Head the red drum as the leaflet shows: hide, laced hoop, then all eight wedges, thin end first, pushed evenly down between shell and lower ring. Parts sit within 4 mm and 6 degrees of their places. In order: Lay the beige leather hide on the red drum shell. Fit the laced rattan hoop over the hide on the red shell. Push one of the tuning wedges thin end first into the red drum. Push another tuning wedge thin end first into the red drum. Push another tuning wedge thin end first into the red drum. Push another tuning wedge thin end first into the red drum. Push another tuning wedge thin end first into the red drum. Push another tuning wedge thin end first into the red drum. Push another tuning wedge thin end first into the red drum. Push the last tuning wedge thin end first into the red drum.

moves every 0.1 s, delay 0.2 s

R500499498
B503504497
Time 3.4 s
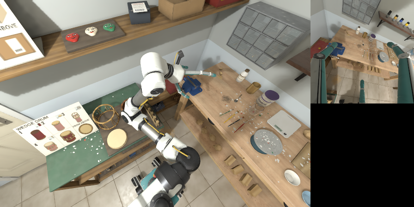C559 R553619357575558531535504406175t500404700i583548700m417548700e466662327

B510514489
B519528479
B526540471
B531547467
B532547466
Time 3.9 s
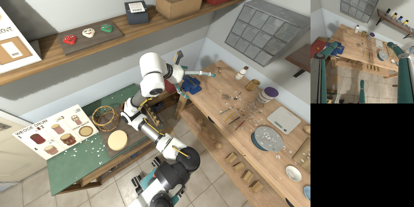C559 R551619356575559530535504406175t500404700i583548700m417548700e463662324

B529542469
B522531476
B513517486
hold
hold
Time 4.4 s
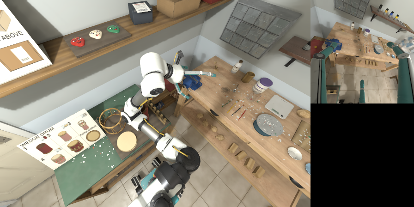C559 R554618358576557531535504406175t500404700i583548700m417548700e470662328

hold
hold
hold
hold
hold
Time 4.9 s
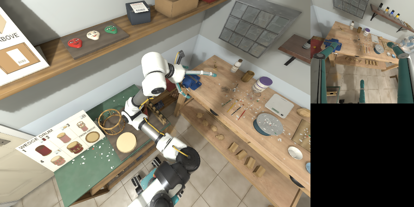C559 R554619357575558530535504406175t500404700i583548700m417548700e466662327

hold
hold
hold
hold
Rt500495498i504503498m496502498
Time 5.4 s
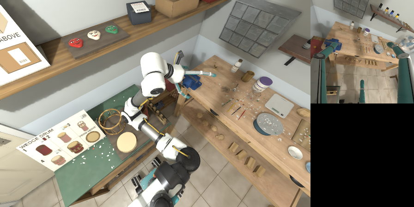C559 R553619357575558531535504406175t500404700i583548700m417548700e466662327

Rt500486492i512507492m488507492
Rt500478487i519511486m480511486
Rt500478486i520511485m480512485
hold
Rt500494496
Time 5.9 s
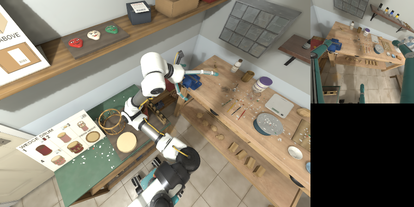C559 R553619357575558531535504406175t500385689i598557690m402556690e466662327

hold
hold
R497491495503502498500t500504501i497499501m503498501
R494481492506505495500t500510505i492496505m508495505
R488464489512510491500t500513508i489494508m511494508
R482450486517514486500t500512508i490494508m510494508
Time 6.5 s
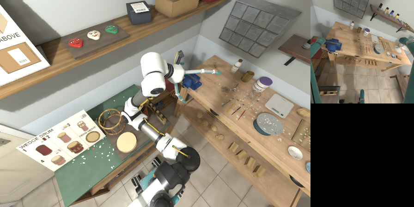C559 R553618357576558531535504406175t500377684i607561683m393562683e466662327

R475438483523518482500t500511507i491494507m510494508e513506514
R469432480527520478500t500506504i491495507m509495507e518508518
R463432478531521476500t500504503i496498503m504498503e522509521
R460434475534520474500t500503502i496498503m504498503e524509522
R456439472536518473500t500504502i496498502m505497502e525511522
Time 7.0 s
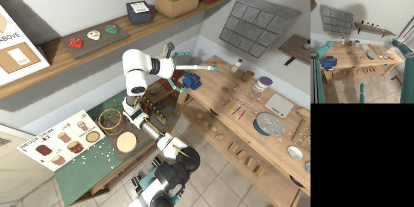C559 R547596351591534525518524405175t500396695i592553694m409553694e469663330

R454444470537516471500t500509503i489494505m512493505e528511523
R453451468538513470500t500500501i500500501m500499500e531512524
R452456467539510468500t500498499i503501499m496502499e537512526
R452462466540506465500e542514527
R452467466539504462500e547514527
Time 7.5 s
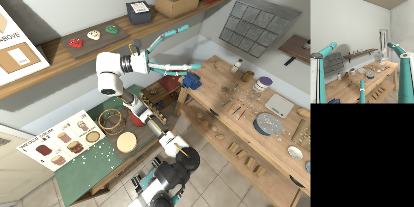C559 R529568339599487506513565425175t500403698i583548699m418547699e479666339

R452473467537500459500e552516527
R451478469535497457500e559514527
R449483472532493453500e565512526
R447488476529491450500e572509524
R445493480524488448500e576506521
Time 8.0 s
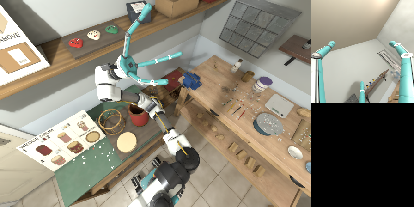C559 R507551324578441481552579468175t500399696i588551697m412551697e498671350

R444498484519486446500e578501517
R444504487514485446500e577497512
R444510490510484446500e576492508
R446515493505484448500e572489504
R447520495501484449500e566485500
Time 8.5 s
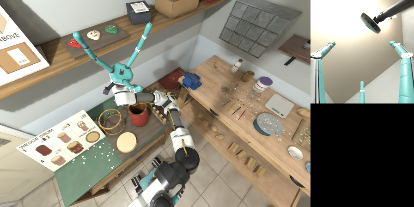C559 R480547315525410464597526504175t500399696i588551697m412551697e527673359

R450526496498484450500
R453530496496484452500
R458535496493485453500
R461538496491486455500
R465541495490487456500
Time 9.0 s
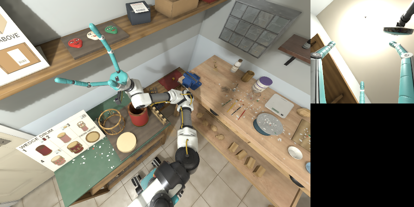C559 R453557314468414460585455528175t500399696i588551697m412551697e552667359

R468544494489487458500
R472546493487488459500
R475549492487489459500
R479550490486491460500
R483551489486492460500
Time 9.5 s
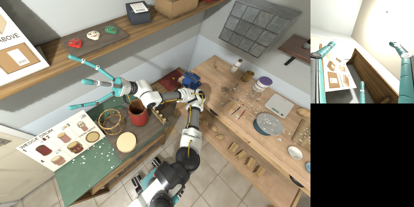C559 R435577313429441461536422551175t500399696i588551697m412551697e567659356

R487552488486493461500
R490554486487493461500
R493556486487494461500
R495557485488495460500
R499558485489497460500
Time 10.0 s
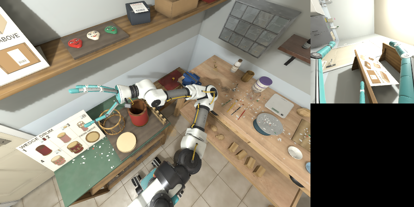C559 R427602310411480458484429569175t500399696i588551697m412551697e577645352

R502560484490498460500
R504562484492499460500
R507563484495499460500
R509564485498500461500e479481503
R510566486501500461500e476480504
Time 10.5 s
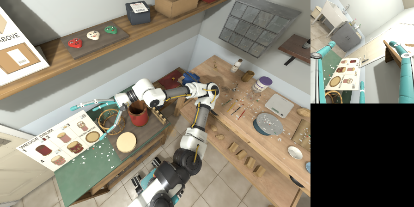C559 R427631304415524454448462577175t500399696i588551697m412551697e575638351

R511567488505501461500e469476504
R511568490508501461500e461474504
R512568492513501463500
R512567494516500464500
R512564498520499467500
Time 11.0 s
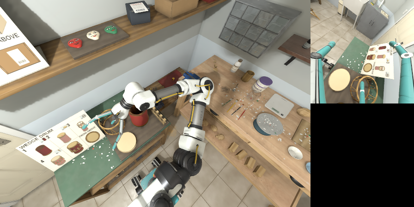C559 R433662299441567455436495577175t500399696i588551697m412551697e563629353

R512561502523499469500e440471494
R511557506525498472500e439472490
R511554508525498476500e441477488
R508554509521498481500e449490492
R505556510516498487500e459503497
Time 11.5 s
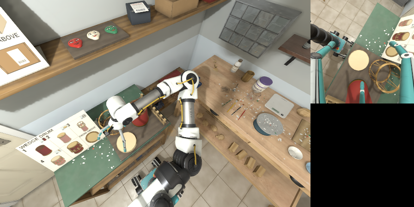C559 R441692301481596478436505576175t500399696i588551697m412551697e539617352

R503560510509499493500e471516503
R501562509e482527509
R500560508
R500555506501500501500
R499542504
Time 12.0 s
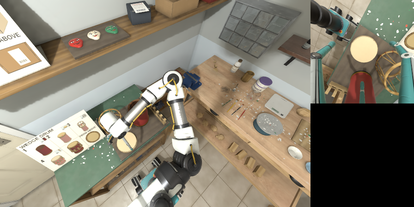C559 R445717307501600499434501575175t500399696i588551697m412551697e521618351

R500529502
R499515500
hold
hold
hold
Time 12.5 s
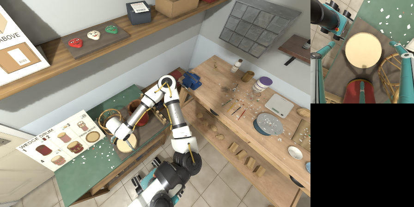C559 R445734310500600500434500576175t500399696i588551697m412551697e518628354

hold
hold
hold
R500499499
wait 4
R499498497
hold
hold
hold
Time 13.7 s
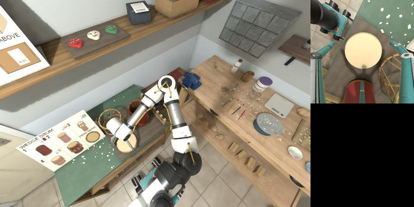C559 R445735309500600500434500576175t500399696i588551697m412551697e518629354

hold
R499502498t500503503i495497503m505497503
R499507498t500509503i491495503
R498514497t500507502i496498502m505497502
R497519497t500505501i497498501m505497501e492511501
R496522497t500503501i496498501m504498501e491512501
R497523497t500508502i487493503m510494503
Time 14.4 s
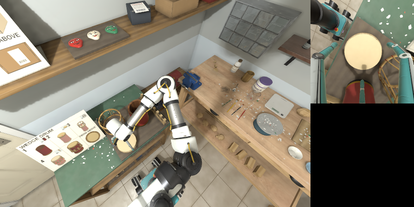C559 R444737309500600500434500575175t500407699i581547699m417548700e516630354

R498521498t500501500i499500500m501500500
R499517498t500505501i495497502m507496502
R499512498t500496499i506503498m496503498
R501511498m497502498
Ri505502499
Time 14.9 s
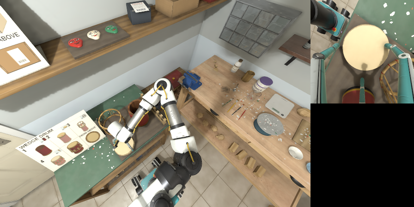C559 R443745308499600500434500575163t500411701i576544701m424544701e513634354

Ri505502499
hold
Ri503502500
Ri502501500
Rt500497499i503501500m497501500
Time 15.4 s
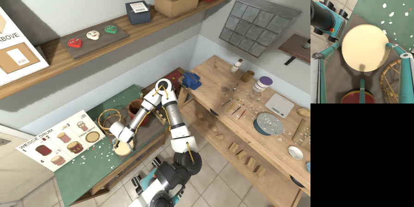C559 R442746308495600499434498576170t500409700i579546699m421546699e514636355

R500501498501500495500t500492498i506503499m492504498
R501497499t500491497i509505498m492505497
R500491499501500494500i509504498
R499484499i505502498
R500479498501500496500i501500500m499500500
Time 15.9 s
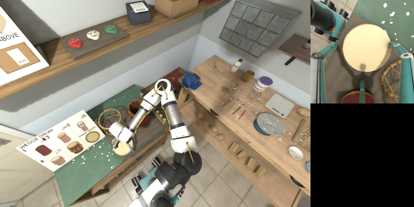C559 R443747308497600499435499576175t500401698i588551697m415549698e513636355

R500478498501500497500i497499501
R501482499500500497500i496498501e500486496
R500486499i496498501e500491497
Re501493498
hold
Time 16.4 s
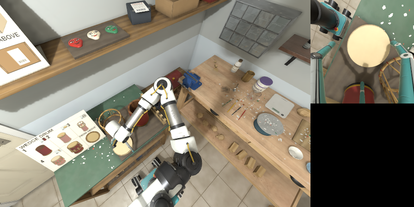C559 R444740308503600500434501576175t500399697i590552697m412551697e513631353

hold
hold
hold
hold
hold
hold
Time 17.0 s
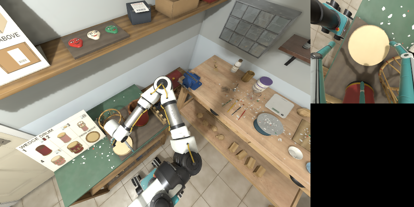C559 R444738308504600500435502576175t500399697i588551697m412551697e513629353

hold
R496499496t500504503i495497503m505497503
R492500494t500510503
R485503490500500501500t500505502i495497502
R482507488501500502500t500504500i495497500m504498500
R482513487t500501501i498499501m502499501
R486518490500500502500t500509502i492496503m509495503
R492521493t500501500i499499500m502499500
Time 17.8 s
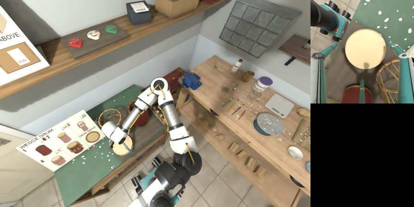C559 R439739305502600500435501576173t500407699i580546699m419547700e508630351

R497520497t500503501i493496502m506496502
R499515498t500509502i486492503m513493503
R499510499t500498499i502502499m498501499
Rt500495498
Rt500493497i509505496m492505496
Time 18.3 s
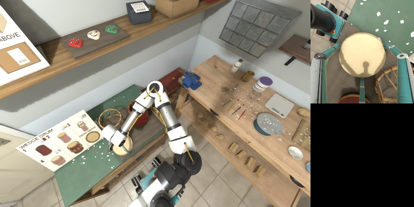C559 R436747304501600500434501576154t500415702i571541703m428541703e503636351

Rt500498499m497502498
Ri501500499
hold
Rt500504501i496498501m504498501
Rt500510501i491495501m508495501
Rt500513500i488493500m511493500
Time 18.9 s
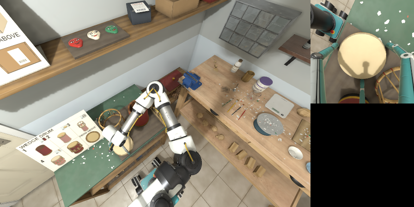C559 R436748304501600500435501576171t500408699i580546699m421546699e503637351

Rt500511500i490494500m509495500
Rt500502501i496497502m505497502
Rt500505503i491494504m511493504
Rt500507503i489493504m512492504
Rt500515501i483490502m518489502
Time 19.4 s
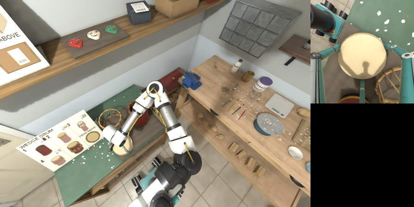C559 R436748304501600500434501576153t500417699i572542699m428542699e503637351

Rt500516501i482490502m519488502
Rt500516501i480489502m521487502
Rt500517503i479488503m522486503
hold
hold
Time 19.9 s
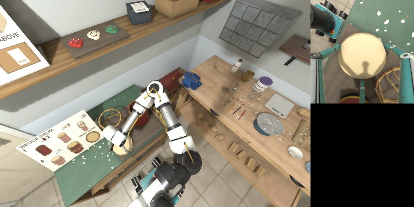C559 R436748304501600500435500576151t500418699i571541700m428542700e503637351

R500497499
R500492499
R500481499
R500468498
R500453498e512470496
R500441499
R500432500
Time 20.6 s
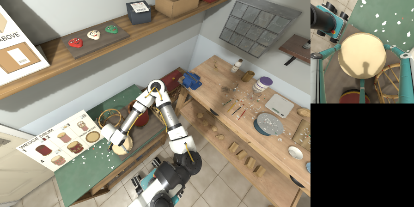C559 R436742304501600500435500576151t500418700i571541700m429542700e505634351

R502428501
R504427505
R506428509e528469494
R510433517e532473495
R514440524
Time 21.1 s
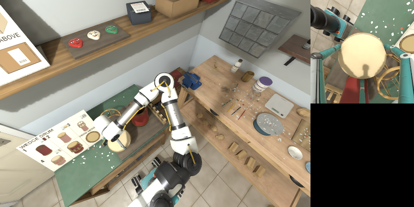C559 R437714305500600500435500576151t500418700i571541700m429542700e512619349

R520454535
R524467544
R528481549
R527489549e542510508
R522495540
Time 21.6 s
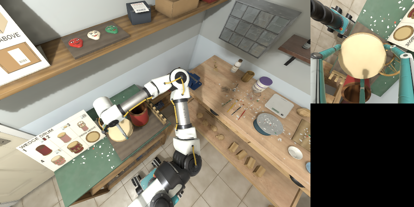C559 R444692319501600500434501576151t500418700i571541700m429542700e528612349

R515497528
R508498514
hold
R500498500501500500500
hold
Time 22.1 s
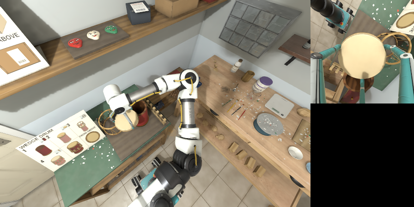C559 R451691333501600500434501576151t500418700i571541700m429542700e540615351

R500499498
hold
R500499498
hold
Rt499517502m521485503
hold
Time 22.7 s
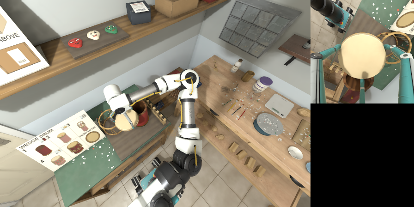C559 R451691333501600500434500576151t500418699i571542700m428541699e540615351

hold
R503499504
R506499510
R513499523
R518499533
R524500543e530513503
R526501547
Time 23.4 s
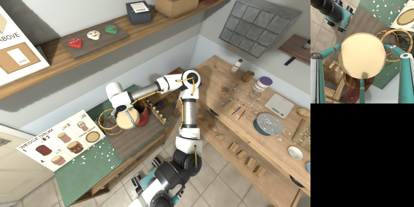C559 R454691338501600500434500575151t500418699i571542700m428541699e543616352

R525502545
R522504540
R516507529
R511510519t499517503i481487503
R505512509t499517503
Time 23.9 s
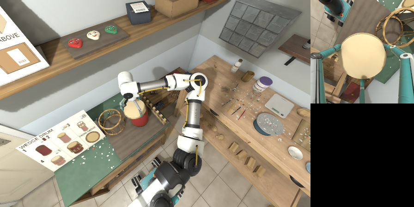C559 R464692357500600500434500576151t500418699i571542700m428541699e554622353

R502513503t499517502
R500513500t499517502i481488502m522486503
R500512498t499517503
R500510498t499517503
R500506498t499517503
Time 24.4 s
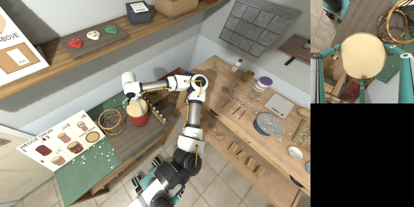C559 R466698361501600500434500576151t500418699i571541699m429541700e556626353

Rt499517503
R500500498t499517503
Rt499517502
Rt499517502
Rt499517502
Rt499513502i486491503m516489503
Rt500504501i495497501m505496501
Rt500499500i501500500m499500500
Rt500499500i501500500m499501500
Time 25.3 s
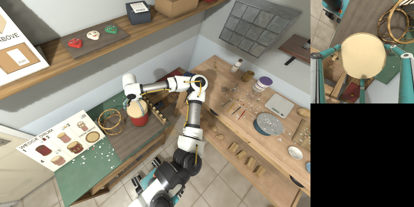C559 R466700361500600500434500576153t500418699i572542699m428542699e557627354

Rt500498500i502501500m499501500
Rt500498500i502501500m498501500
Rt500494500i505503500m495502500
Rt500490500i510505500m491505500
Rt500486499i514507499m488507498
Rt500485495i513507495m487507494
Rt500489495i508505495m491505495
hold
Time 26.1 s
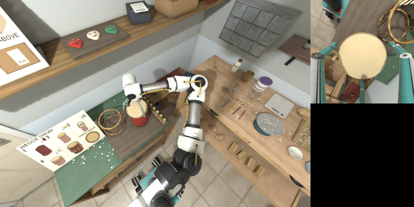C559 R466701361501600500434500576175t500402698i587550698m415550698e557627354

hold
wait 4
R500495499e502498499
R498491498e500494498
R493484497
R484479494
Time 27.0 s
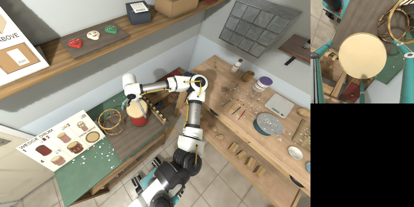C559 R466700361501600500434500576175t500394694i592554694m408553694e557627354

R469478490500501500500
R454481487
R439489483500501500500
R430496481500501500500e434489497
R426502479e430493494
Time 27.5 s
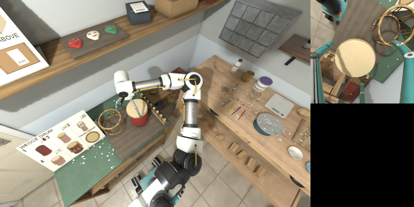C559 R455693358501600500435500576175t500394694i592554694m408553694e548622353

R426505479501501501500e430497491
R430513479500501501500e434505490
R436522482e441512490
R449531485e451517492
R461534489
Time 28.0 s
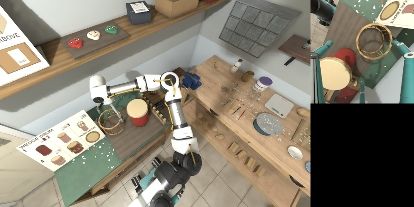C559 R425695350501600500436501577175t500394694i592554694m408553694e518619350

R476530492
R487522495
R495512498
hold
R500501498
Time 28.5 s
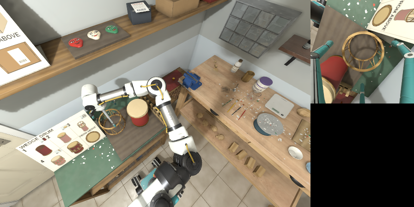C559 R412707347501600500436501577175t500394694i592554694m408553694e503625348

hold
hold
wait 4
R500503499
R499508499
R499515499
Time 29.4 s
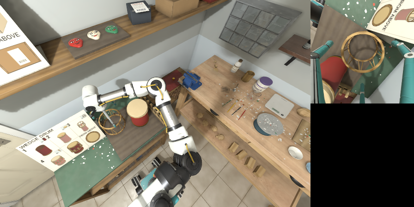C559 R412708346500600500436500577175t500394694i592554694m408553694e503626348

R499520499501501500500
R500522498
R500521498e498509502
R500515498
R500510499
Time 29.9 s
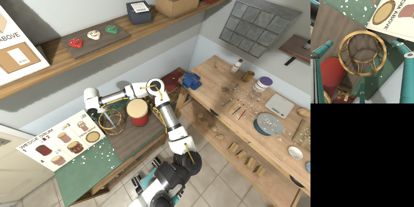C559 R411715347501600500437500578175t500394694i592554694m408553694e502629349

R500505498
hold
hold
hold
Rt500503502i498498502m503498502
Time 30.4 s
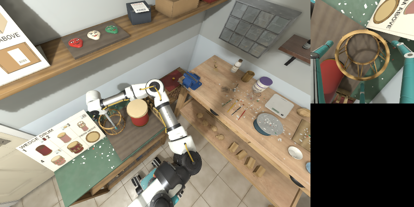C559 R411720347500600501437500578175t500394694i592554694m408553694e502631349

Rt500509505i493495505m508495505
Rt500513505i489494505m511494505
Rt500512503i489494504m510494504
Rt500508501i491495502m508495502
Rt500504501i495496502m505497502
Rt500509503i487492504m512493504
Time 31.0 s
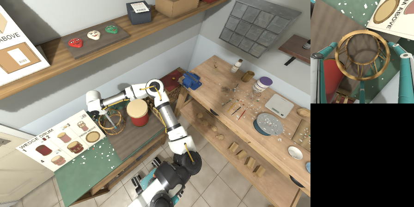C559 R411720347500600501437500578175t500406698i583548698m417548699e502631349

Rt500515505i480488506m520489506
Rt500518505i477487507m522487506
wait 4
R500499499500500500500
hold
hold
hold
R500496498
R501491497
R504479492
R509467486
R516454478e517475498
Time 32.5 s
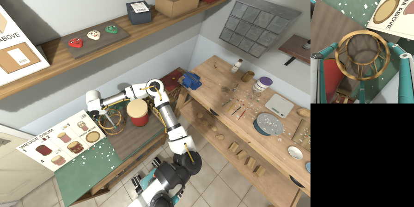C559 R412719347500600500437500578175t500407699i582548699m419547699e502631349

R523446471e524469497
R526440466e525466495
R528438465e525466493
R525435469e524467491
R524433474e521470490
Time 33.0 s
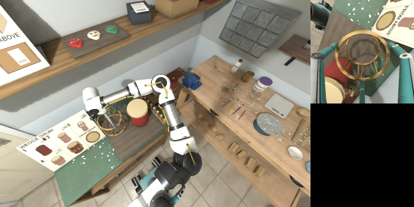C559 R418701338500600501437499578175t500407699i582548699m419547699e509620348

R522431483i479486506m522488506e520473490
R522433493e520477491
R527442508e525483495
R533455521e532490500
R542471534e541501507
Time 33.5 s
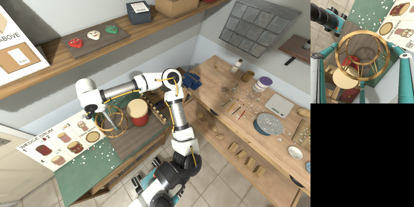C559 R429673329500600501437499578175t500407699i582547699m419548699e519607344

R549484543e548509511
R555494548e552516513
R556498549e552518511
R554500546e548519509
R548500541e542518506
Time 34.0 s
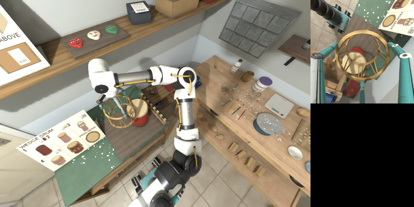C559 R446661344500600500437500578175t500407699i582547699m419548699e536606347

R537500531i478488506e532515504
R526500520e522510502
R513499510
hold
hold
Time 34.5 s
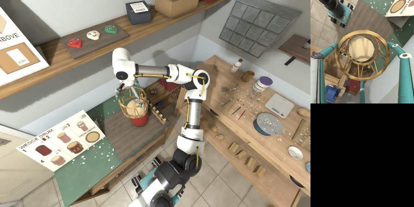C559 R465662360500600500437500578175t500407699i582548699m419548699e552613348

hold
hold
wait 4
R500500498
R501501498
R501505498
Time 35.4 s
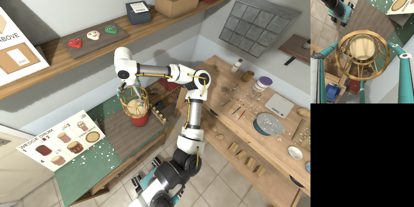C559 R466662361500600500437500578175t500407699i582548699m419548699e553613349

R501509498
R500514498
R500517498
R500522498
R500527498
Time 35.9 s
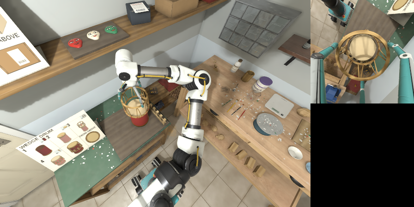C559 R466665361500600500437500578175t500407699i582548699m419548699e554615349

R500533498
R500538499e507515505
R500542498
R500543498
R500542497
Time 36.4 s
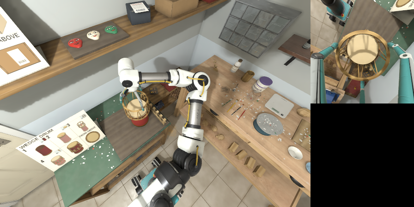C559 R466678361501600500437500578175t500407699i582548699m419548699e556620352

R499538498
R499531498
R499524498
R499517498
R499512498m522486506
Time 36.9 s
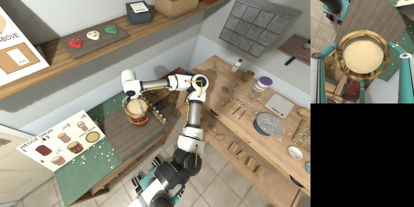C559 R466695361501600500437500578175t500407699i582548699m419548699e557627354

R499507498
R499504498
hold
hold
R500499498
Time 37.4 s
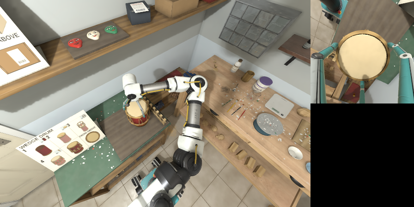C559 R466701361500600500437500578175t500407699i582548699m419547699e557629355

hold
hold
Rt500508502i489494503m511494503
Rt500499500i500499500m500499500
Ri501500500m499500500
Rt500498500i501500500m499501500
Rt500499501i501501501m499501501
Rt500498500i502501500m498501500
Rt500493497i506503497m494503497
Rt500491495i507503495m493504495
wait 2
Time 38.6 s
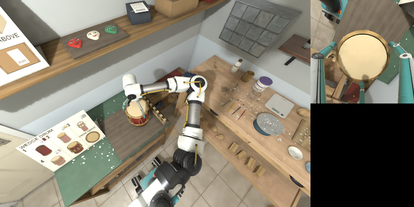C559 R466701361500600500437500578175t500400697i587551697m413550697e557630355

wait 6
R500497498
R500494498
R500487498e500494498
R500479499e501491497
R499475499e500491497
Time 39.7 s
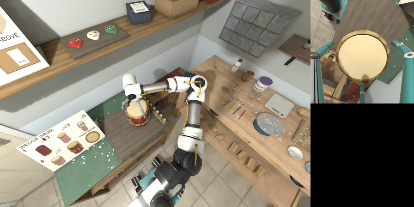C559 R466701361500600500437500578175t500395694i592553694m408553694e557629355

R500477498e501492497
R500483498
hold
hold
hold
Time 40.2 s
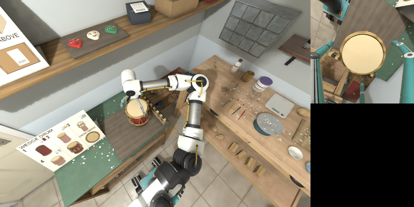C559 R466692361500600500437500578175t500395694i592553694m408553694e557625353

hold
R501498499498499502500t500505503i496498503m505497503
R504498500497497505500t500511505i491495506m509495506
R511496503494494509500t500512504i490494505m510494505
R520493506491491513500t500510502i490494503m509495503
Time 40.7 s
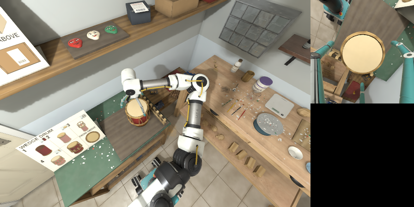C559 R466691361499600499437500577175t500398696i590552695m411551695e557625353

R529490509489489516500t500510501i491495501m509495501
R537489512489488518500t500512500i489494500m510494500
R544491514489488518500t500512500i490494500m510494500
R548494515490489517500t500511500i490494500m509495500
R550497515491490517500t500512500i490494500m510494500
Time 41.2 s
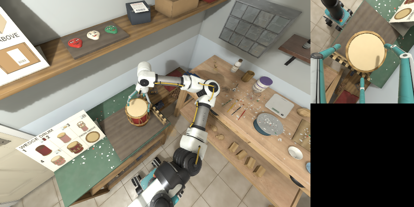C559 R475688364480597484427496568153t500418700i572542700m428542700e574633351

R550500515492490517500t500512500i490494500m510494500
R550501515493491517500t500512500i490494500m510494500
R548505514493491517500t500512500i490494500m510494500
R543513513493491516500t500512500i490494500m510494500
R538524511494492516500t500512500i490494500m510494500
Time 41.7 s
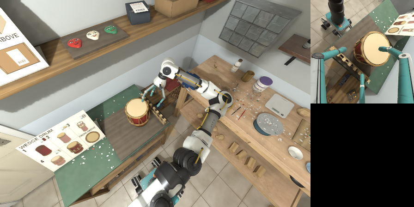C559 R494687370460586468420484558116t500437700i556532700m443533700e594646342

R530538509495493515500t500512500i490494500m510494500
R524550507496494514500t500512500i490494500m510494500
R518560505496495512500t500512500i490494500m510494500
R514564504497496511500t500512500i489494500m511494500
R510563502497496510500t500512500i489494500m511494500
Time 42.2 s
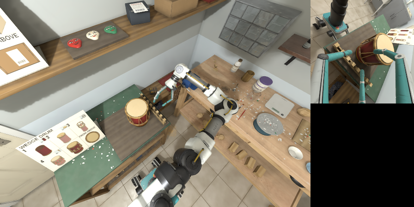C559 R507701374446572456419470551078t500457700i540523700m459523700e603654334

R507557500498497508500t500512500i489494500m511494500
R503544500499498506500t500505500i489494500m511494500
R502531499500499504500t500505500i495497500m505497500
R501515499t500503500i495497500m505497500
R500506498t500504499i496498499m504498499
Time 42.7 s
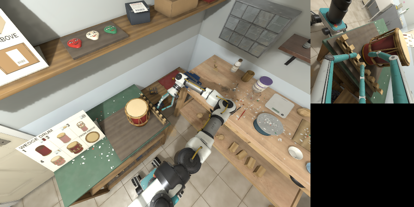C559 R511725375439562450421462548041t500473700i523514700m476514700e603657335

Rt500508498i490494497m510494497
Rt500501500i499500500m501499500
Rt500498501i502501501
hold
hold
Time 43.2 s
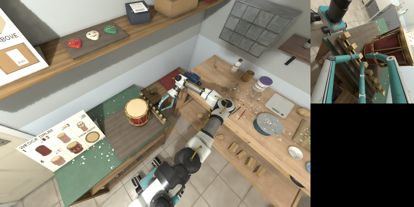C559 R511728375439561450422460548027t500479699i517510698m482510699e602658335

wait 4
R500498498
hold
hold
R498501497
R496504495
R492509493
R490512491
R490514491
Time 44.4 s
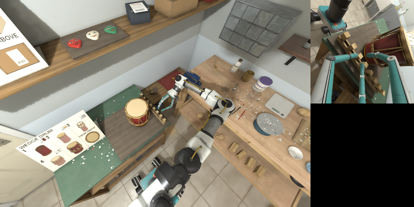C559 R510728374439561450422460548033t500477700i520511699m480511700e602658335

R491513492
R493509493500500501500
R495506494
R497503496
R499500498500500500500
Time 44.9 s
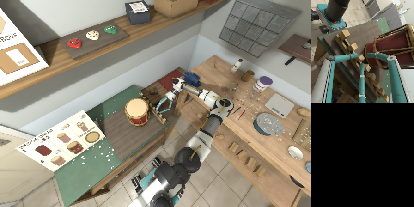C559 R506734372439561450422460548033t500477700i520511699m480511700e601658336

hold
hold
hold
Rt500505500i496498501m505498500
R499499498
Rt500505500m505498500
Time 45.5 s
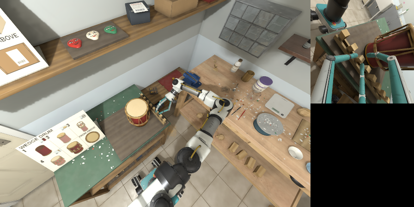C559 R506735371439561450422460548033t500477700i520511699m480511700e601658337

Rt500504500i494497500m505497500
Ri494497499
Rt500504500i494497499m504496500
Rt500506499m505495499
Rt500507499m505494499
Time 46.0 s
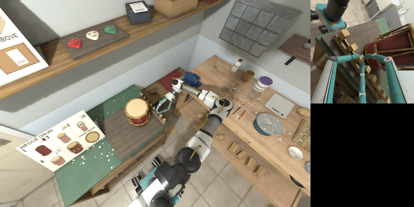C559 R506735371439561450422460548019t500483700i512507700m486509700e601658337

Rt500507498m506492498
Rt500507497m506490497
Rt500505498m505489497
hold
hold
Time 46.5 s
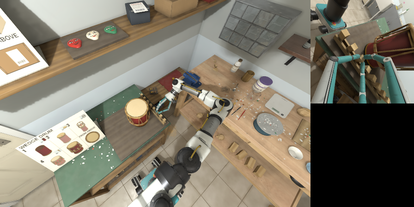C559 R506735371439561450422460548016t500485700i509506699m486509701e601658337

R500494499
R500488499
R500474498
R501462497500501500500
R502450495501504499500
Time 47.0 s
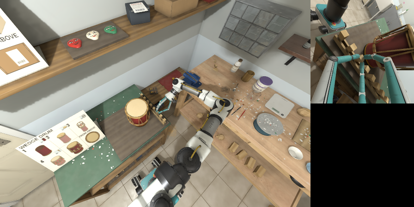C559 R506733371439561450422460548016t500484700i509506699m485508701e601658336

R503446492501508499500
R506449488501514499500
R508457483501520500500
R508467478501525501500e542509446
R506475475501528502500e540512439
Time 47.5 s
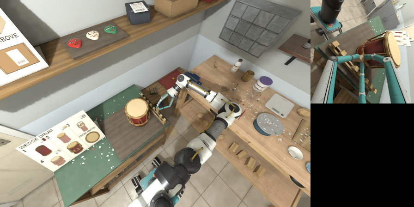C559 R507713369434562458427461556016t500484700i509506699m485508701e609657329

R502485474500529504500e536514437
R498492475499529506500
R490498478498527508500
R483502481498523508500
R475504485498519508500
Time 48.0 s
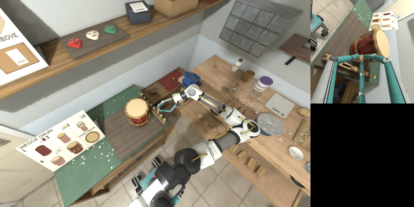C559 R507705362420559488457458580016t500484700i509506699m485508701e625661304

R471505489499514507500
R475504493499510505500
R482502495500506504500
R490501497500504502500
hold
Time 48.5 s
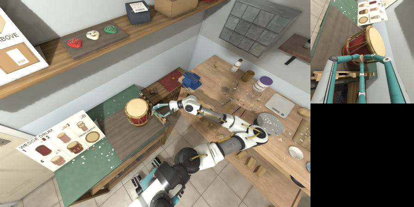C559 R497706359414551507481457588016t500484700i509506699m485508701e629659295

R498499498
hold
hold
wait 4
R497502499502499501500
R495506499503499502500
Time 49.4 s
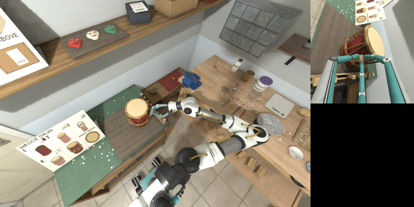C559 R496706358414550509484457589017t500484700i509506699m485507701e629658295

R491511499505499504500
R488515498506499505500e498509505
R488516498506499503500e496506509
R489514498
R492512499502500497500
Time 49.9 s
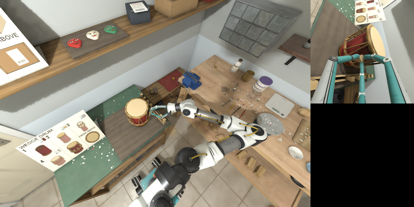C559 R493710359412546510485451586017t500484700i509506699m485507701e629659296

R492510499500500496500
R493507499500500495500
R495504499500500496500
hold
hold
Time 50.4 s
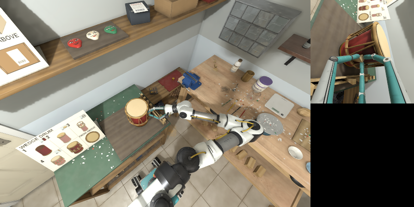C559 R489716359413549510482450585017t500484700i509506699m485507701e627658302

hold
hold
hold
hold
R498500498
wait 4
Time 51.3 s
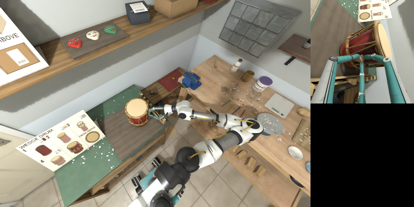C559 R489717359414550510482450585017t500484700i509506699m485507701e626657303

Rt500501500m502499499
Rt500501500m500500501
Rt500499500i501501500m499500500
Rt500498500i502501500m499500500
R500500499t500497500i503502500m498500499
R501503499t500497500i503502500
R502507499t500494499i509505500m495503499
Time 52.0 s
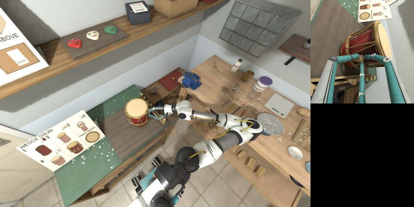C559 R489717359414550510482450585020t500482700i510507699m483509701e626657303

R503510499t500496499m496503499
R503512499i506503500m498502499
R503511499
R501510499t500501500
R500507499m501500500
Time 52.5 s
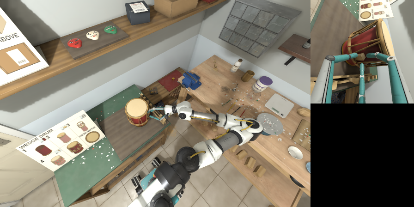C559 R490720359414550511482450585034t500476699i520512700m479511700e626657303

R499504499
R499502498
hold
hold
hold
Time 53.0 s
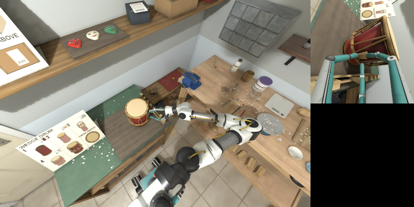C559 R491723360414550510482450585034t500477699i520512700m480511700e626657304

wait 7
R499500498
hold
R499501498
hold
hold
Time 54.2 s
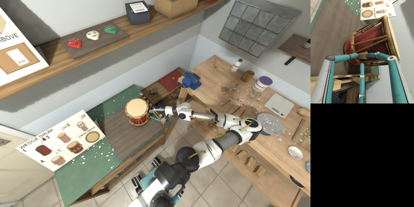C559 R491724359414550511482450585034t500477699i520512700m480511700e626657304

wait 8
R499500499
hold
R498501498
R498500498
hold
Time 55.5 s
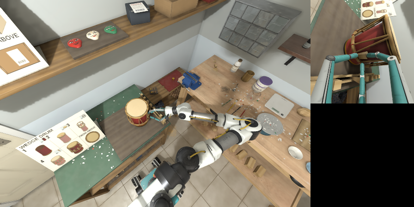C559 R491725360414550510482450585034t500477699i520512700m480511700e626657304

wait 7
R499499498
R499500498
hold
hold
hold
hold
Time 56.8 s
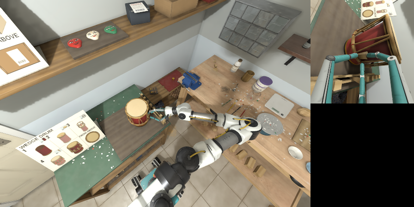C559 R491725360414550510482450585034t500477699i520512700m480511700e625657304

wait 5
R499497498
R499495498499500499500
R500491498498501498500
R501488497497501497500
R503484497495502497500
R504482497494503496500
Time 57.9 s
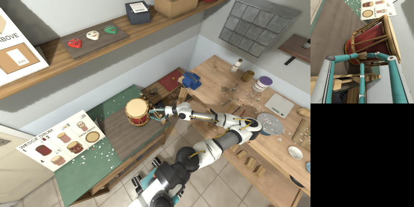C559 R491724359415551510481452586034t500477699i520512700m480511700e626657304

R504483497495503497500
R503488497496502497500
R501493497
hold
hold
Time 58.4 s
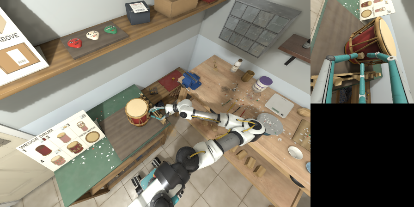C559 R493718359417556509482459589034t500477699i520512700m480511700e627655302

hold
Rt500505501i496497501m505497500
hold
Rt500504500i495497500
Ri494497499
Ri495497499
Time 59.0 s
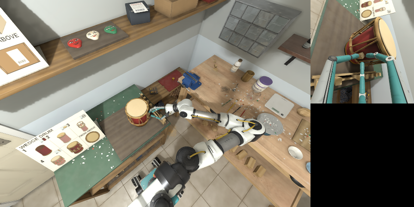C559 R493718359418556509482459590024t500481700i517510700m484509700e627655302

hold
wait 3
R496500499
R493502499
R489505499
R488506500
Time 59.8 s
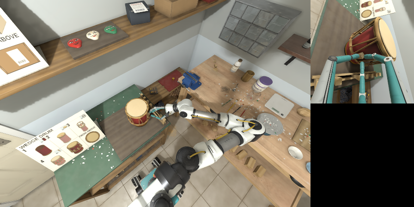C559 R493718359418556509482459590019t500482700i512507699m485509700e626655302

R489506499
R490505499
R492503499
R494502499
hold
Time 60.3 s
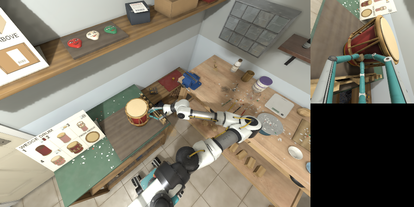C559 R489721359418556509482459590019t500482700i512507699m485509700e624655307

R497500498t500501500m501500499
Rt500502500m501501499
hold
Rm501502500
Rt500504500i498499500m504499501
Rt500505500
Rt500506500
Rt500506499m504498501
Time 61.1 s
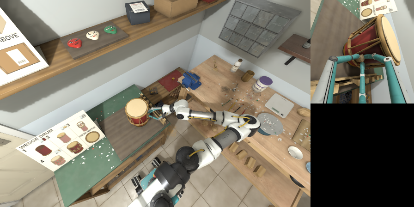C559 R488721359418556509482460590018t500484700i511506699m485509699e623655308

Rt500505498m504496500
Rt500503498m505494499
Rt500501498m506491497
Rt500501498m506490497
Rt500501499m506490497
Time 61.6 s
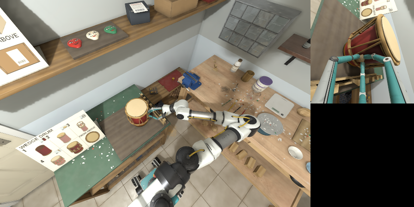C559 R488721359418556509482459590016t500485700i510506699m486510701e623655308

hold
hold
R498498498e502503498
R499497498e502504497
R499494498
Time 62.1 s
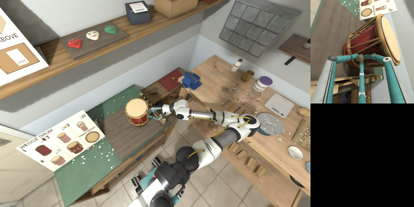C559 R488721359418556509482459590017t500482699i510506699m485507701e623655308

R500493498501500502500
R502491498501500504500
R504490498501499506500
R506488498501499508500
R507486498501499509500
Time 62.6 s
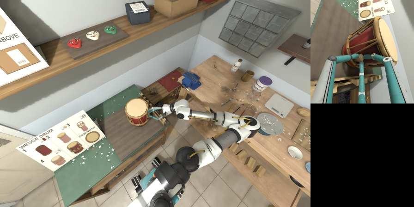C559 R488719359416554509483458589017t500481700i510506699m486506701e624656307

R508483497501500508500
R510481497501500507500
R512480497
R513481497
R511483497500500501500
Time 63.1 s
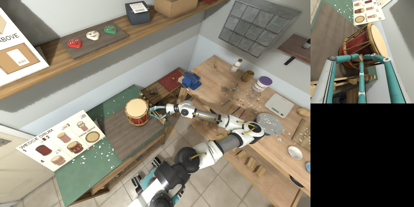C559 R491713359411544509487456589017t500481700i510506699m486506701e627659300

R508487497
hold
hold
hold
hold
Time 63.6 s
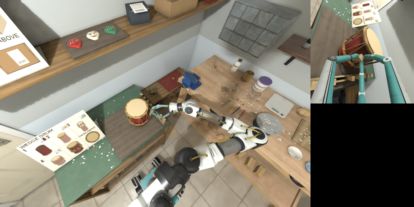C559 R495707359410542509488455589017t500481700i510506699m486506701e629661293

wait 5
R497496499500500499500
R494493500500500497500
R491490500500500495500
R489489501499500494500
R490491500
R492494500500500497500
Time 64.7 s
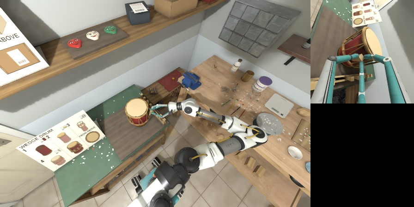C559 R494706359411545509487456589017t500481700i510506699m486506701e629659295

R494497499
R496498499
R496499498
R497499499
hold
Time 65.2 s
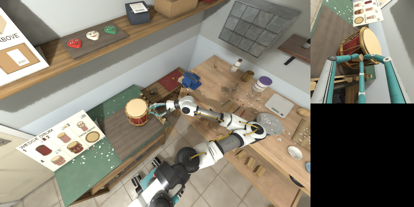C559 R491704360413549509485457589017t500481700i510506699m486506701e628657299

hold
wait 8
R498499498
hold
R497499498
hold
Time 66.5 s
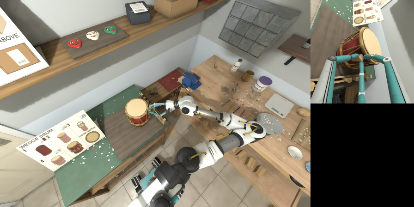C559 R491704360413549509485457589017t500481700i509505699m486506701e627657300

hold
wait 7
R500503498500501501500
R501508498501501503500
R503516498502502505500
R503521498503502507500
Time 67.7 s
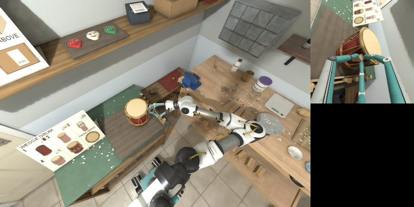C559 R490704360413548509485457589017t500481700i509505699m486506701e627657300

R501522498503502506500
R498519499502501503500
R495515499501500499500
R493512499500500496500
R493508499500500495500
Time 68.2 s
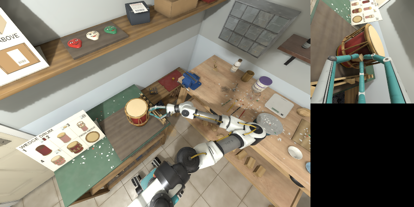C559 R491712360410541512491453588017t500481700i509505699m486506701e628658298

R494504499500500495500
R496502498
hold
hold
hold
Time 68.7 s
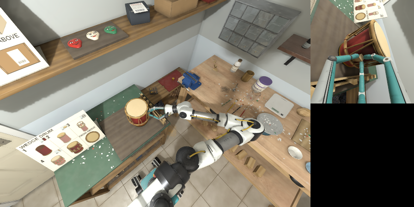C559 R489716360412546512488454588017t500481700i509505699m486506701e626655303

Rt500503500m502501499
Rt500501500m501500500
Rt500499500m499500500
Rt500498500i501501500m498499500
R499500498500500499500t500498500i502501500
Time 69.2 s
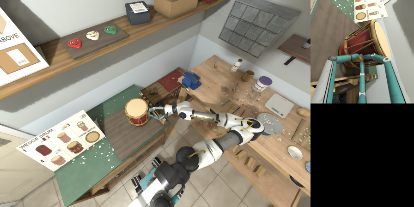C559 R489717360412546512488454588018t500481700i509505699m486508701e626655303

R500502498499500498500t500497500i503502500m498501500
R501506498499500496500t500495500i507504500m495503500
R502509498499501494500i509505500m495504499
R502510497500501494500t500499500
R502510497500500495500t500502499m499502499
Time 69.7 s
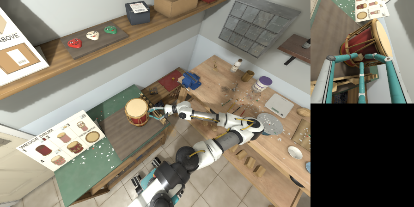C559 R490718360413549511486455588029t500475700i515509699m481509701e626655303

R501508497500500497500
R500507498500500498500t500501500
R499505498
Rm501500500
hold
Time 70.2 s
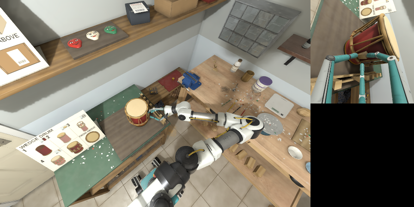C559 R491723359416554512484456588034t500476699i520512699m479512700e625653305

hold
hold
R498499498
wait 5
R499500498
hold
R499501498
R498501498
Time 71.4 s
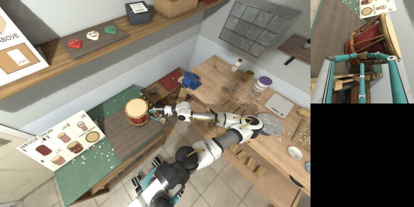C559 R491723360417554512484456588034t500476700i520512699m480511699e625653305

hold
hold
hold
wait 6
R500497498e502505496
R501495498
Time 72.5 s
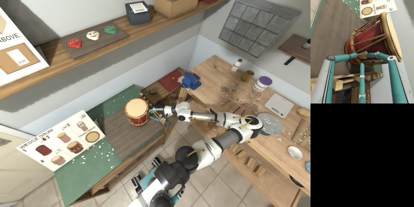C559 R491724360417554512484456588034t500476700i520512699m480511699e625653306

R505490497
R510486496
R518482497
R523480498501499500500
R523482501502496500500
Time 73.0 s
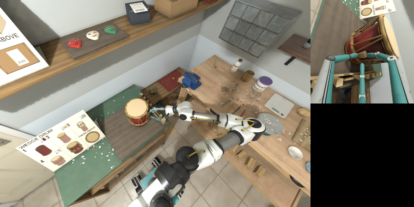C559 R494721359417554512484456588034t500476700i520512699m480512699e626653302

R520485505503494500500
R516489511504491500500
R513493516505488500500
R511495520506486501500
R509496524507485501500
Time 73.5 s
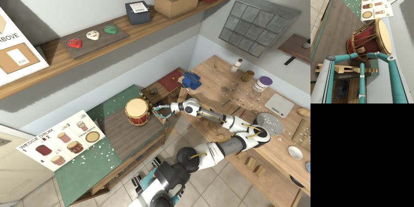C559 R503715362416553508478453585034t500476700i520512699m480512699e629656294

R507496527508484501500
R504496529510483501500
R498497532511481501500
R493497534513480500500
R487498535515479499500
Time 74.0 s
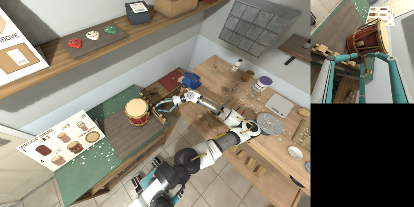C559 R506713372415552494461443572034t500476700i520512699m480512699e626661303

R483499536517479498500
R479500535519478496500
R476501533520478494500
R473502531521478492500
R472503528521479490500
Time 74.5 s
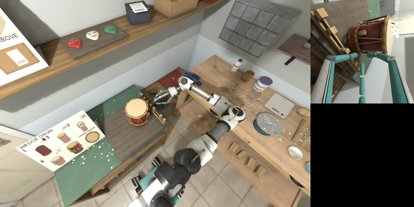C559 R500714386420556480441431541034t500476700i520512699m480511699e613659324

R472504527521479488500
R473505527520480487500e454484537
R474506528520480486500
R475506530519480485500
R475506530518480484500
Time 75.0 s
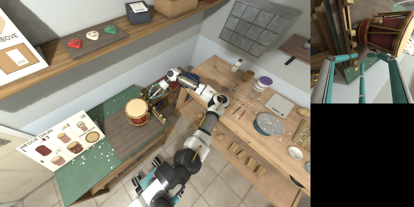C559 R490717398437574476424435499034t500476700i520512699m480512699e594654342

R473507529517480483500
R470508528516479482500
R469509526515479481500
R469509523514480481500e426491519
R470508519512482483500e431493513
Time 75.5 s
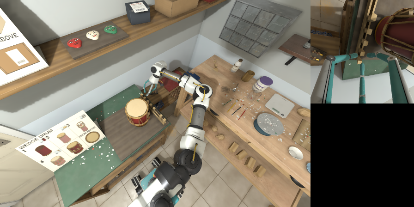C559 R480722411463591482418459461034t500476700i520512699m480512699e570647354

R476505513509486487500
R483503508506491491500
R491501504504495495500
hold
hold
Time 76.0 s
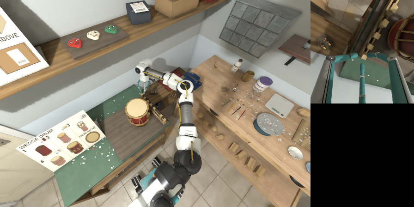C559 R472726419486598489423482438034t500476700i520512699m480512699e546644359

hold
R500498498500500500500
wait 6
R501498498
hold
hold
hold
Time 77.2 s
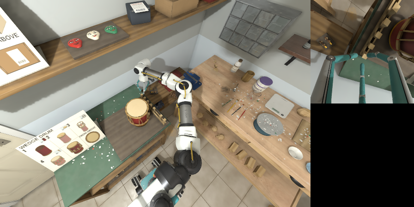C559 R472726420487599490424484437034t500476700i520512699m480512699e543644359

R500502498
R500507498
R499513497
R498517497
R498518496
R498517496
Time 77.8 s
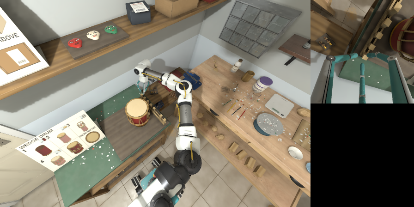C559 R472728420487599490424484437034t500476700i520512699m480512699e543645359

R498513497
R498508497
R499504497
hold
hold
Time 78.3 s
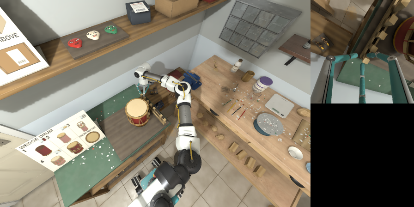C559 R471735419487599490424484437034t500476700i520512699m480512699e543649360

hold
Rt500505500i495497500m505497500
hold
Rt500506500i495497500m505497500
Rt500504500i497498500m503498500
Ri497498500m503498500
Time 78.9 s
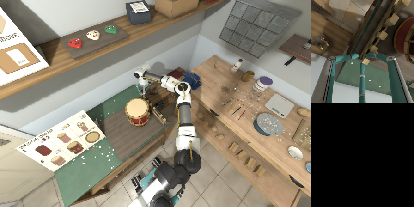C559 R471736419487599490424484437025t500480700i517510699m484509700e543649360

Ri495497500m505498500
Ri494497499m507497499
Ri493498499m507497498
Ri492498498m508498498
Rm507499498
Ri492499498
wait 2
R500495499
R500489499
R500476499e496491500
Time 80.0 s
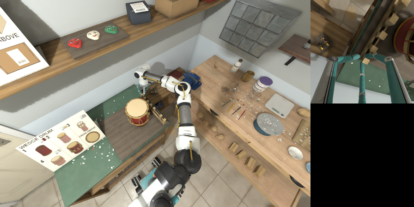C559 R471736419487599490424484437020t500484700i514508701m486508700e543649360

R499463497500499500500e495483499
R494454495500496500500
R488451492501491499500
R478459488502484498500
R471469484503478497500
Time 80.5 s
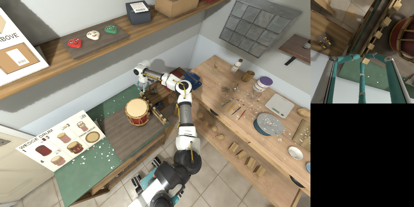C559 R470726419487599490425484436020t500484700i514508701m486508700e543644359

R465479479503473497500
R464485475503470496500e467493498
R466488473502468496500e469493497
R467489471502468496500
R470490471501468497500
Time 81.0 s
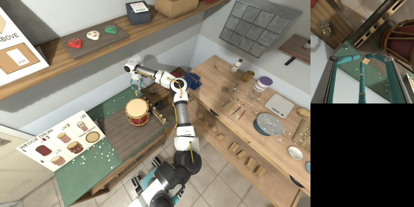C559 R459713412494599490448489416020t500484700i514508701m486508700e533639358

R471491471501468497500
R472493474500467496500
R472493477499467496500e465499493
R472495478498468496500e462499491
R472495479498468496500
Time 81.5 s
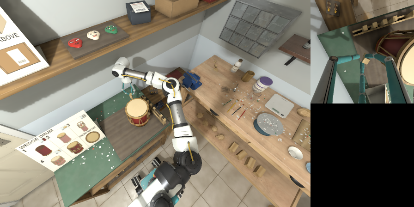C559 R447710401504600492492492401019t500484700i514508701m486508700e522637356

R474496478498468496500
R475498477497468496500
R476499476497468496500
R477501474496468496500
R479501472495468496500e471505489
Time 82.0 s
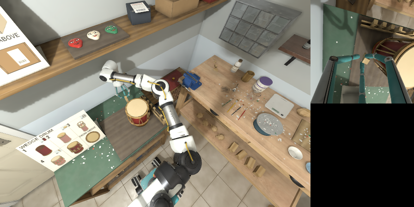C559 R436709393514599493538488408019t500484700i514508701m486508700e507637353

R482502471494469495500e474505488
R486503470494469495500e476503490
R489504468493469495500
R495505466493469495500
R500506466492469495500
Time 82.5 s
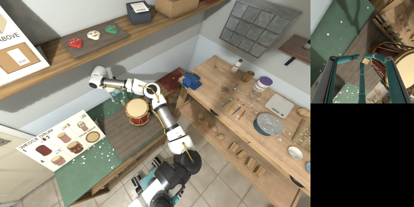C559 R429710382523597494574478437019t500484700i514508701m486508700e497638348

R504506468492471496500
R506505471492474496500e501503501
R506504478493480497500
R505502484495486497500
hold
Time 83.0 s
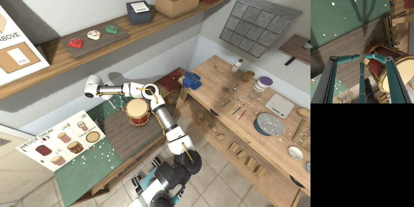C559 R429712369532595496592468477019t500484700i514508701m485508700e496639348

R501500495
hold
R500499498500500500500
hold
hold
hold
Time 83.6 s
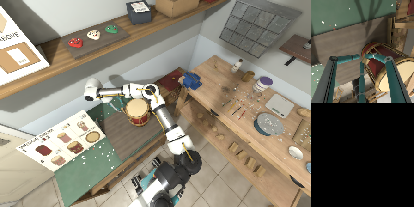C559 R431713365535594496593465490019t500484700i514508701m486508700e496639348

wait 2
R503499497
R508499497501499500500
R514500496501498499500
R519502496
R517505495
R513508496500500499500
R508510497
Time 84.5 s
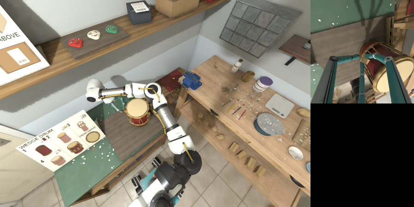C559 R435713365536593498593464492019t500484700i514508701m486508700e499639350

R504512497
R502510498
R501507498
hold
hold
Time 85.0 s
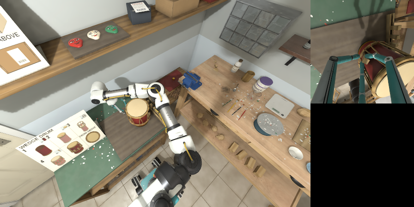C559 R438718364536593497593464492019t500484700i514508701m485508700e503641352

hold
hold
Ri504502500m496502500
Ri505503500m495503500
Ri505503500m495503500
Ri502501500m498501500
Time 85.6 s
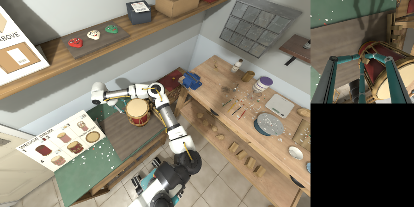C559 R438719364536593497593464492020t500484700i515508701m485508700e503641352

Ri499499500m501500500
Ri498499499m502499499
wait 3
Rt500510497
hold
Rt500510497
Rt500510496
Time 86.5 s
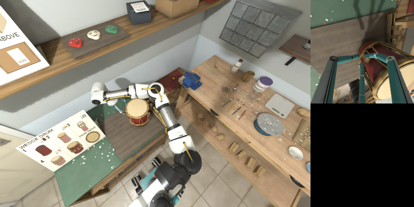C559 R438719364536593497593464492023t500487699i517510700m483510700e503641352

Rt500510496
Rt500509496
Rt500509496
Rt500509495
Rt500509495
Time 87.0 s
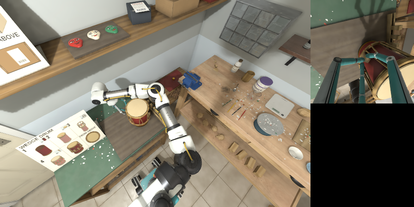C559 R438719364536593497593464492016t500504693i517510700m483510700e503641352

Rt500509495
Rt500508495
Rt500507496
Rt500507497
R500500499t500506498
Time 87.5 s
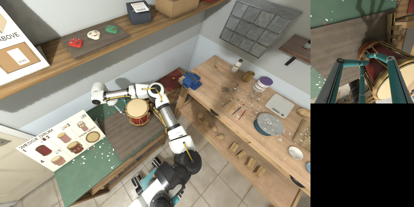C559 R438719364536593497593464492026t500519685i517510700m483510700e503641352

R500502499t500506497e498499499
R500506499t500504498
R500509499501499500500
R500512499
R500512499
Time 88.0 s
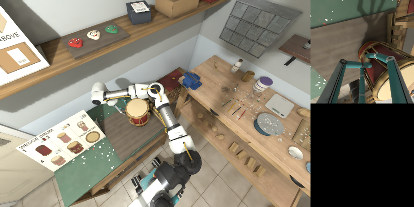C559 R438720364536593497593464492032t500528680i517510700m483510700e503641352

R500510499
hold
R500503498
hold
hold
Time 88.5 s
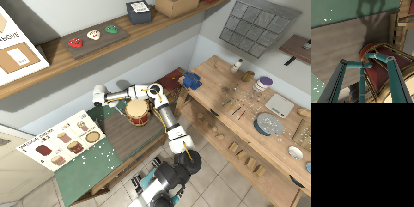C559 R438725364537593498593463492033t500529680i517510700m483510700e502644352

hold
hold
hold
R500499499
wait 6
R500499498
hold
hold
R500499499
hold
hold
R499494498
R496489499
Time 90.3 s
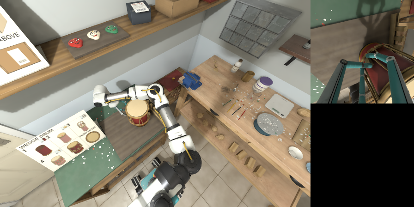C559 R438726364536593498593464492033t500529680i517510700m483510700e502644352

R488481500
R481477500
R478478501
R479482500
R485489500
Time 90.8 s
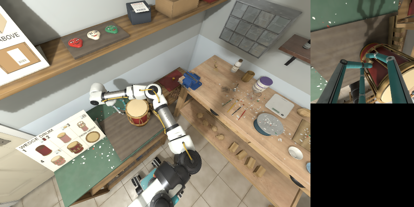C559 R434720365536593498593464492033t500529680i517510700m483510700e499643350

R490493500
hold
hold
hold
hold
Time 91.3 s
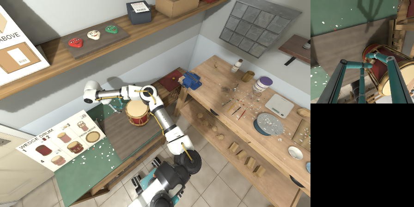C559 R429716365536593498593464492033t500529680i517510700m483510700e493642347

R500498498500501500500t500459519i498499500m502499500
R500498499i499500500m501500500
R499498503501504502500t500461514e502499500
R499497508503508505500
R499496515505515508500t500493501
R500495522506521511500
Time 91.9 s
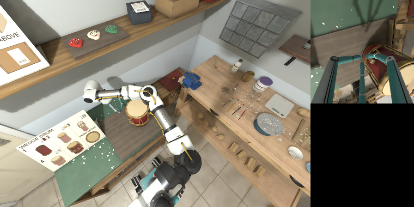C559 R429716366535594498593465490022t500485699i516510700m484510699e493642347

R500495527507525512500e521498510
R502495531507528513500e525495510
R506495532507530512500e525498511
R510494532506531511500e528497510
R515496530505532509500
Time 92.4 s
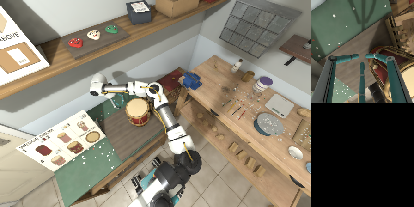C559 R428715377519598497588481457025t500481700i516510700m484510699e501640351

R519497530504532507500
R523498527504532506500
R525500526503533505500
R526500524503533504500
R528501522502533502500e526502505
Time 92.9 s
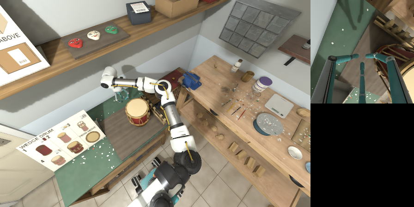C559 R433715390506600498560495420025t500481700i516510700m484510699e513640355

R530503520501533501500e524500504
R532504518501533501500
R533504517500533501500
R534505515500533501500
R535507515499533500500
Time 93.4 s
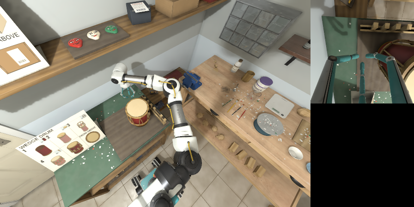C559 R446716400502600498515498401025t500481700i516510700m484510699e525639357

R536509515498533500500e525505502
R537510515497533501500e526503501
R538510514497533502500e528504501
R539510512497533503500
R541511509496532504500
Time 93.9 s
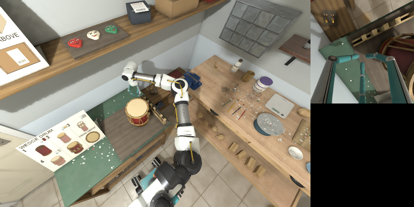C559 R460720407499600495467495406025t500481700i516510700m484510699e537641359

R540511506495530504500
R537510503495527504500
R528507501496521504500
R519504500497515503500
R511501499498508502500
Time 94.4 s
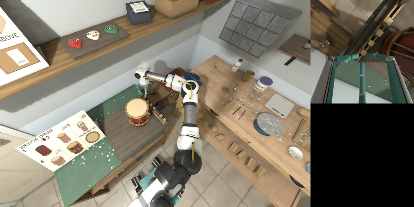C559 R476725410491599491430487430025t500481700i516510700m484510699e552644358

hold
hold
hold
hold
hold
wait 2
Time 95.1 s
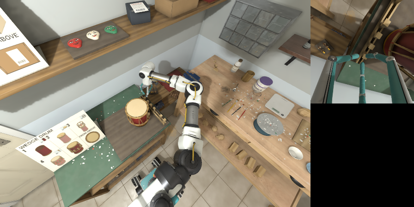C559 R479726411487599490424484437025t500481700i516510700m484510699e558645357

hold
R499502498t500495500i504502500m496502500
R499507498
R498513497
R497518497e495507502
R497519496e495507502
R497517496e495507502
R498512497500500500500e496505501
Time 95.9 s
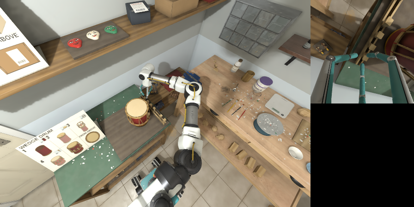C559 R479731410488599490424484437034t500476700i520512700m480512700e557647358

R499509497
hold
hold
hold
hold
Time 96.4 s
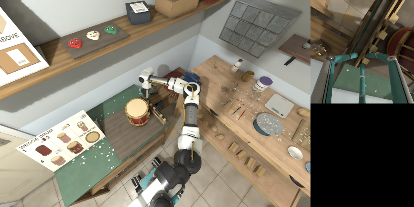C559 R478736410488599489424484437034t500476700i520512700m480512700e556649358

Rt500505500i495497500m505497500
hold
Rt500505500i495497500m505497500
Rt500504500i497498500m503498500
Ri497498500m503498500
Ri495497499m505497499
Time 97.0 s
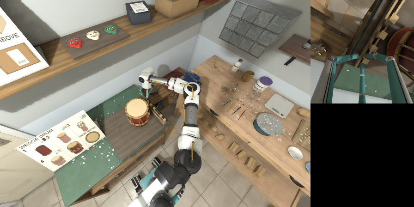C559 R478736410488599489424484437023t500482700i516509700m484509700e556649358

Ri493496499m507497499
Ri492496498
Ri492497497m508498498
Ri493498498
Ri493499498m508499498
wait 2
R500495499
R500488499
R500474498
R499460497500499500500
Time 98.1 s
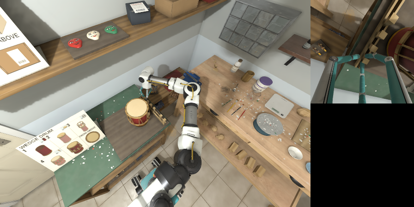C559 R478736410488599489424484437020t500484700i514508700m486508700e556649358

R497450495499495500500
R494446492498489500500e491482500
R491451489496482501500e483483501
R489460487495476501500e477486502
R488472488494473502500
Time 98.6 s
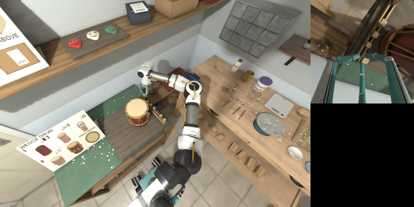C559 R477721409488599488427483434019t500484700i515508700m486508700e556644358

R488483491493472502500
R489492494493473503500
R490500494493473503500
R491506490494474504500
R491509485494476504500
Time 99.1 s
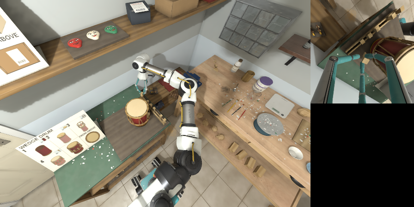C559 R473709404492597476456475414019t500484700i515508700m486508700e546640358

R492509483495481504500e487507501
R494507484496486503500
hold
R499501493
hold
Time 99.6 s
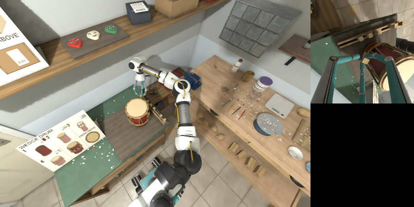C559 R470713399496594466488466407019t500484700i515508700m486508700e539643359

hold
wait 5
R499499494
R499499489
R498501481499500501500
R498502477499501501500
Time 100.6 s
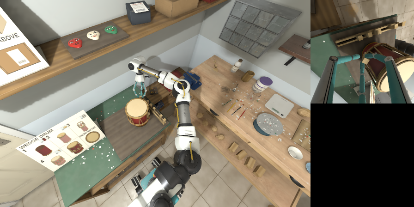C559 R469714397497594465490465407019t500484700i515508700m486508700e539643359

R498507479
R499509485499501500500
R499510491
R499508495
hold
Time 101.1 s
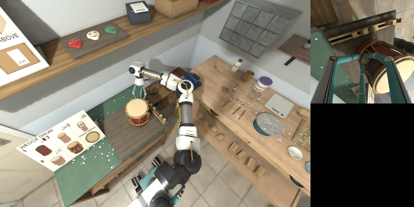C559 R468716390496593464490464407019t500484700i515508700m486508700e544644359

R500501498
hold
hold
Ri504502500m496502500
Ri505503500m495503500
Ri505503500m495503500
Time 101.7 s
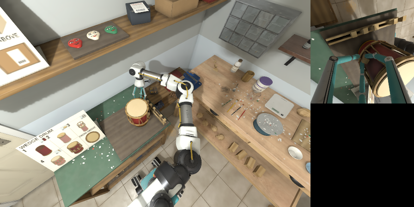C559 R468718389496593463490463408019t500484700i515508700m486508700e545646359

Ri502501500m498501500
Ri499500500m501499500
Ri498499499m502499499
hold
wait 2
Rt500510497
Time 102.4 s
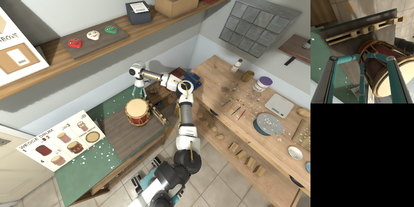C559 R468718389496593463490463408024t500484700i517510699m483510700e545646359

hold
Rt500510497
Rt500510496
Rt500510496
Rt500509496
Rt500509496
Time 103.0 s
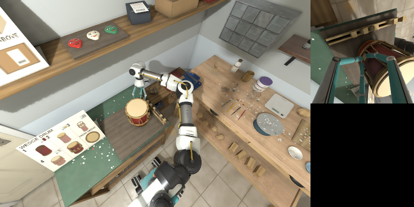C559 R468718389496593463490463408014t500500695i517510699m483510699e545646359

Rt500509495
Rt500509495
Rt500509495
Rt500508495
Rt500507496
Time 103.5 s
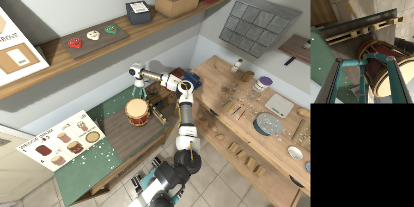C559 R468718389496593463490463408023t500514687i517510699m483510699e545646359

Rt500506497
R500499498t500506498
R500502499t500505498
R501506499t500505498
R501511499
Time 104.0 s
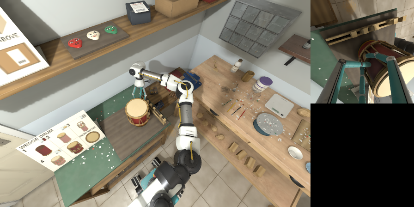C559 R468718389496593463490463408031t500526682i517510699m483510699e545646359

R501514499t500502499e497504501
R500513499e496504501
R500510499
R500506499
R500504498
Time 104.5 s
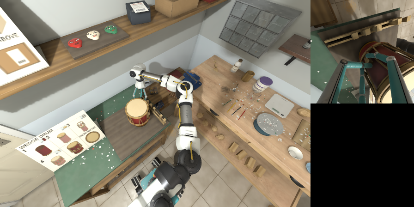C559 R469723389496593463490463408033t500530680i517510699m483510699e545647359

R500503498
R500503498
hold
Rt500498501
hold
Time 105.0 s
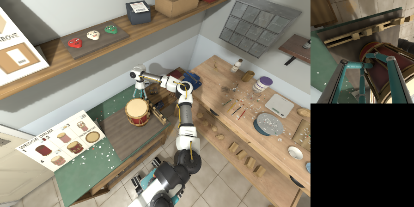C559 R469725390496593463490463408034t500530679i517510699m483510699e545648359

R500498499t500497502
R500492501
R500486504
R501479512t500501500
R502476519t500502499
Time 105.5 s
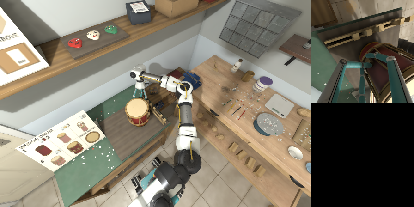C559 R469725390496593463489463408032t500528681i517510699m483510699e545648359

R502478522
R502483519t500501499
R502490512
hold
R500497500
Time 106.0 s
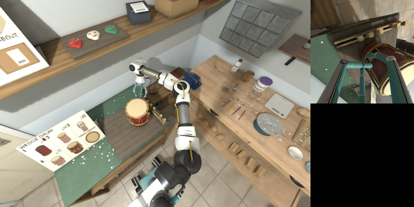C559 R470717398496593463490463408033t500530680i517510699m483510699e539646359

hold
hold
hold
R499502492
R499507486
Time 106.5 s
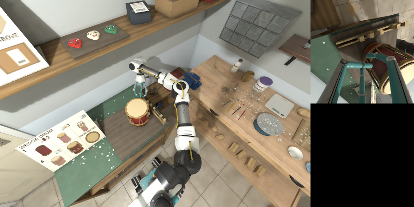C559 R470716399496593463490463408033t500530679i517510699m483510699e538645359

R498513478e513504500
R498518475e514505500
R498519477
R499517483
R499513490
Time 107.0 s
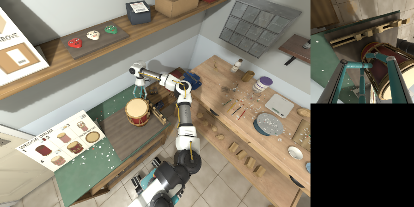C559 R469721393496593464490463408033t500530679i517510699m483510699e542646359

R499508495
R500504497
hold
hold
R500497499
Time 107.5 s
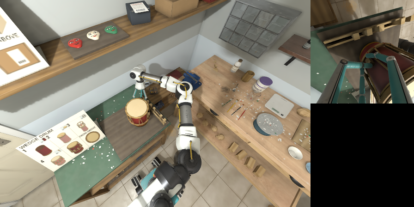C559 R469726390496593463490463408033t500530679i517510699m483510699e544648360

R500492501t500499501
R500486504
R501479512
R502476519
R503479522t500500499
R502484520
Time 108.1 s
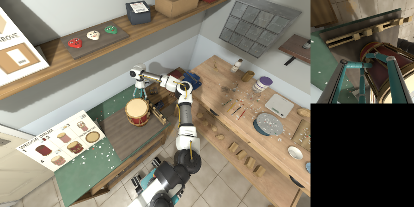C559 R469723391495593463490463408033t500529680i517510699m483510699e544647360

R501490512
hold
hold
hold
hold
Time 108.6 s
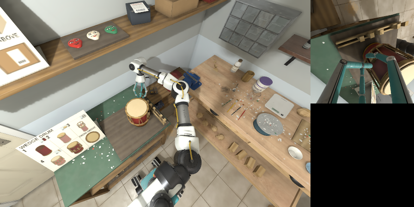C559 R470717399496593463490463408033t500529679i517510699m483510699e538646359

R504500499500499503500t500453520i498499500m502499500
R509502500499499507500i499500500m501500500
R517506502497497515500t500462514e528508500
R523510503495497521500
R529514504495496527500
R532516504495495530500
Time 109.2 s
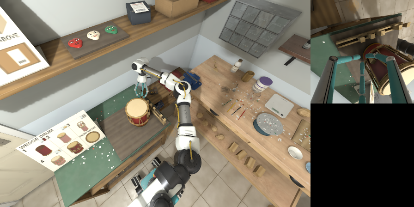C559 R472718400490592462494461408023t500484699i516509699m484509699e543647360

R533516505496496531500
R531515505496496531500
R528514504496497528500
R524513503497497525500
R518509501498498519500
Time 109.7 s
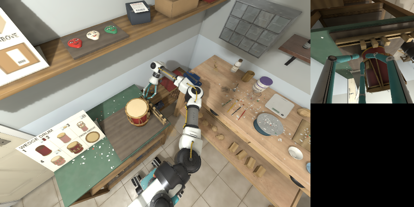C559 R482724401457577454517457412024t500481699i516509699m484510699e563656357

R512506500499499513500
R507502499500500507500
hold
hold
hold
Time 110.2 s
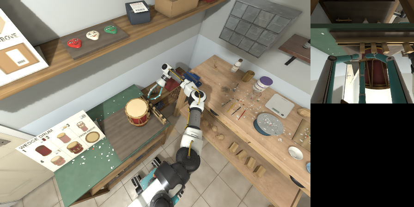C559 R488727403439562450531460414024t500481699i516509699m484510699e568663355

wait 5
R498501496t500495500i504502500m496502500
R496504495
R493509493
R491512492
R490514490
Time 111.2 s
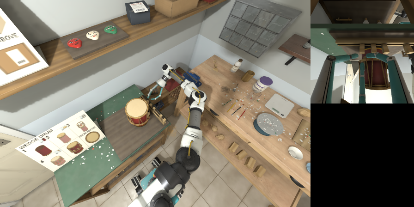C559 R488728402439561450531461413031t500477699i519511699m481511700e568664355

R491513490
R493509492500500500500
R495505494
R497502496
hold
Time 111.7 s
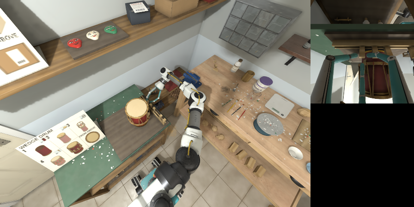C559 R484734399439561450531461414034t500477699i520512699m480512700e568666355

hold
hold
Rt500504501i496498501m504498501
hold
Rt500505500i495497500m504497500
Rt500505499i494497499m506497499
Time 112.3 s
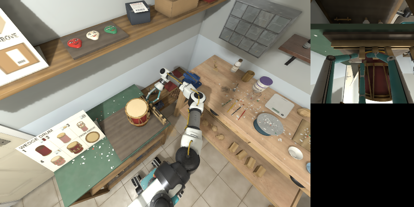C559 R483734399439561450531460414030t500479700i519511700m482511700e568666355

Ri495497499m506497499
Rt500504500i494496500m505497500
Rt500505500i495495499m503498500
Ri494494499
Rt500506499i494492497
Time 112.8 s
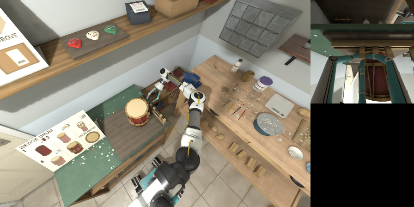C559 R483734399439561450531460414018t500483700i513509701m489506700e568666355

Rt500507498
Ri495491497
hold
hold
R500495498
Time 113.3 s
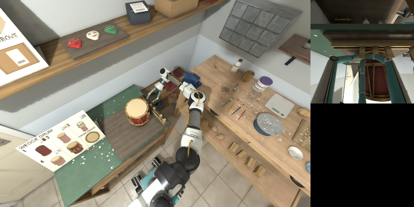C559 R483734399439561450531460414016t500484700i513509701m490506700e568666355

R500489498
R500475498
R499463499
R497454499500501497500
R494453500501503494500
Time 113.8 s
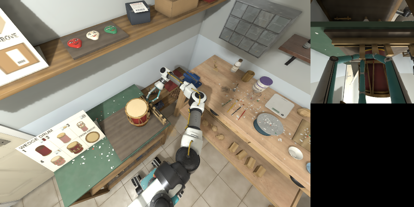C559 R484730399439561450531460414016t500484700i514508701m490506700e569665354

R489460501502506488500
R485470503503508484500
R480480504503510480500
R477487504503512479500
R476490503504513478500e477481507
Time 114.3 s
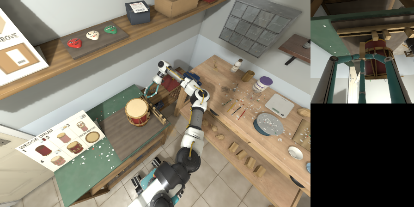C559 R480715401445571456519459411016t500484700i514508701m490506700e570659354

R476491502504514479500e477483506
R476490502505515479500e473483507
R475491501505516480500e473487506
R473491500505517481500e471485505
R472492499505518483500
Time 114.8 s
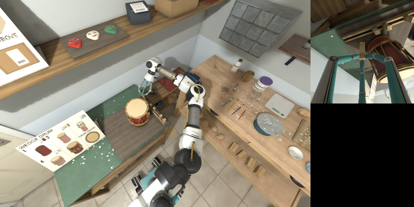C559 R471712403462587469488462408016t500484700i514508701m490506700e562651357

R472492498505519484500
R472492496505519485500
R471492495504520486500
R471493493504520487500
R470493492504521488500
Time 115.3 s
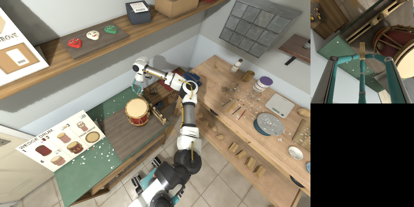C559 R461710404479596483456475413016t500484700i514508701m490506700e550645358

R470493489504522489500e465488499
R470493488504523491500e466488498
R471493486504523492500e468489497
R472493485503523493500e469491497
R472494483503523494500e470492496
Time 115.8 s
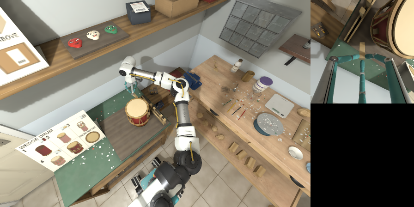C559 R449708402491599493428489431016t500484700i514508701m490506700e536639358

R473494481502524495500e473494495
R474495479502524496500e475494495
R476496479502524497500e477493495
R476495478502523497500e479494494
R478495476502523498500e479493495
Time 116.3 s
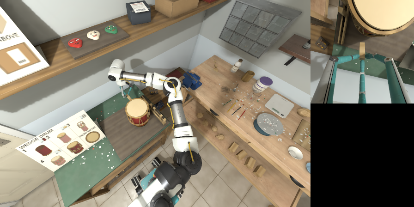C559 R439706395498600499408498460016t500484700i514508701m490506700e524635357

R480496475502523498500
R482498474502523498500
R482497474503523498500
R484496473503522498500
R486497472504522498500
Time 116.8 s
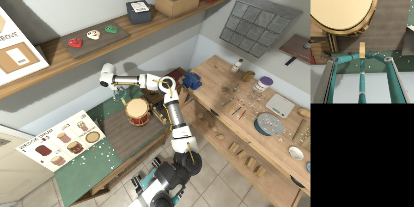C559 R431704385502600501400502493016t500484700i514508701m490506700e517631354

R488498472504522497500
R489499471505522497500
R490499470505522496500
R491499470506521496500e483491491
R493499470507521496500e482489490
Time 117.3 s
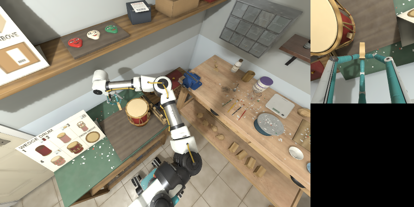C559 R425704374507600506404505526016t500484700i514508701m490506700e511628351

R494499470508521496500e482488489
R496500470509521495500e480490488
R497501470510520494500e478490486
R500501470512520493500
R503501470514519493500
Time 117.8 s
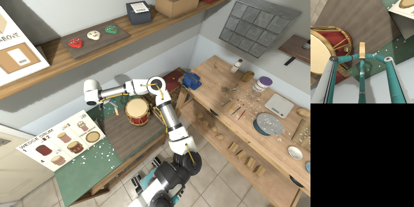C559 R423705363516598514417506555016t500484700i514508701m490506700e503624347

R507501472515519493500
R510502473517519492500
R513502475518519492500
R516503475520519491500
R518503477522518490500
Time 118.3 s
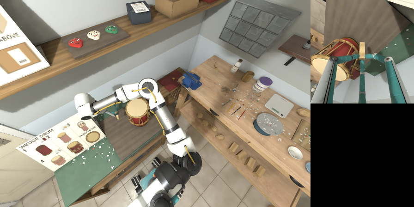C559 R427705353532591527436500577016t500484700i514508701m490506700e494619340

R519504479524517490500e469496474
R519504481525516489500e467498471
R519505484526515489500
R518505486526513490500
R516505489524511491500
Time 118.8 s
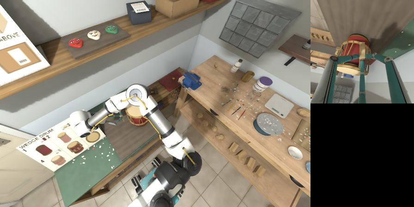C559 R436706346553573544456479587016t500484700i514508701m490506700e482616330

R513503491519508493500
R509502494514505495500
R505500496508503497500
hold
hold
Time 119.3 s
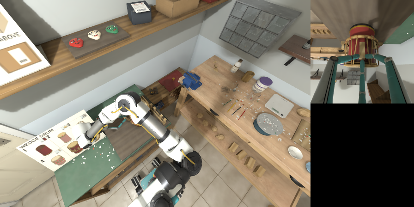C559 R443707343566551555464458583016t500484700i514508701m490506700e471619321

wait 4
R500499499
hold
hold
hold
R502503500
R505508502
R508514504501500499500
R510518506
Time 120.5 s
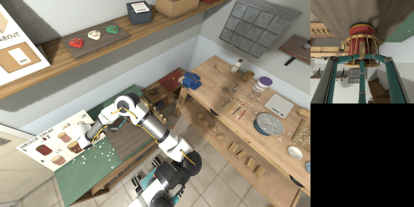C559 R444707343567550555464457583016t500484700i514508701m490506700e470620320

R509519506
R508517505499500502500
R506515503498500503500
R505512502497500504500
R503510500
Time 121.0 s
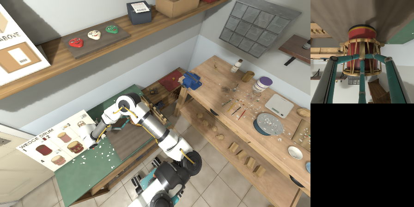C559 R447715346567550555464457583016t500484700i514508701m490506700e471624323

R501506500498500503500
R501503499
hold
hold
hold
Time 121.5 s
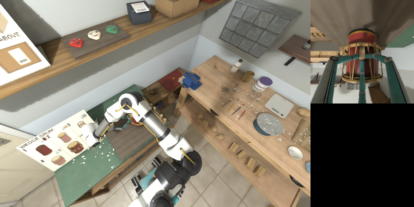C559 R448719347565554553466458584016t500484700i514508701m490506700e473624326

Rt500501499i498499499
Rt500501500i499499500
Rt500499500i501500500
R499500499t500499500i501500500m499501500
R499501498t500498500i502500500m498501500
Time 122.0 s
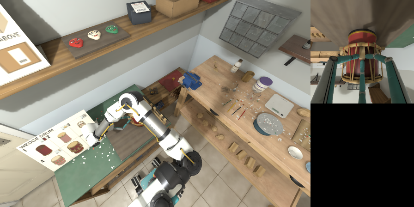C559 R448719347565554553466458584017t500483700i514509701m490506700e473624326

R498503497t500498500i502501500m497502500
R498505496t500495500i504502500m493504500
R497507496t500494499i505503499m491505500e493505495
R497508497t500497499i504502499e493505495
R497507497i502500499e494507497
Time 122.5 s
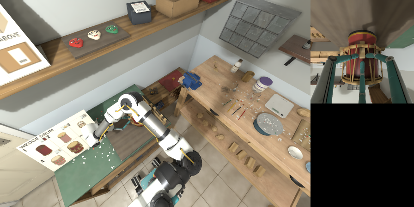C559 R448720346565554553466458584027t500478700i518511701m485509700e472625326

R498506497
R499505498
R500503499i499500500
R500502499
hold
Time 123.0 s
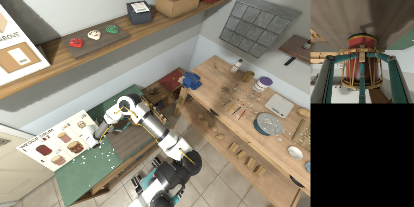C559 R447723346565554553466458584034t500476699i521512700m480512700e470627324

hold
R500499498
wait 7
R500500499
hold
hold
hold
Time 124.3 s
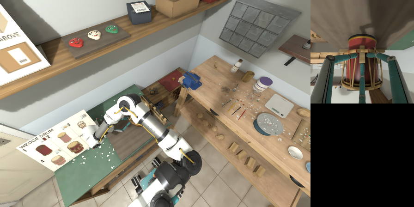C559 R447724346565554553466458584034t500476699i520512700m480512700e470628325

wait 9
R499498498
R498495497
R494489493
R489483489
R485476486499498500500
R484469485497495500500
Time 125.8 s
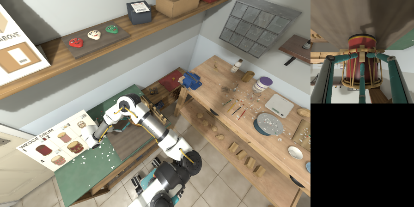C559 R446723345565554553466458584034t500476699i520512700m479512700e470627324

R489460489494490501500
R496452494491485503500e526458503
R507445503488479503500e543440504
R517442510486475503500e559436509
R526445517486473502500e573445518
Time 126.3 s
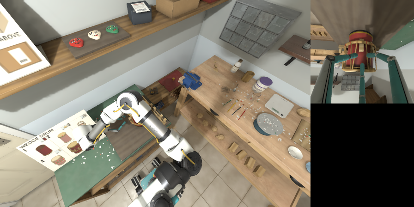C559 R441708341557560557456463582034t500476699i520512700m479512700e473618322

R531452522486472502500e583461528
R535464528486472501500e587477533
R537475530487473500500e588491535
R538486531488474499500e586508537
R537493531490476498500
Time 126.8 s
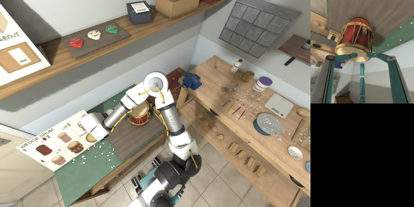C559 R450689350530574561427477564034t500476699i520512700m479512700e503597331

R535497530491478498500
R533498528492479497500
R531498526492481497500
R530498525492482497500
R528498524492484498500
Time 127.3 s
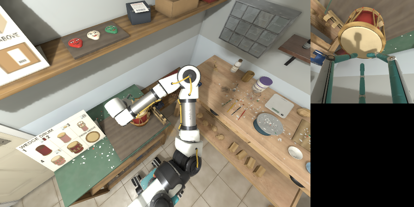C559 R463687363512582556408487538034t500476699i520512700m479512700e537601343

R527498523492484498500e554524503
R525498522492484497500e548522500
R524498521492485497500
R522497521492485497500
R522498520492485498500
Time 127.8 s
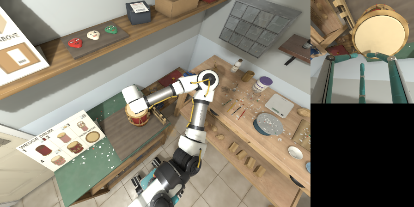C559 R474687373502588547401494516034t500476699i520512700m479512700e561611346

R521498519492485498500
R520500518492485498500
R519504518492485498500
R518509518491484498500
R518517517490484498500
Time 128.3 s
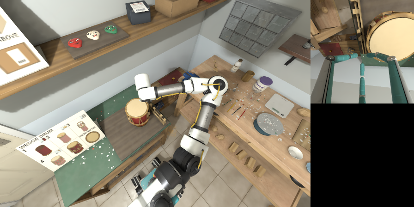C559 R483687381496593536400498494034t500476699i520512700m479512700e576620345

R517524516490483498500
R516530515490483498500
R514535514490483499500
R513537513489483500500
R511540511489483500500e503523505
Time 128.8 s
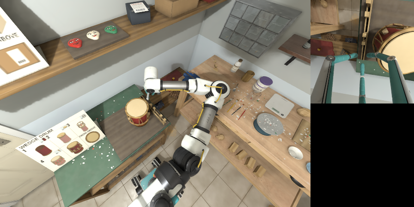C559 R489697388491598520405498470034t500476699i520512700m479512700e583629345

R509542509489482500500
R507543508489482501500
R506542506490484501500
R504538504491486502500
R502529502493489502500
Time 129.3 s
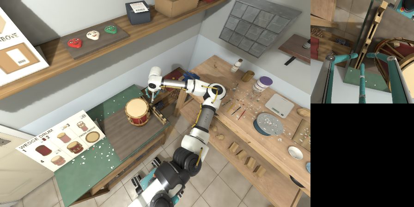C559 R493715392489599500416490447034t500476699i520512700m479512700e583637347

R501520501495492501500
hold
R500504499499498500500
hold
R500499498
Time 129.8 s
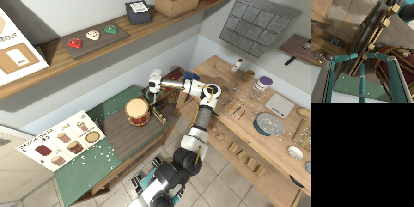C559 R494726392488599490423484438034t500476699i520512700m479512700e580641349

hold
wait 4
R499502498
R499506498
R498513497
R497517497
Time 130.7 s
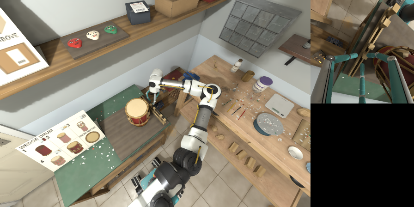C559 R494727392488599489424484438034t500476699i520512700m479512700e580641349

R497519496e498503501
R497517496
R498513497
R499509497
hold
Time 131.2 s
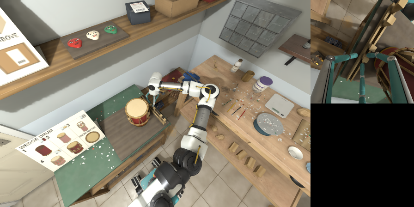C559 R493734391488599489424484438034t500476699i520512700m479512700e578642350

R500501498
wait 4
R499498499
hold
hold
hold
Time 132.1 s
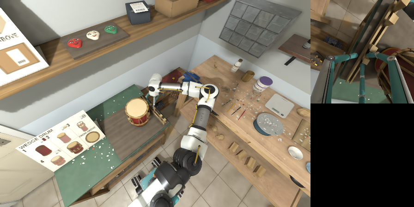C559 R493736391488599489424484438034t500476699i520512700m479512700e578643351

Rt500505500i495497500m505497500
hold
Rt500505500i494497500m505497500
Rt500504500m504498500
Ri497498499
Ri496497499m505497499
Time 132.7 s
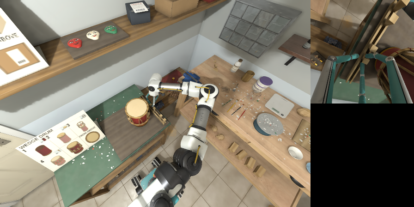C559 R493736391488599489424484438024t500481699i515509700m484509700e578643351

Ri494497498m507496498
Ri493497498m508496498
Rm508496497
Ri492497497m508497497
Ri491498497m509498497
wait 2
R500494499
R500489499
R500475499
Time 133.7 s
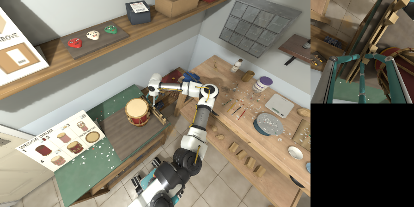C559 R493736391488599489424484438019t500484699i514508700m486508700e578643351

R500464499500499500500
R496454502501496500500e497487499
R493451507501492498500e487481502
R486457513502486496500
R480466518503480495500
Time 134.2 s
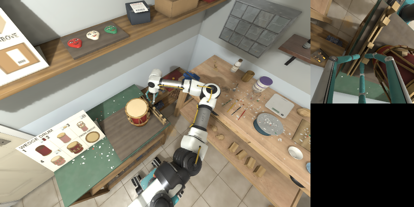C559 R492724392488599490425484436019t500484699i514507700m486507700e578641350

R473476520504475495500
R468483521505472496500
R464486518505470497500e452490510
R461488515505469498500e451492509
R459489510504469499500e452493507
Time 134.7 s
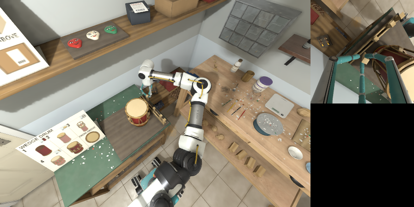C559 R483712400497600492449491415019t500484699i514507700m486507700e564633354

R458492506502469499500
R458494503501470500500
R459497500499470500500
R460499497497471500500
R462501494496472499500
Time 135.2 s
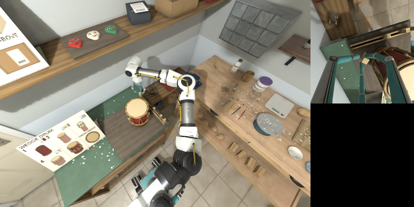C559 R466709405501600495491495401019t500484699i514507700m486507700e544630356

R463502490494473498500e447510498
R465504487492474497500e444511494
R468505481490474496500e442512492
R471506477488474496500
R477507473487476495500
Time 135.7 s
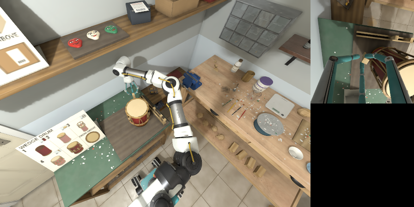C559 R451710401507599487531486406019t500484699i514507700m486507700e523633356

R481506474487479495500
R487505478489484496500
R492503484492489497500
R497501490496494498500
hold
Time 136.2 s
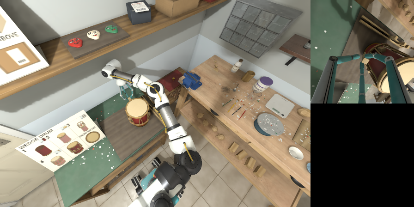C559 R444712391520595474557467424019t500484699i514507700m486507700e502639351

hold
hold
R501498498500500500500
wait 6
R501499498
hold
hold
R503499495
R506500491
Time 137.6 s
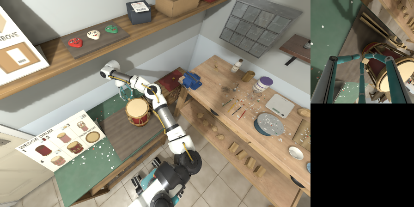C559 R444713390522594472559465428019t500484699i514507700m486507700e499641350

R510500486499500499500
R513501482e519495508
R513504483
R511507486499500499500
R507510490
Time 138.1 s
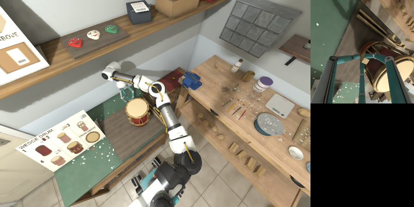C559 R447713386523593472559464428019t500484699i514507700m486507700e505640352

R503511494
R501510496
R500507497
R500504498
hold
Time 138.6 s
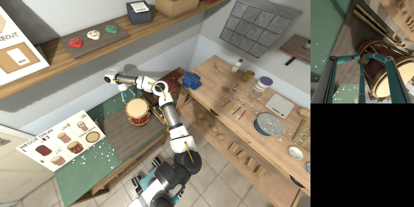C559 R449718383524593471559463428019t500484699i514507700m486507700e510640354

hold
hold
Ri503502500m497502500
Ri505503500m495503500
Ri505503500m495503500
Ri502501500m498501500
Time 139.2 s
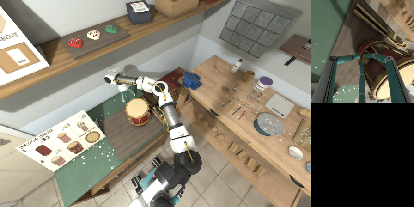C559 R449719383523593471559463428020t500484699i515507700m485508700e509641354

Ri499500500m501500500
hold
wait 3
Rt500510497
hold
Rt500510497
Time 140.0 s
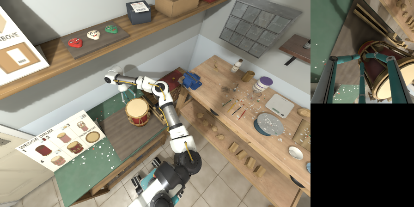C559 R449719383523593471559463428024t500484699i518510699m482510700e509641354

Rt500510496
Rt500509496
Rt500509496
Rt500509496
Rt500509495
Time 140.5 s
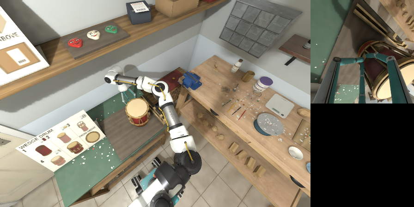C559 R449719383523593471559463428015t500502693i518510699m482510700e509641354

Rt500509495
Rt500509495
Rt500508496
Rt500507496
Rt500506497
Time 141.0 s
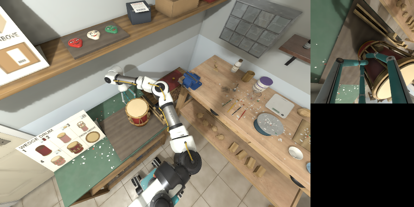C559 R449719383523593471559463428025t500517685i518510699m482510700e509641354

Rt500506497
R500502499t500505498
R500506499t500505498
R500511499
R500513499t500502499
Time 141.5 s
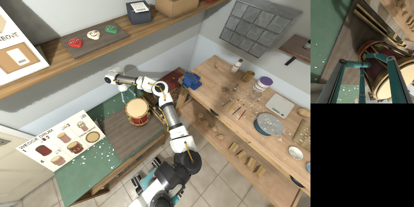C559 R449719383523593471559463428032t500527681i518510699m482510700e509641354

R500512499
R500510499
R500507498
R500504498
hold
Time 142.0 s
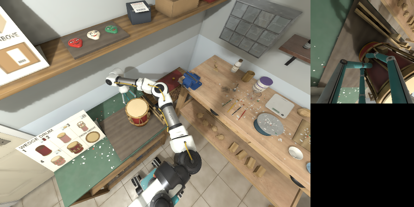C559 R449725383524593471559462428033t500529680i518510699m482510700e509644354

hold
hold
hold
hold
R500499499
hold
hold
R500499498
hold
hold
hold
R500499498
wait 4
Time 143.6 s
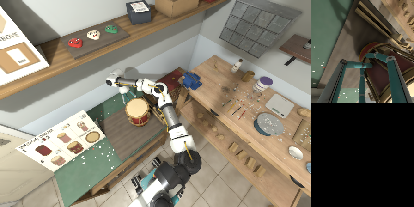C559 R449726383523593471559463428034t500530679i518510699m482510700e509645354

hold
R500495499t500501500
R498490501t500501501e493496496
R495483505
R491478510t500499500
R488479513
R487482515
R489487512
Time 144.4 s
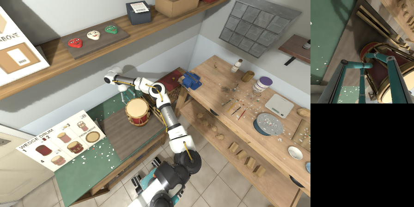C559 R447721386523593471559463428034t500530680i518510699m482510700e505643353

R492491508
R496495502
R499497500
hold
hold
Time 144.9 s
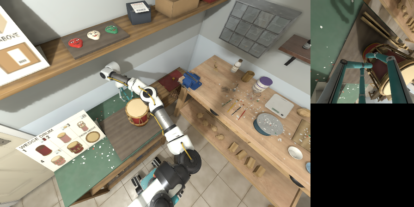C559 R443717391523593471559462428033t500529680i518510699m482510700e493645348

hold
hold
hold
R501498496
hold
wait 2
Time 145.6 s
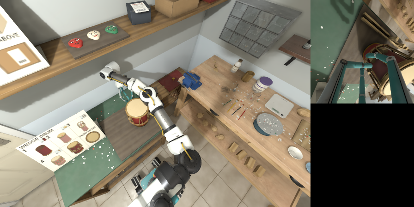C559 R443717391524593471559463428033t500529680i518510699m482510700e492645347

R501499497
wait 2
R505499499500502501500t500459519i498499500m502499500
R510500502499503503500i499500500m501500500
R521502507498506507500t500460514m501500500
R531504510497509511500e556498523
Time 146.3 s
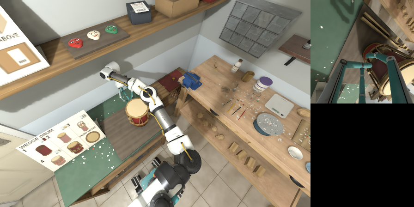C559 R443717391523593471559463428027t500520685i517509699m483510700e494645348

R544506513495512515500t500493501e577497525
R552507512493515518500
R559507508491517520500
R562508503490518521500
R566510497488518522500e602519500
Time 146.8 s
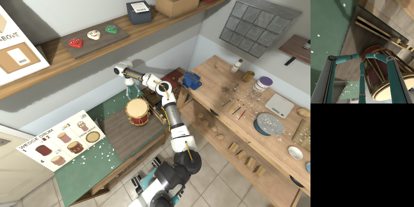C559 R455719395504593464554468422025t500481699i517509699m484510700e519643357

R568511492486519523500e600521490
R570512486484519523500e595524482
R572513481483518522500e588525475
R570513477483516521500
R564511475484514519500
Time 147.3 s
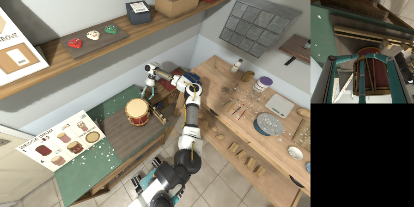C559 R479724394464580453542468415025t500481699i517510699m484510700e562650357

R550508477486511515500
R534505481490507510500
R517502488
R507501493498501502500
hold
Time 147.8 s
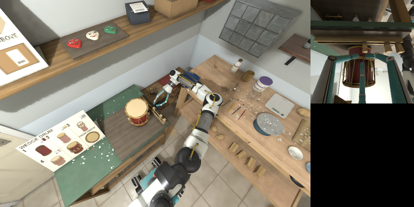C559 R501727385436557447534459415025t500481699i517510699m484510700e589658345

R500499498
hold
hold
hold
hold
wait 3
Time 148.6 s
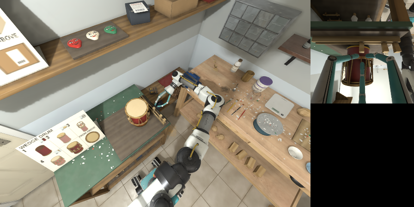C559 R503727384435554447534458416025t500481699i517510699m484510700e591659344

R499499499
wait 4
R498501497t500496500i504502500m496502500
R496504496
R493509494499500500500
R491512492
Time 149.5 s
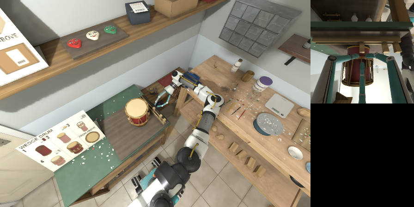C559 R503728384435554447534458416027t500480699i517510699m483510700e591659344

R490513492
R491512492
R493509493
R495506494
hold
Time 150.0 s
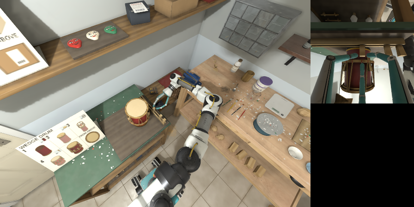C559 R500733382435554446534457416034t500477699i520512700m480512700e589660345

hold
hold
hold
Rt500505501i496498501m504498501
hold
Rt500505500i495497500m504498500
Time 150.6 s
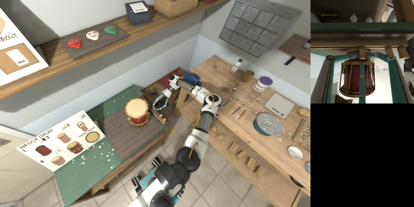C559 R498735381435554446534457416033t500477699i520512700m480512700e589661345

Rt500504499i494497499m506497499
Ri495497499m506497499
Rt500504499i494496499m505497500
Rt500505499i494495499m503498500
Rt500507499
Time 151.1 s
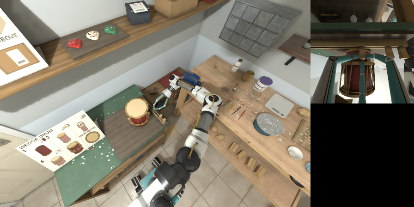C559 R498735381435554446534457416019t500483700i514509700m488507700e589661345

Rt500507499i493493498
Rt500507498i493492497
Ri494490497
hold
hold
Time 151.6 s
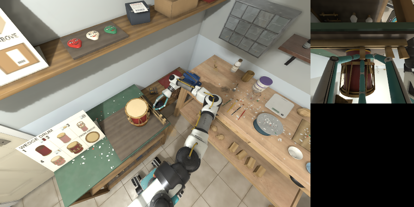C559 R498735381435554446534457416016t500485700i514510701m490506700e589661345

R500495498
R500489498
R500477499
R500464499
R502449503500500501500
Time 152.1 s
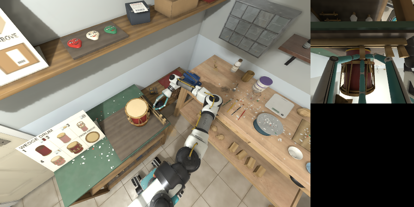C559 R499733381435554446534457416016t500484700i514509701m490506700e589661345

R503441506499500502500
R501443509497500505500
R495453509495499506500
R484470503494499507500
R474484496495499506500
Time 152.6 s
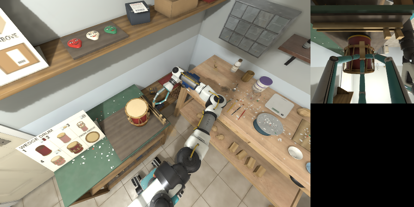C559 R499712383433551446535457417016t500484700i514509701m490506700e592658343

R473496489496500505500
R477500487
R486501490
R493500494
hold
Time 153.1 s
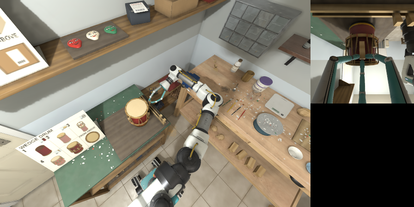C559 R490707381430543442539455420016t500484700i514509701m490506700e588658346

hold
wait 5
R498502497499499501500
R496506495499498501500
R492512493498497501500
R490515492498497501500
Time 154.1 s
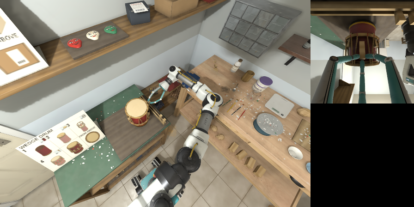C559 R489707381430542442539455420016t500484700i514509701m490506700e588658346

R491516492499497501500e489514506
R493516494
R496515495
R497513496501500499500
R497511495502500496500
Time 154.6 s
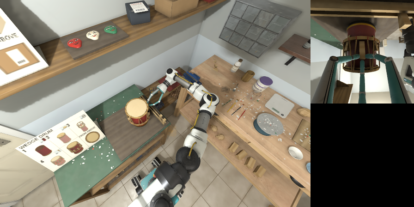C559 R486713378432540439543453422016t500484700i514509701m490506700e585662348

R495508494505500494500e500504500
R494506494506500492500
R494505494507500492500
R495503495506500493500
R496502496
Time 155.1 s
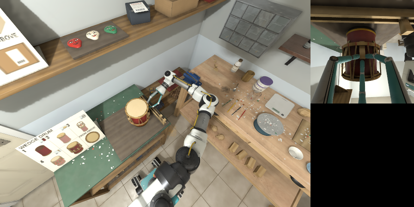C559 R484719376434546440541454421016t500484700i514509701m490506700e585663348

R498501497502500497500
hold
hold
hold
R501498499t500500499i499499499
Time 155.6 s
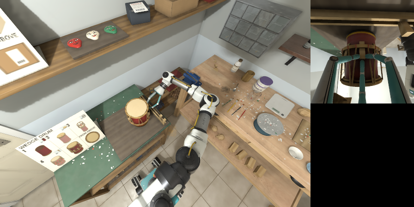C559 R483721376438553443538456418016t500485700i514509701m490506700e585662347

R502497500t500499500i500500501
R507493504i501500500m499501500
R512489508t500499500i502501500m498501500
R517485512t500498500i502501499m497502500
R518484513t500496500i504502499m494503500
R516486511t500498500i502500499
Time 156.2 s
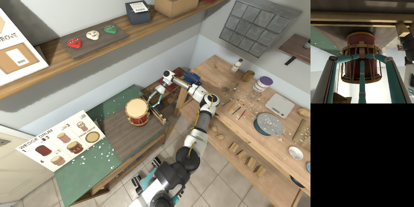C559 R486719378438554443537456418019t500483700i515510701m489507700e586662347

R512489508
R506493504i499499500
R503496501i499499500
hold
hold
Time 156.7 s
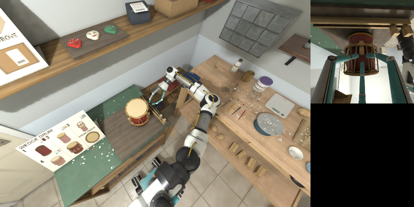C559 R491714382438554443537456418027t500480700i518510700m483510700e586661347

hold
B494497500
B484492500
B472485501
B462478501
B453472501
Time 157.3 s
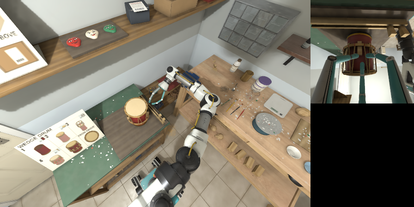C559 R492714383438554443537456418026t500480700i517510700m483510700e587661348

B447469500
B443468500
B441468500
B442468501
B446470501
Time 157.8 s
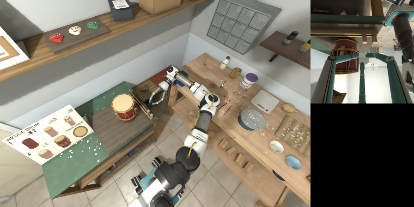C559 R492714383438553443537456418026t500480700i517510700m483510700e583661349

B453474500
B462479500
B472484500
B483490500
hold
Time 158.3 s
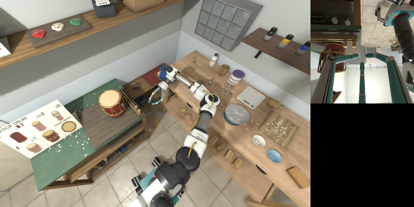C559 R490714382438553443538456418026t500480700i517510700m483510700e583661347

hold
hold
hold
hold
hold
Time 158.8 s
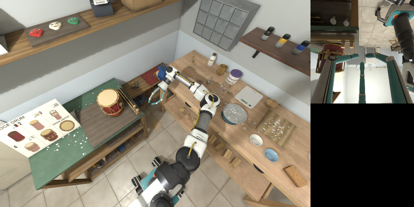C559 R491714382438554443537456418026t500480700i517510700m483510700e586661347

hold
hold
hold
R494500499t500499500i501501500m499501500
R486502501t500497500i503502500m496502500
R473506503501501500500
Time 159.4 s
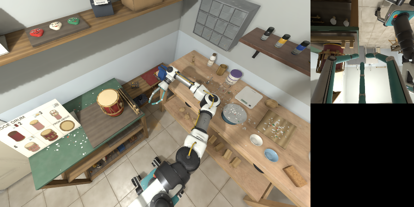C559 R491714382438554443537456418026t500480700i517510700m483510700e586661347

R461511506t500498500
R451515508501502500500
R445519509501503500500
R446520508501503501500e459511515
R451520507502503501500e463510512
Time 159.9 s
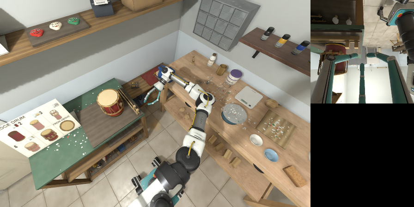C559 R479718385437554443537456418033t500477700i520512700m480512700e578663351

R462516505e469508509
R474512503501502500500e477507506
R486506501
hold
hold
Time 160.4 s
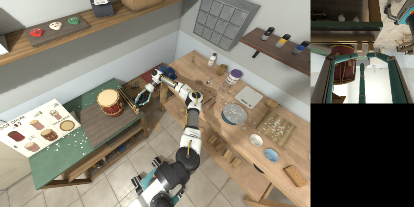C559 R461726388435554446535458416033t500477700i520512700m480512700e564667356

hold
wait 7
R501498499
hold
hold
hold
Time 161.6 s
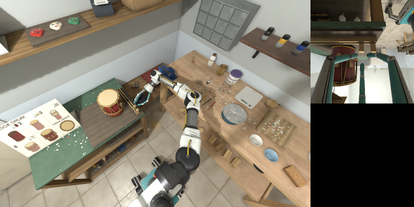C559 R459727388435554447534458416033t500477700i520512700m480512700e563667356

hold
R498501497
R496504496
R492509494
R490512492
R489514491
R490513491
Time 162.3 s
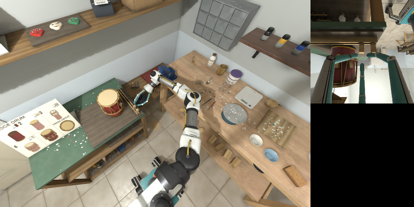C559 R458728388435554447534458416033t500477700i520512700m480512700e562668356

R492509493
R495506494
hold
hold
hold
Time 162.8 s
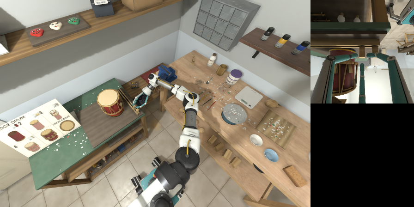C559 R455734385435554446534458416033t500477700i520512700m480512700e560671356

hold
Rt500505500i495497500m504498501
hold
Rt500506500i495497500m505497500
Rt500504500i495497499m506497499
Ri495497499m506496499
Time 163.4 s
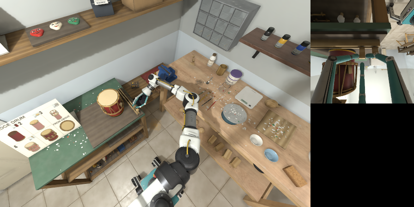C559 R455734385435554447534458416025t500481700i516509700m483510701e560671356

Rt500505499i494496498m506497499
Rt500506498i494495498
Rt500508498i494493498
Rt500508497i495492498
Ri496490498
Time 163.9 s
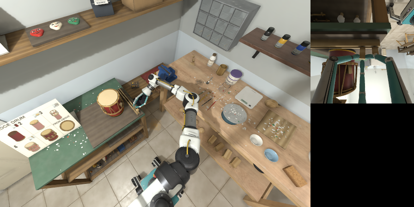C559 R455734385435554447534458416016t500484700i513510700m490506699e560671356

Ri495489497
hold
hold
R500495498
R500489498
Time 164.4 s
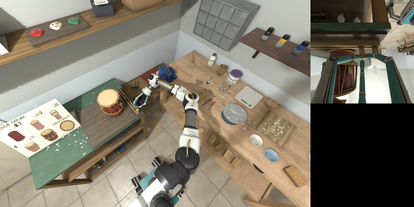C559 R455734385435554447534458416016t500485699i516509701m491506699e560671356

R499475498
R499463498500501500500e506486500
R497455496499504500500e511483499
R495454493496508500500e515483498
R491462488493513500500
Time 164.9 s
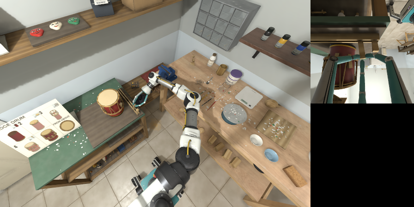C559 R454726385435554447533458416016t500485699i516508701m491506699e562669356

R487473484490517500500
R484484480488521499500
R483490479488523499500
R483494480489523498500
R484494481491521498500
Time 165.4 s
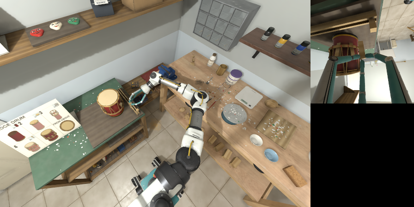C559 R449713381424549457514447416016t500485699i516508701m491506699e572663354

R486494483493519498500
R488495485495517498500
R489495487497515497500
R490496488498514497500e508490496
R491496489499512497500
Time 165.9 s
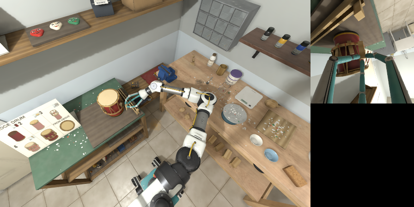C559 R442711375416548475488438423016t500485699i516508701m491506699e582661350

R493496490499511498500
R494496491499510498500
R495497492500509499500
R494497493500508498500
R495497493501507499500
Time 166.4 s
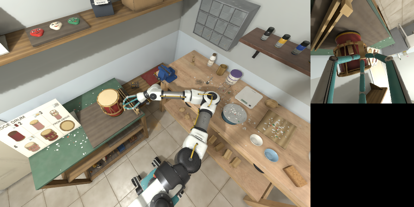C559 R439710373415551488473437427016t500485699i516508701m491506699e585657348

R495497493501507498500
R495497492501507499500
R495497492501507499500
R495497493501507499500
R495498493501507499500
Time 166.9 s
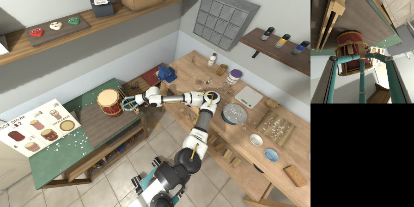C559 R437710371415553497464439430016t500485699i516508701m491506699e586656348

R495498493501507499500
R495498492501507499500
R495497492502508499500
R494498491502509498500e497503502
R493497491503510498500e495505503
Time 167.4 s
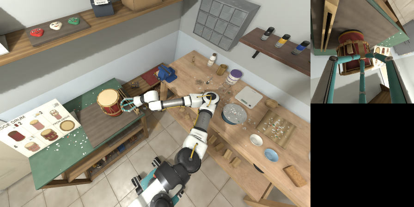C559 R435709369416554507456440433016t500485699i516508701m491506699e585658348

R492496491503511499500
R492497490504512499500
R491497489505514499500
R491496489506515498500
R490496488506516499500
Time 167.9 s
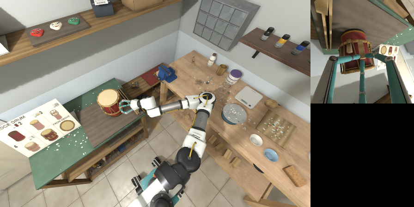C559 R432709367420556522444444439016t500485699i516508701m491506699e582661350

R490496488507517499500
R490497488507517500500
R489496488508517501500
R490497489509516501500e456513510
R490497488509516502500e454513509
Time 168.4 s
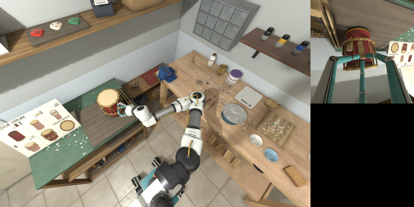C559 R429708365429554545430451449016t500485699i516508701m491506699e569667355

R491498489509515502500
R491499490509514502500
R493498492507511502500
R495498493505508502500
hold
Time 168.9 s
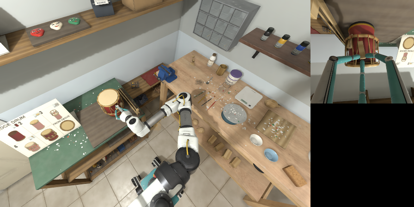C559 R426707362440545566421454459016t500485699i516508701m491506699e550673359

R500499497502502500500
hold
hold
hold
hold
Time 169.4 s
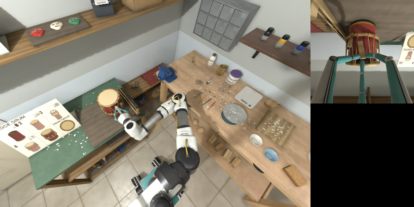C559 R426707361443542570419455462016t500485699i516508701m491506699e543675359

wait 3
R498502501499499502500
R497507504497498505500
R495513508496497509500
R494517509495497510500
R494518508496497508500
R495517506496498503500
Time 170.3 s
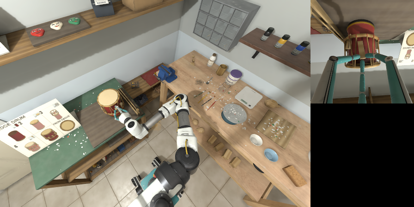C559 R424709363439541568423448462016t500485699i516508701m491506699e546677358

R496514504496499500500e504500499
R497512503496500498500
R497509502497500498500
R498506501498500498500
hold
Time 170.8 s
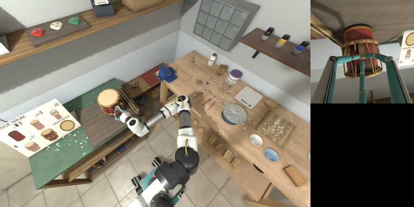C559 R422716366436543564426444464016t500485699i516508701m491506699e550680357

hold
hold
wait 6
Rt500499500i497499499
Rt500501500i500500501
Rt500499500i501500500m499501500
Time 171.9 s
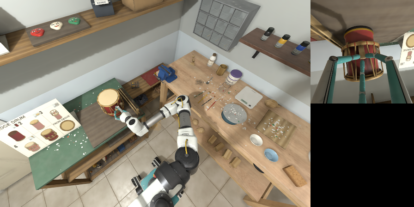C559 R422718366437544564425444465016t500485699i516508701m491506699e549679357

Rt500499500i502500500m498501500
R500500498499500499500t500498500i502500499m497502500
R500502497498500498500t500497500i502501500m497502500
R500504496496500497500t500493500i504503499m491505500
R500507494495500496500t500495500i502502499
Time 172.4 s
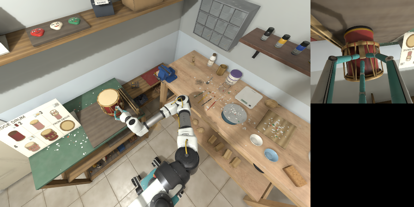C559 R422718366437545563425444465021t500483699i518509701m489507699e549679357

R499508495496500496500
R499508495497500497500
R499507497498500498500
R500505498
R500504498
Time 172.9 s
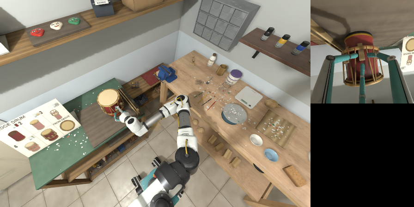C559 R422722365439551561422446468034t500477699i521512700m480512699e548679358

hold
R500501498
hold
hold
R500499499
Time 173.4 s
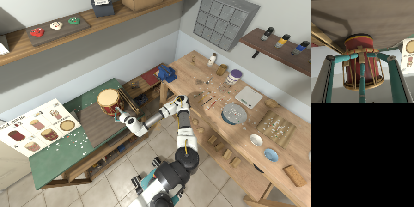C559 R422724364440552560422446468034t500477699i521512700m480512699e548680357

hold
hold
hold
hold
hold
Rm500499500
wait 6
R500500499
hold
hold
Rm501499500
hold
hold
hold
hold
hold
R499500499
hold
Rm502498500
hold
hold
R500498498i499500500
R502495497
R505490492
R509484488
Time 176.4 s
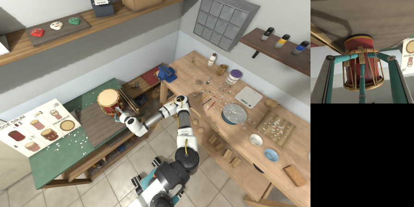C559 R422724365440552560422446468034t500477699i521512700m479512700e548680357

R513480483499500500500e509489501
R515479482497500499500m499501500
R515483486493499498500
R513488491489499497500
R511493498486499497500
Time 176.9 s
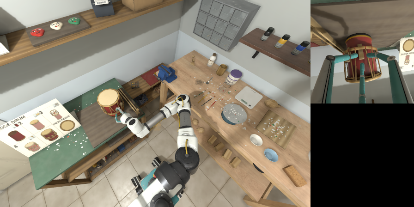C559 R426719360440553559422446469032t500477699i520512700m481511700e550677358

R509496503483499496500
R508498505482499496500
R507499506481499496500
R507500506482499496500
R507500507482499496500
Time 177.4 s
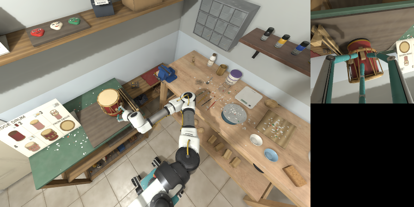C559 R431717359442567546420445479033t500477699i520512700m480511700e557670358

R508500507482499496500
R508501507482499496500
R508501507482499496500
R508502507482499496500
R508501508482499497500e509488498
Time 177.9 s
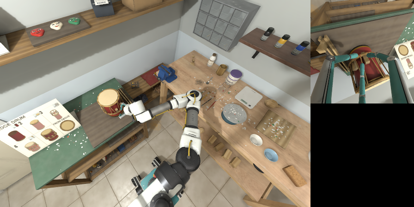C559 R434718360446580526417445492033t500477699i520512700m480511700e563664357

R510501508482499497500
R511502509482500498500
R512503509481500498500
R513504510480500498500
R514504511479500499500
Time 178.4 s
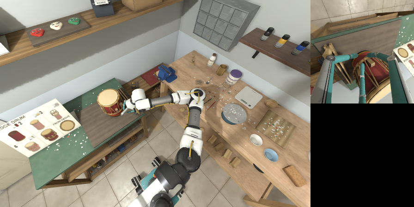C559 R439720363449586503414449506033t500477699i520512700m480511700e567660356

R517505513478501500500
R519506514478501501500
R524507517477502503500
R527508518477502505500
R533509521476503506500
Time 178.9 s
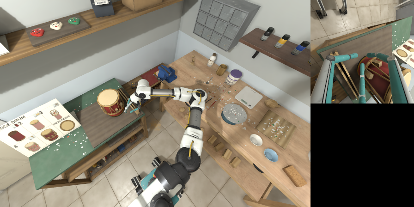C559 R445723367450584477414454521033t500477699i520512700m480511700e569661355

R536510523477504508500
R539509525478505509500e510512495
R538509523481505509500e508511496
R531506518485503508500
R522504512490502505500
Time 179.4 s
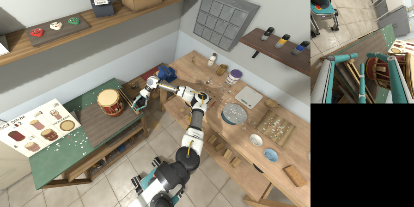C559 R458726375441566454419457541033t500477699i520512700m480511700e574666353

R512501506495501503500
hold
hold
hold
hold
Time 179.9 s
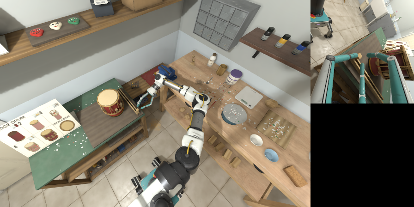C559 R467727380435554447424458550033t500477699i520512700m480511700e575668352

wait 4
R498502497
R496505495
R492510493
R490513491499500500500
R490514490
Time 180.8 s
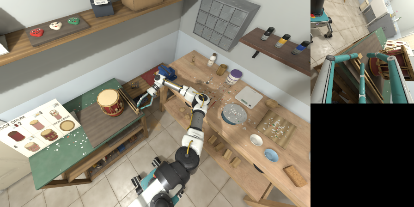C559 R466728379435554447424458550033t500477699i520512700m480511700e575668352

R491512491
R493509493
R495506494
R497503496
hold
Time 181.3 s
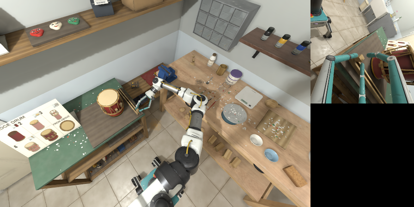C559 R462734376435554446424458550033t500477699i520512700m480511700e573671352

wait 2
Rt500504500i496497500m505497500
hold
Rt500504500i495497500m505497500
Rt500505500i495497500m505497500
Rt500504500i495497500
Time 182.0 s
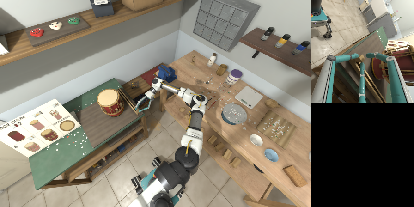C559 R462734376435554446424458550026t500480699i517509700m484509700e573671352

Rt500505500i495498499m506497499
Rt500505500m507495498
Rt500505500i498499500m507493498
Rt500506499m506491497
Rt500507497m505490497
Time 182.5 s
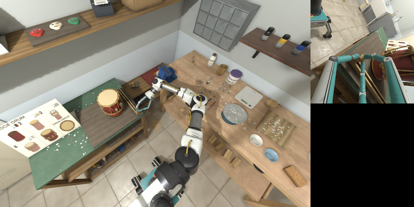C559 R462734376435554446424458550017t500483700i510506699m487510700e573671352

Rt500506498m504490497
hold
hold
R500495499
R500489499
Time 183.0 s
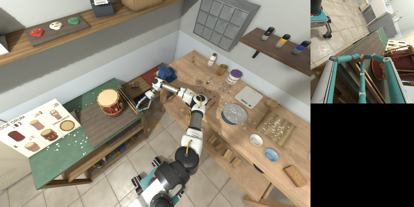C559 R462734376435554446424458550016t500483700i509505700m487508700e573671352

R500476499
R499464498501499500500e505487499
R497455496504498500500e505482500
R495453493507495500500
R492460488513491501500
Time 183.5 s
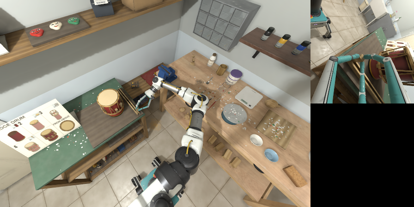C559 R462728376435554446424458550016t500483700i509505700m486508700e574669352

R489469484518487502500
R485479481522484503500
R483485480524482503500
R482488480524480502500
R481489481524479502500
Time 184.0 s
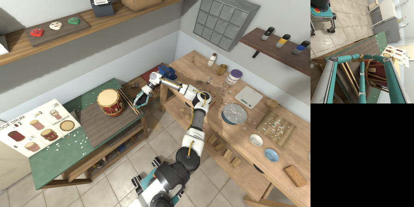C559 R459714372441563450420449530016t500483700i509505700m486508700e575663353

R481489482524478501500
R481490482524477501500
R481490483523477501500
R480491483522476500500e477491507
R480491485521476500500e474490507
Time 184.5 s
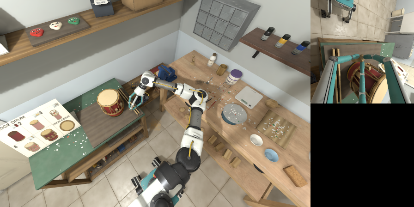C559 R452711365453578458419443485016t500483700i509505700m486508700e568660355

R479491486521475499500e471489507
R480492486520475499500
R480493486520475498500
R482493486519474498500
R483493486519474497500
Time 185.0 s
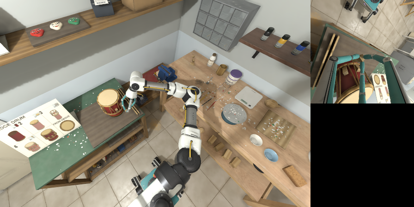C559 R444708360466589470433455442016t500483700i509505700m486508700e556656359

R484493485518473497500
R485493485518473496500
R486494484517473496500e472490501
R486495485517473495500e472488500
R486495485516473494500
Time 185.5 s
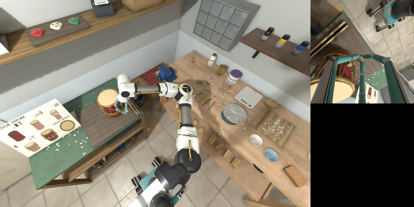C559 R438707355479596484461477411016t500483700i509505700m486508700e543653360

R486495485516473494500
R486496485516473493500
R486497485516473493500
R485497485515473492500
R485498486515473491500
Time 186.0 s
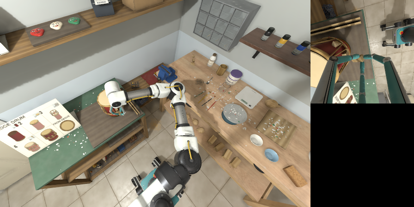C559 R434705351490599502499502400016t500483700i509505700m486508700e531647359

R484498487515473490500
R484499488515473489500e467487491
R484499488515473489500
R484499488514474488500e469482488
R485500488514474487500
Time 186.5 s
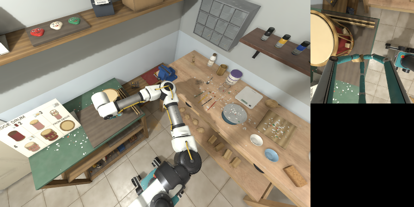C559 R428704347498598522539521410016t500483700i509505700m486508700e516643357

R484500489514475486500e469476484
R484501489514475486500e468471480
R484501491514475485500e469469478
R484501491514476484500e468478478
R484502493514476483500e467481476
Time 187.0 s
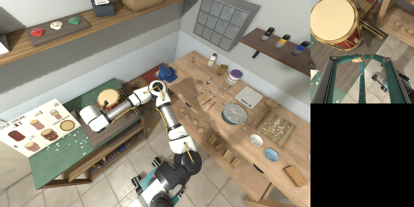C559 R422704344504591542574525437016t500483700i509505700m486508700e502634350

R483503497514477482500e466481473
R482502500514478482500e468483473
R483503503514479481500
R483503506514479480500
R484504508514480479500
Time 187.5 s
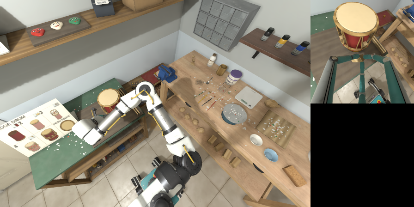C559 R415705344508578562595513472016t500483700i509505700m486508700e488625339

R484504510515481478500
R485504510515482478500
R486504511514483477500
R488504511513485478500
R490504510512488479500
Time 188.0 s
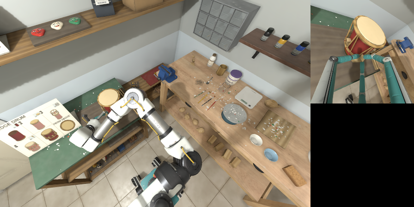C559 R408706350509561579599485500016t500483700i509505700m486508700e477625330

R492503507510491484500
R495501505507494488500
R497500502504496494500
hold
hold
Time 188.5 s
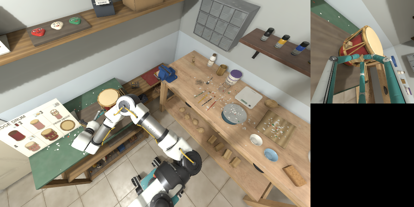C559 R404707355510544589590457511016t500483700i509505700m486508700e469628323

hold
hold
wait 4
R501502501501499500500
R501506503502499500500
R502513507504498500500
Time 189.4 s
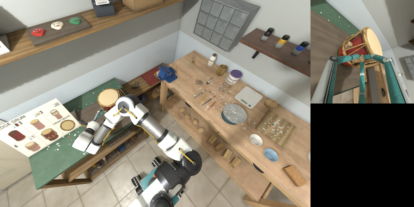C559 R404707355509543590589455512016t500483700i509505700m486508700e469628323

R502517509505498500500
R502518508
R501517505503499500500
R500514503
R500514502500500501500
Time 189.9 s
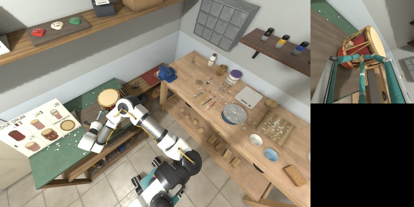C559 R405713359507538592588454512016t500483700i509505700m486508700e468632324

R501512503496500501500
R501509504492500501500
R501506506490499501500e511495512
R501504506490500501500
R501504505492500501500
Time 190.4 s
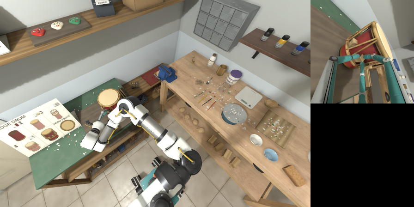C559 R405719361506542590589456514016t500483700i509505700m486508700e468635325

R500502503494500501500
R500501501
hold
hold
R500499498t500501499m502499499
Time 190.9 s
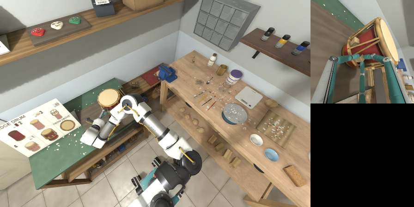C559 R405720362506551586589459519016t500483700i509505700m486508700e472633329

R500498496t500501500m501500500
R499494490t500499500m499500500
R498490484t500499500i501501500
R497485477t500498500i502501500m498500500
R497484474t500496500i507504500m496502500
R498485477t500499500m497502500
R498489483t500501499m499501499
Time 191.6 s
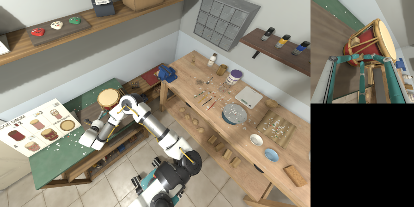C559 R404718358505551586589459519019t500481700i510506700m485508700e471631327

R499493491
hold
R500498498
hold
hold
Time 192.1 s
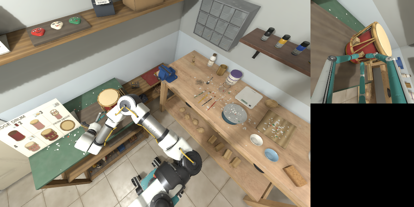C559 R404714352505551586589459519025t500481700i516509700m483510699e470629325

hold
R500499498
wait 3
R500494495t500497500i503502500m498501500
R499488490t500492500i507504500m493504500
R498477481t500487500i512507500m488507500
R497468473t500484500i514508500m486508500
R496461468t500483500i515509500m485509500
R496460468t500483500i515509500m485509500e496473479
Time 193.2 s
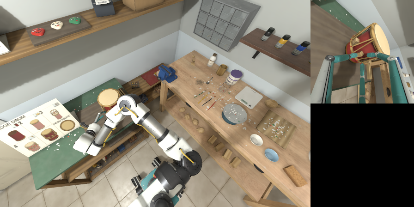C559 R404711349505551586589459519041t500472700i523513700m477513699e470627324

R497466474t500483500i515509500m484509500e497468475
R498475481e497474478
R499487488
hold
R500498498
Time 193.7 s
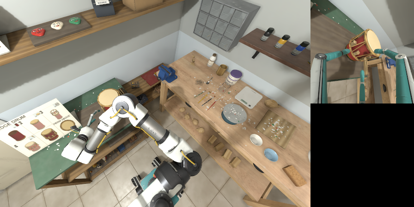C559 R402697338505551586589459519094t500446700i546527700m453527700e469616316

hold
Ri501500500
hold
hold
hold
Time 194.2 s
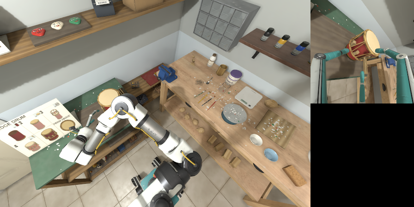C559 R402696337505551586589459519097t500445700i547527700m452528699e469615315

hold
hold
hold
hold
hold
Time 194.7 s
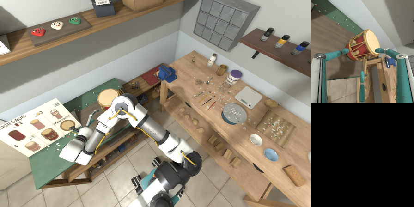C559 R402696337505551586589459519098t500445700i548527700m452528699e469615315

hold
hold
hold
hold
hold
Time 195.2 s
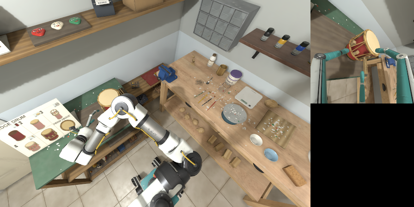C559 R402696337505551586589459519098t500445700i548527700m452528699e469615315

done
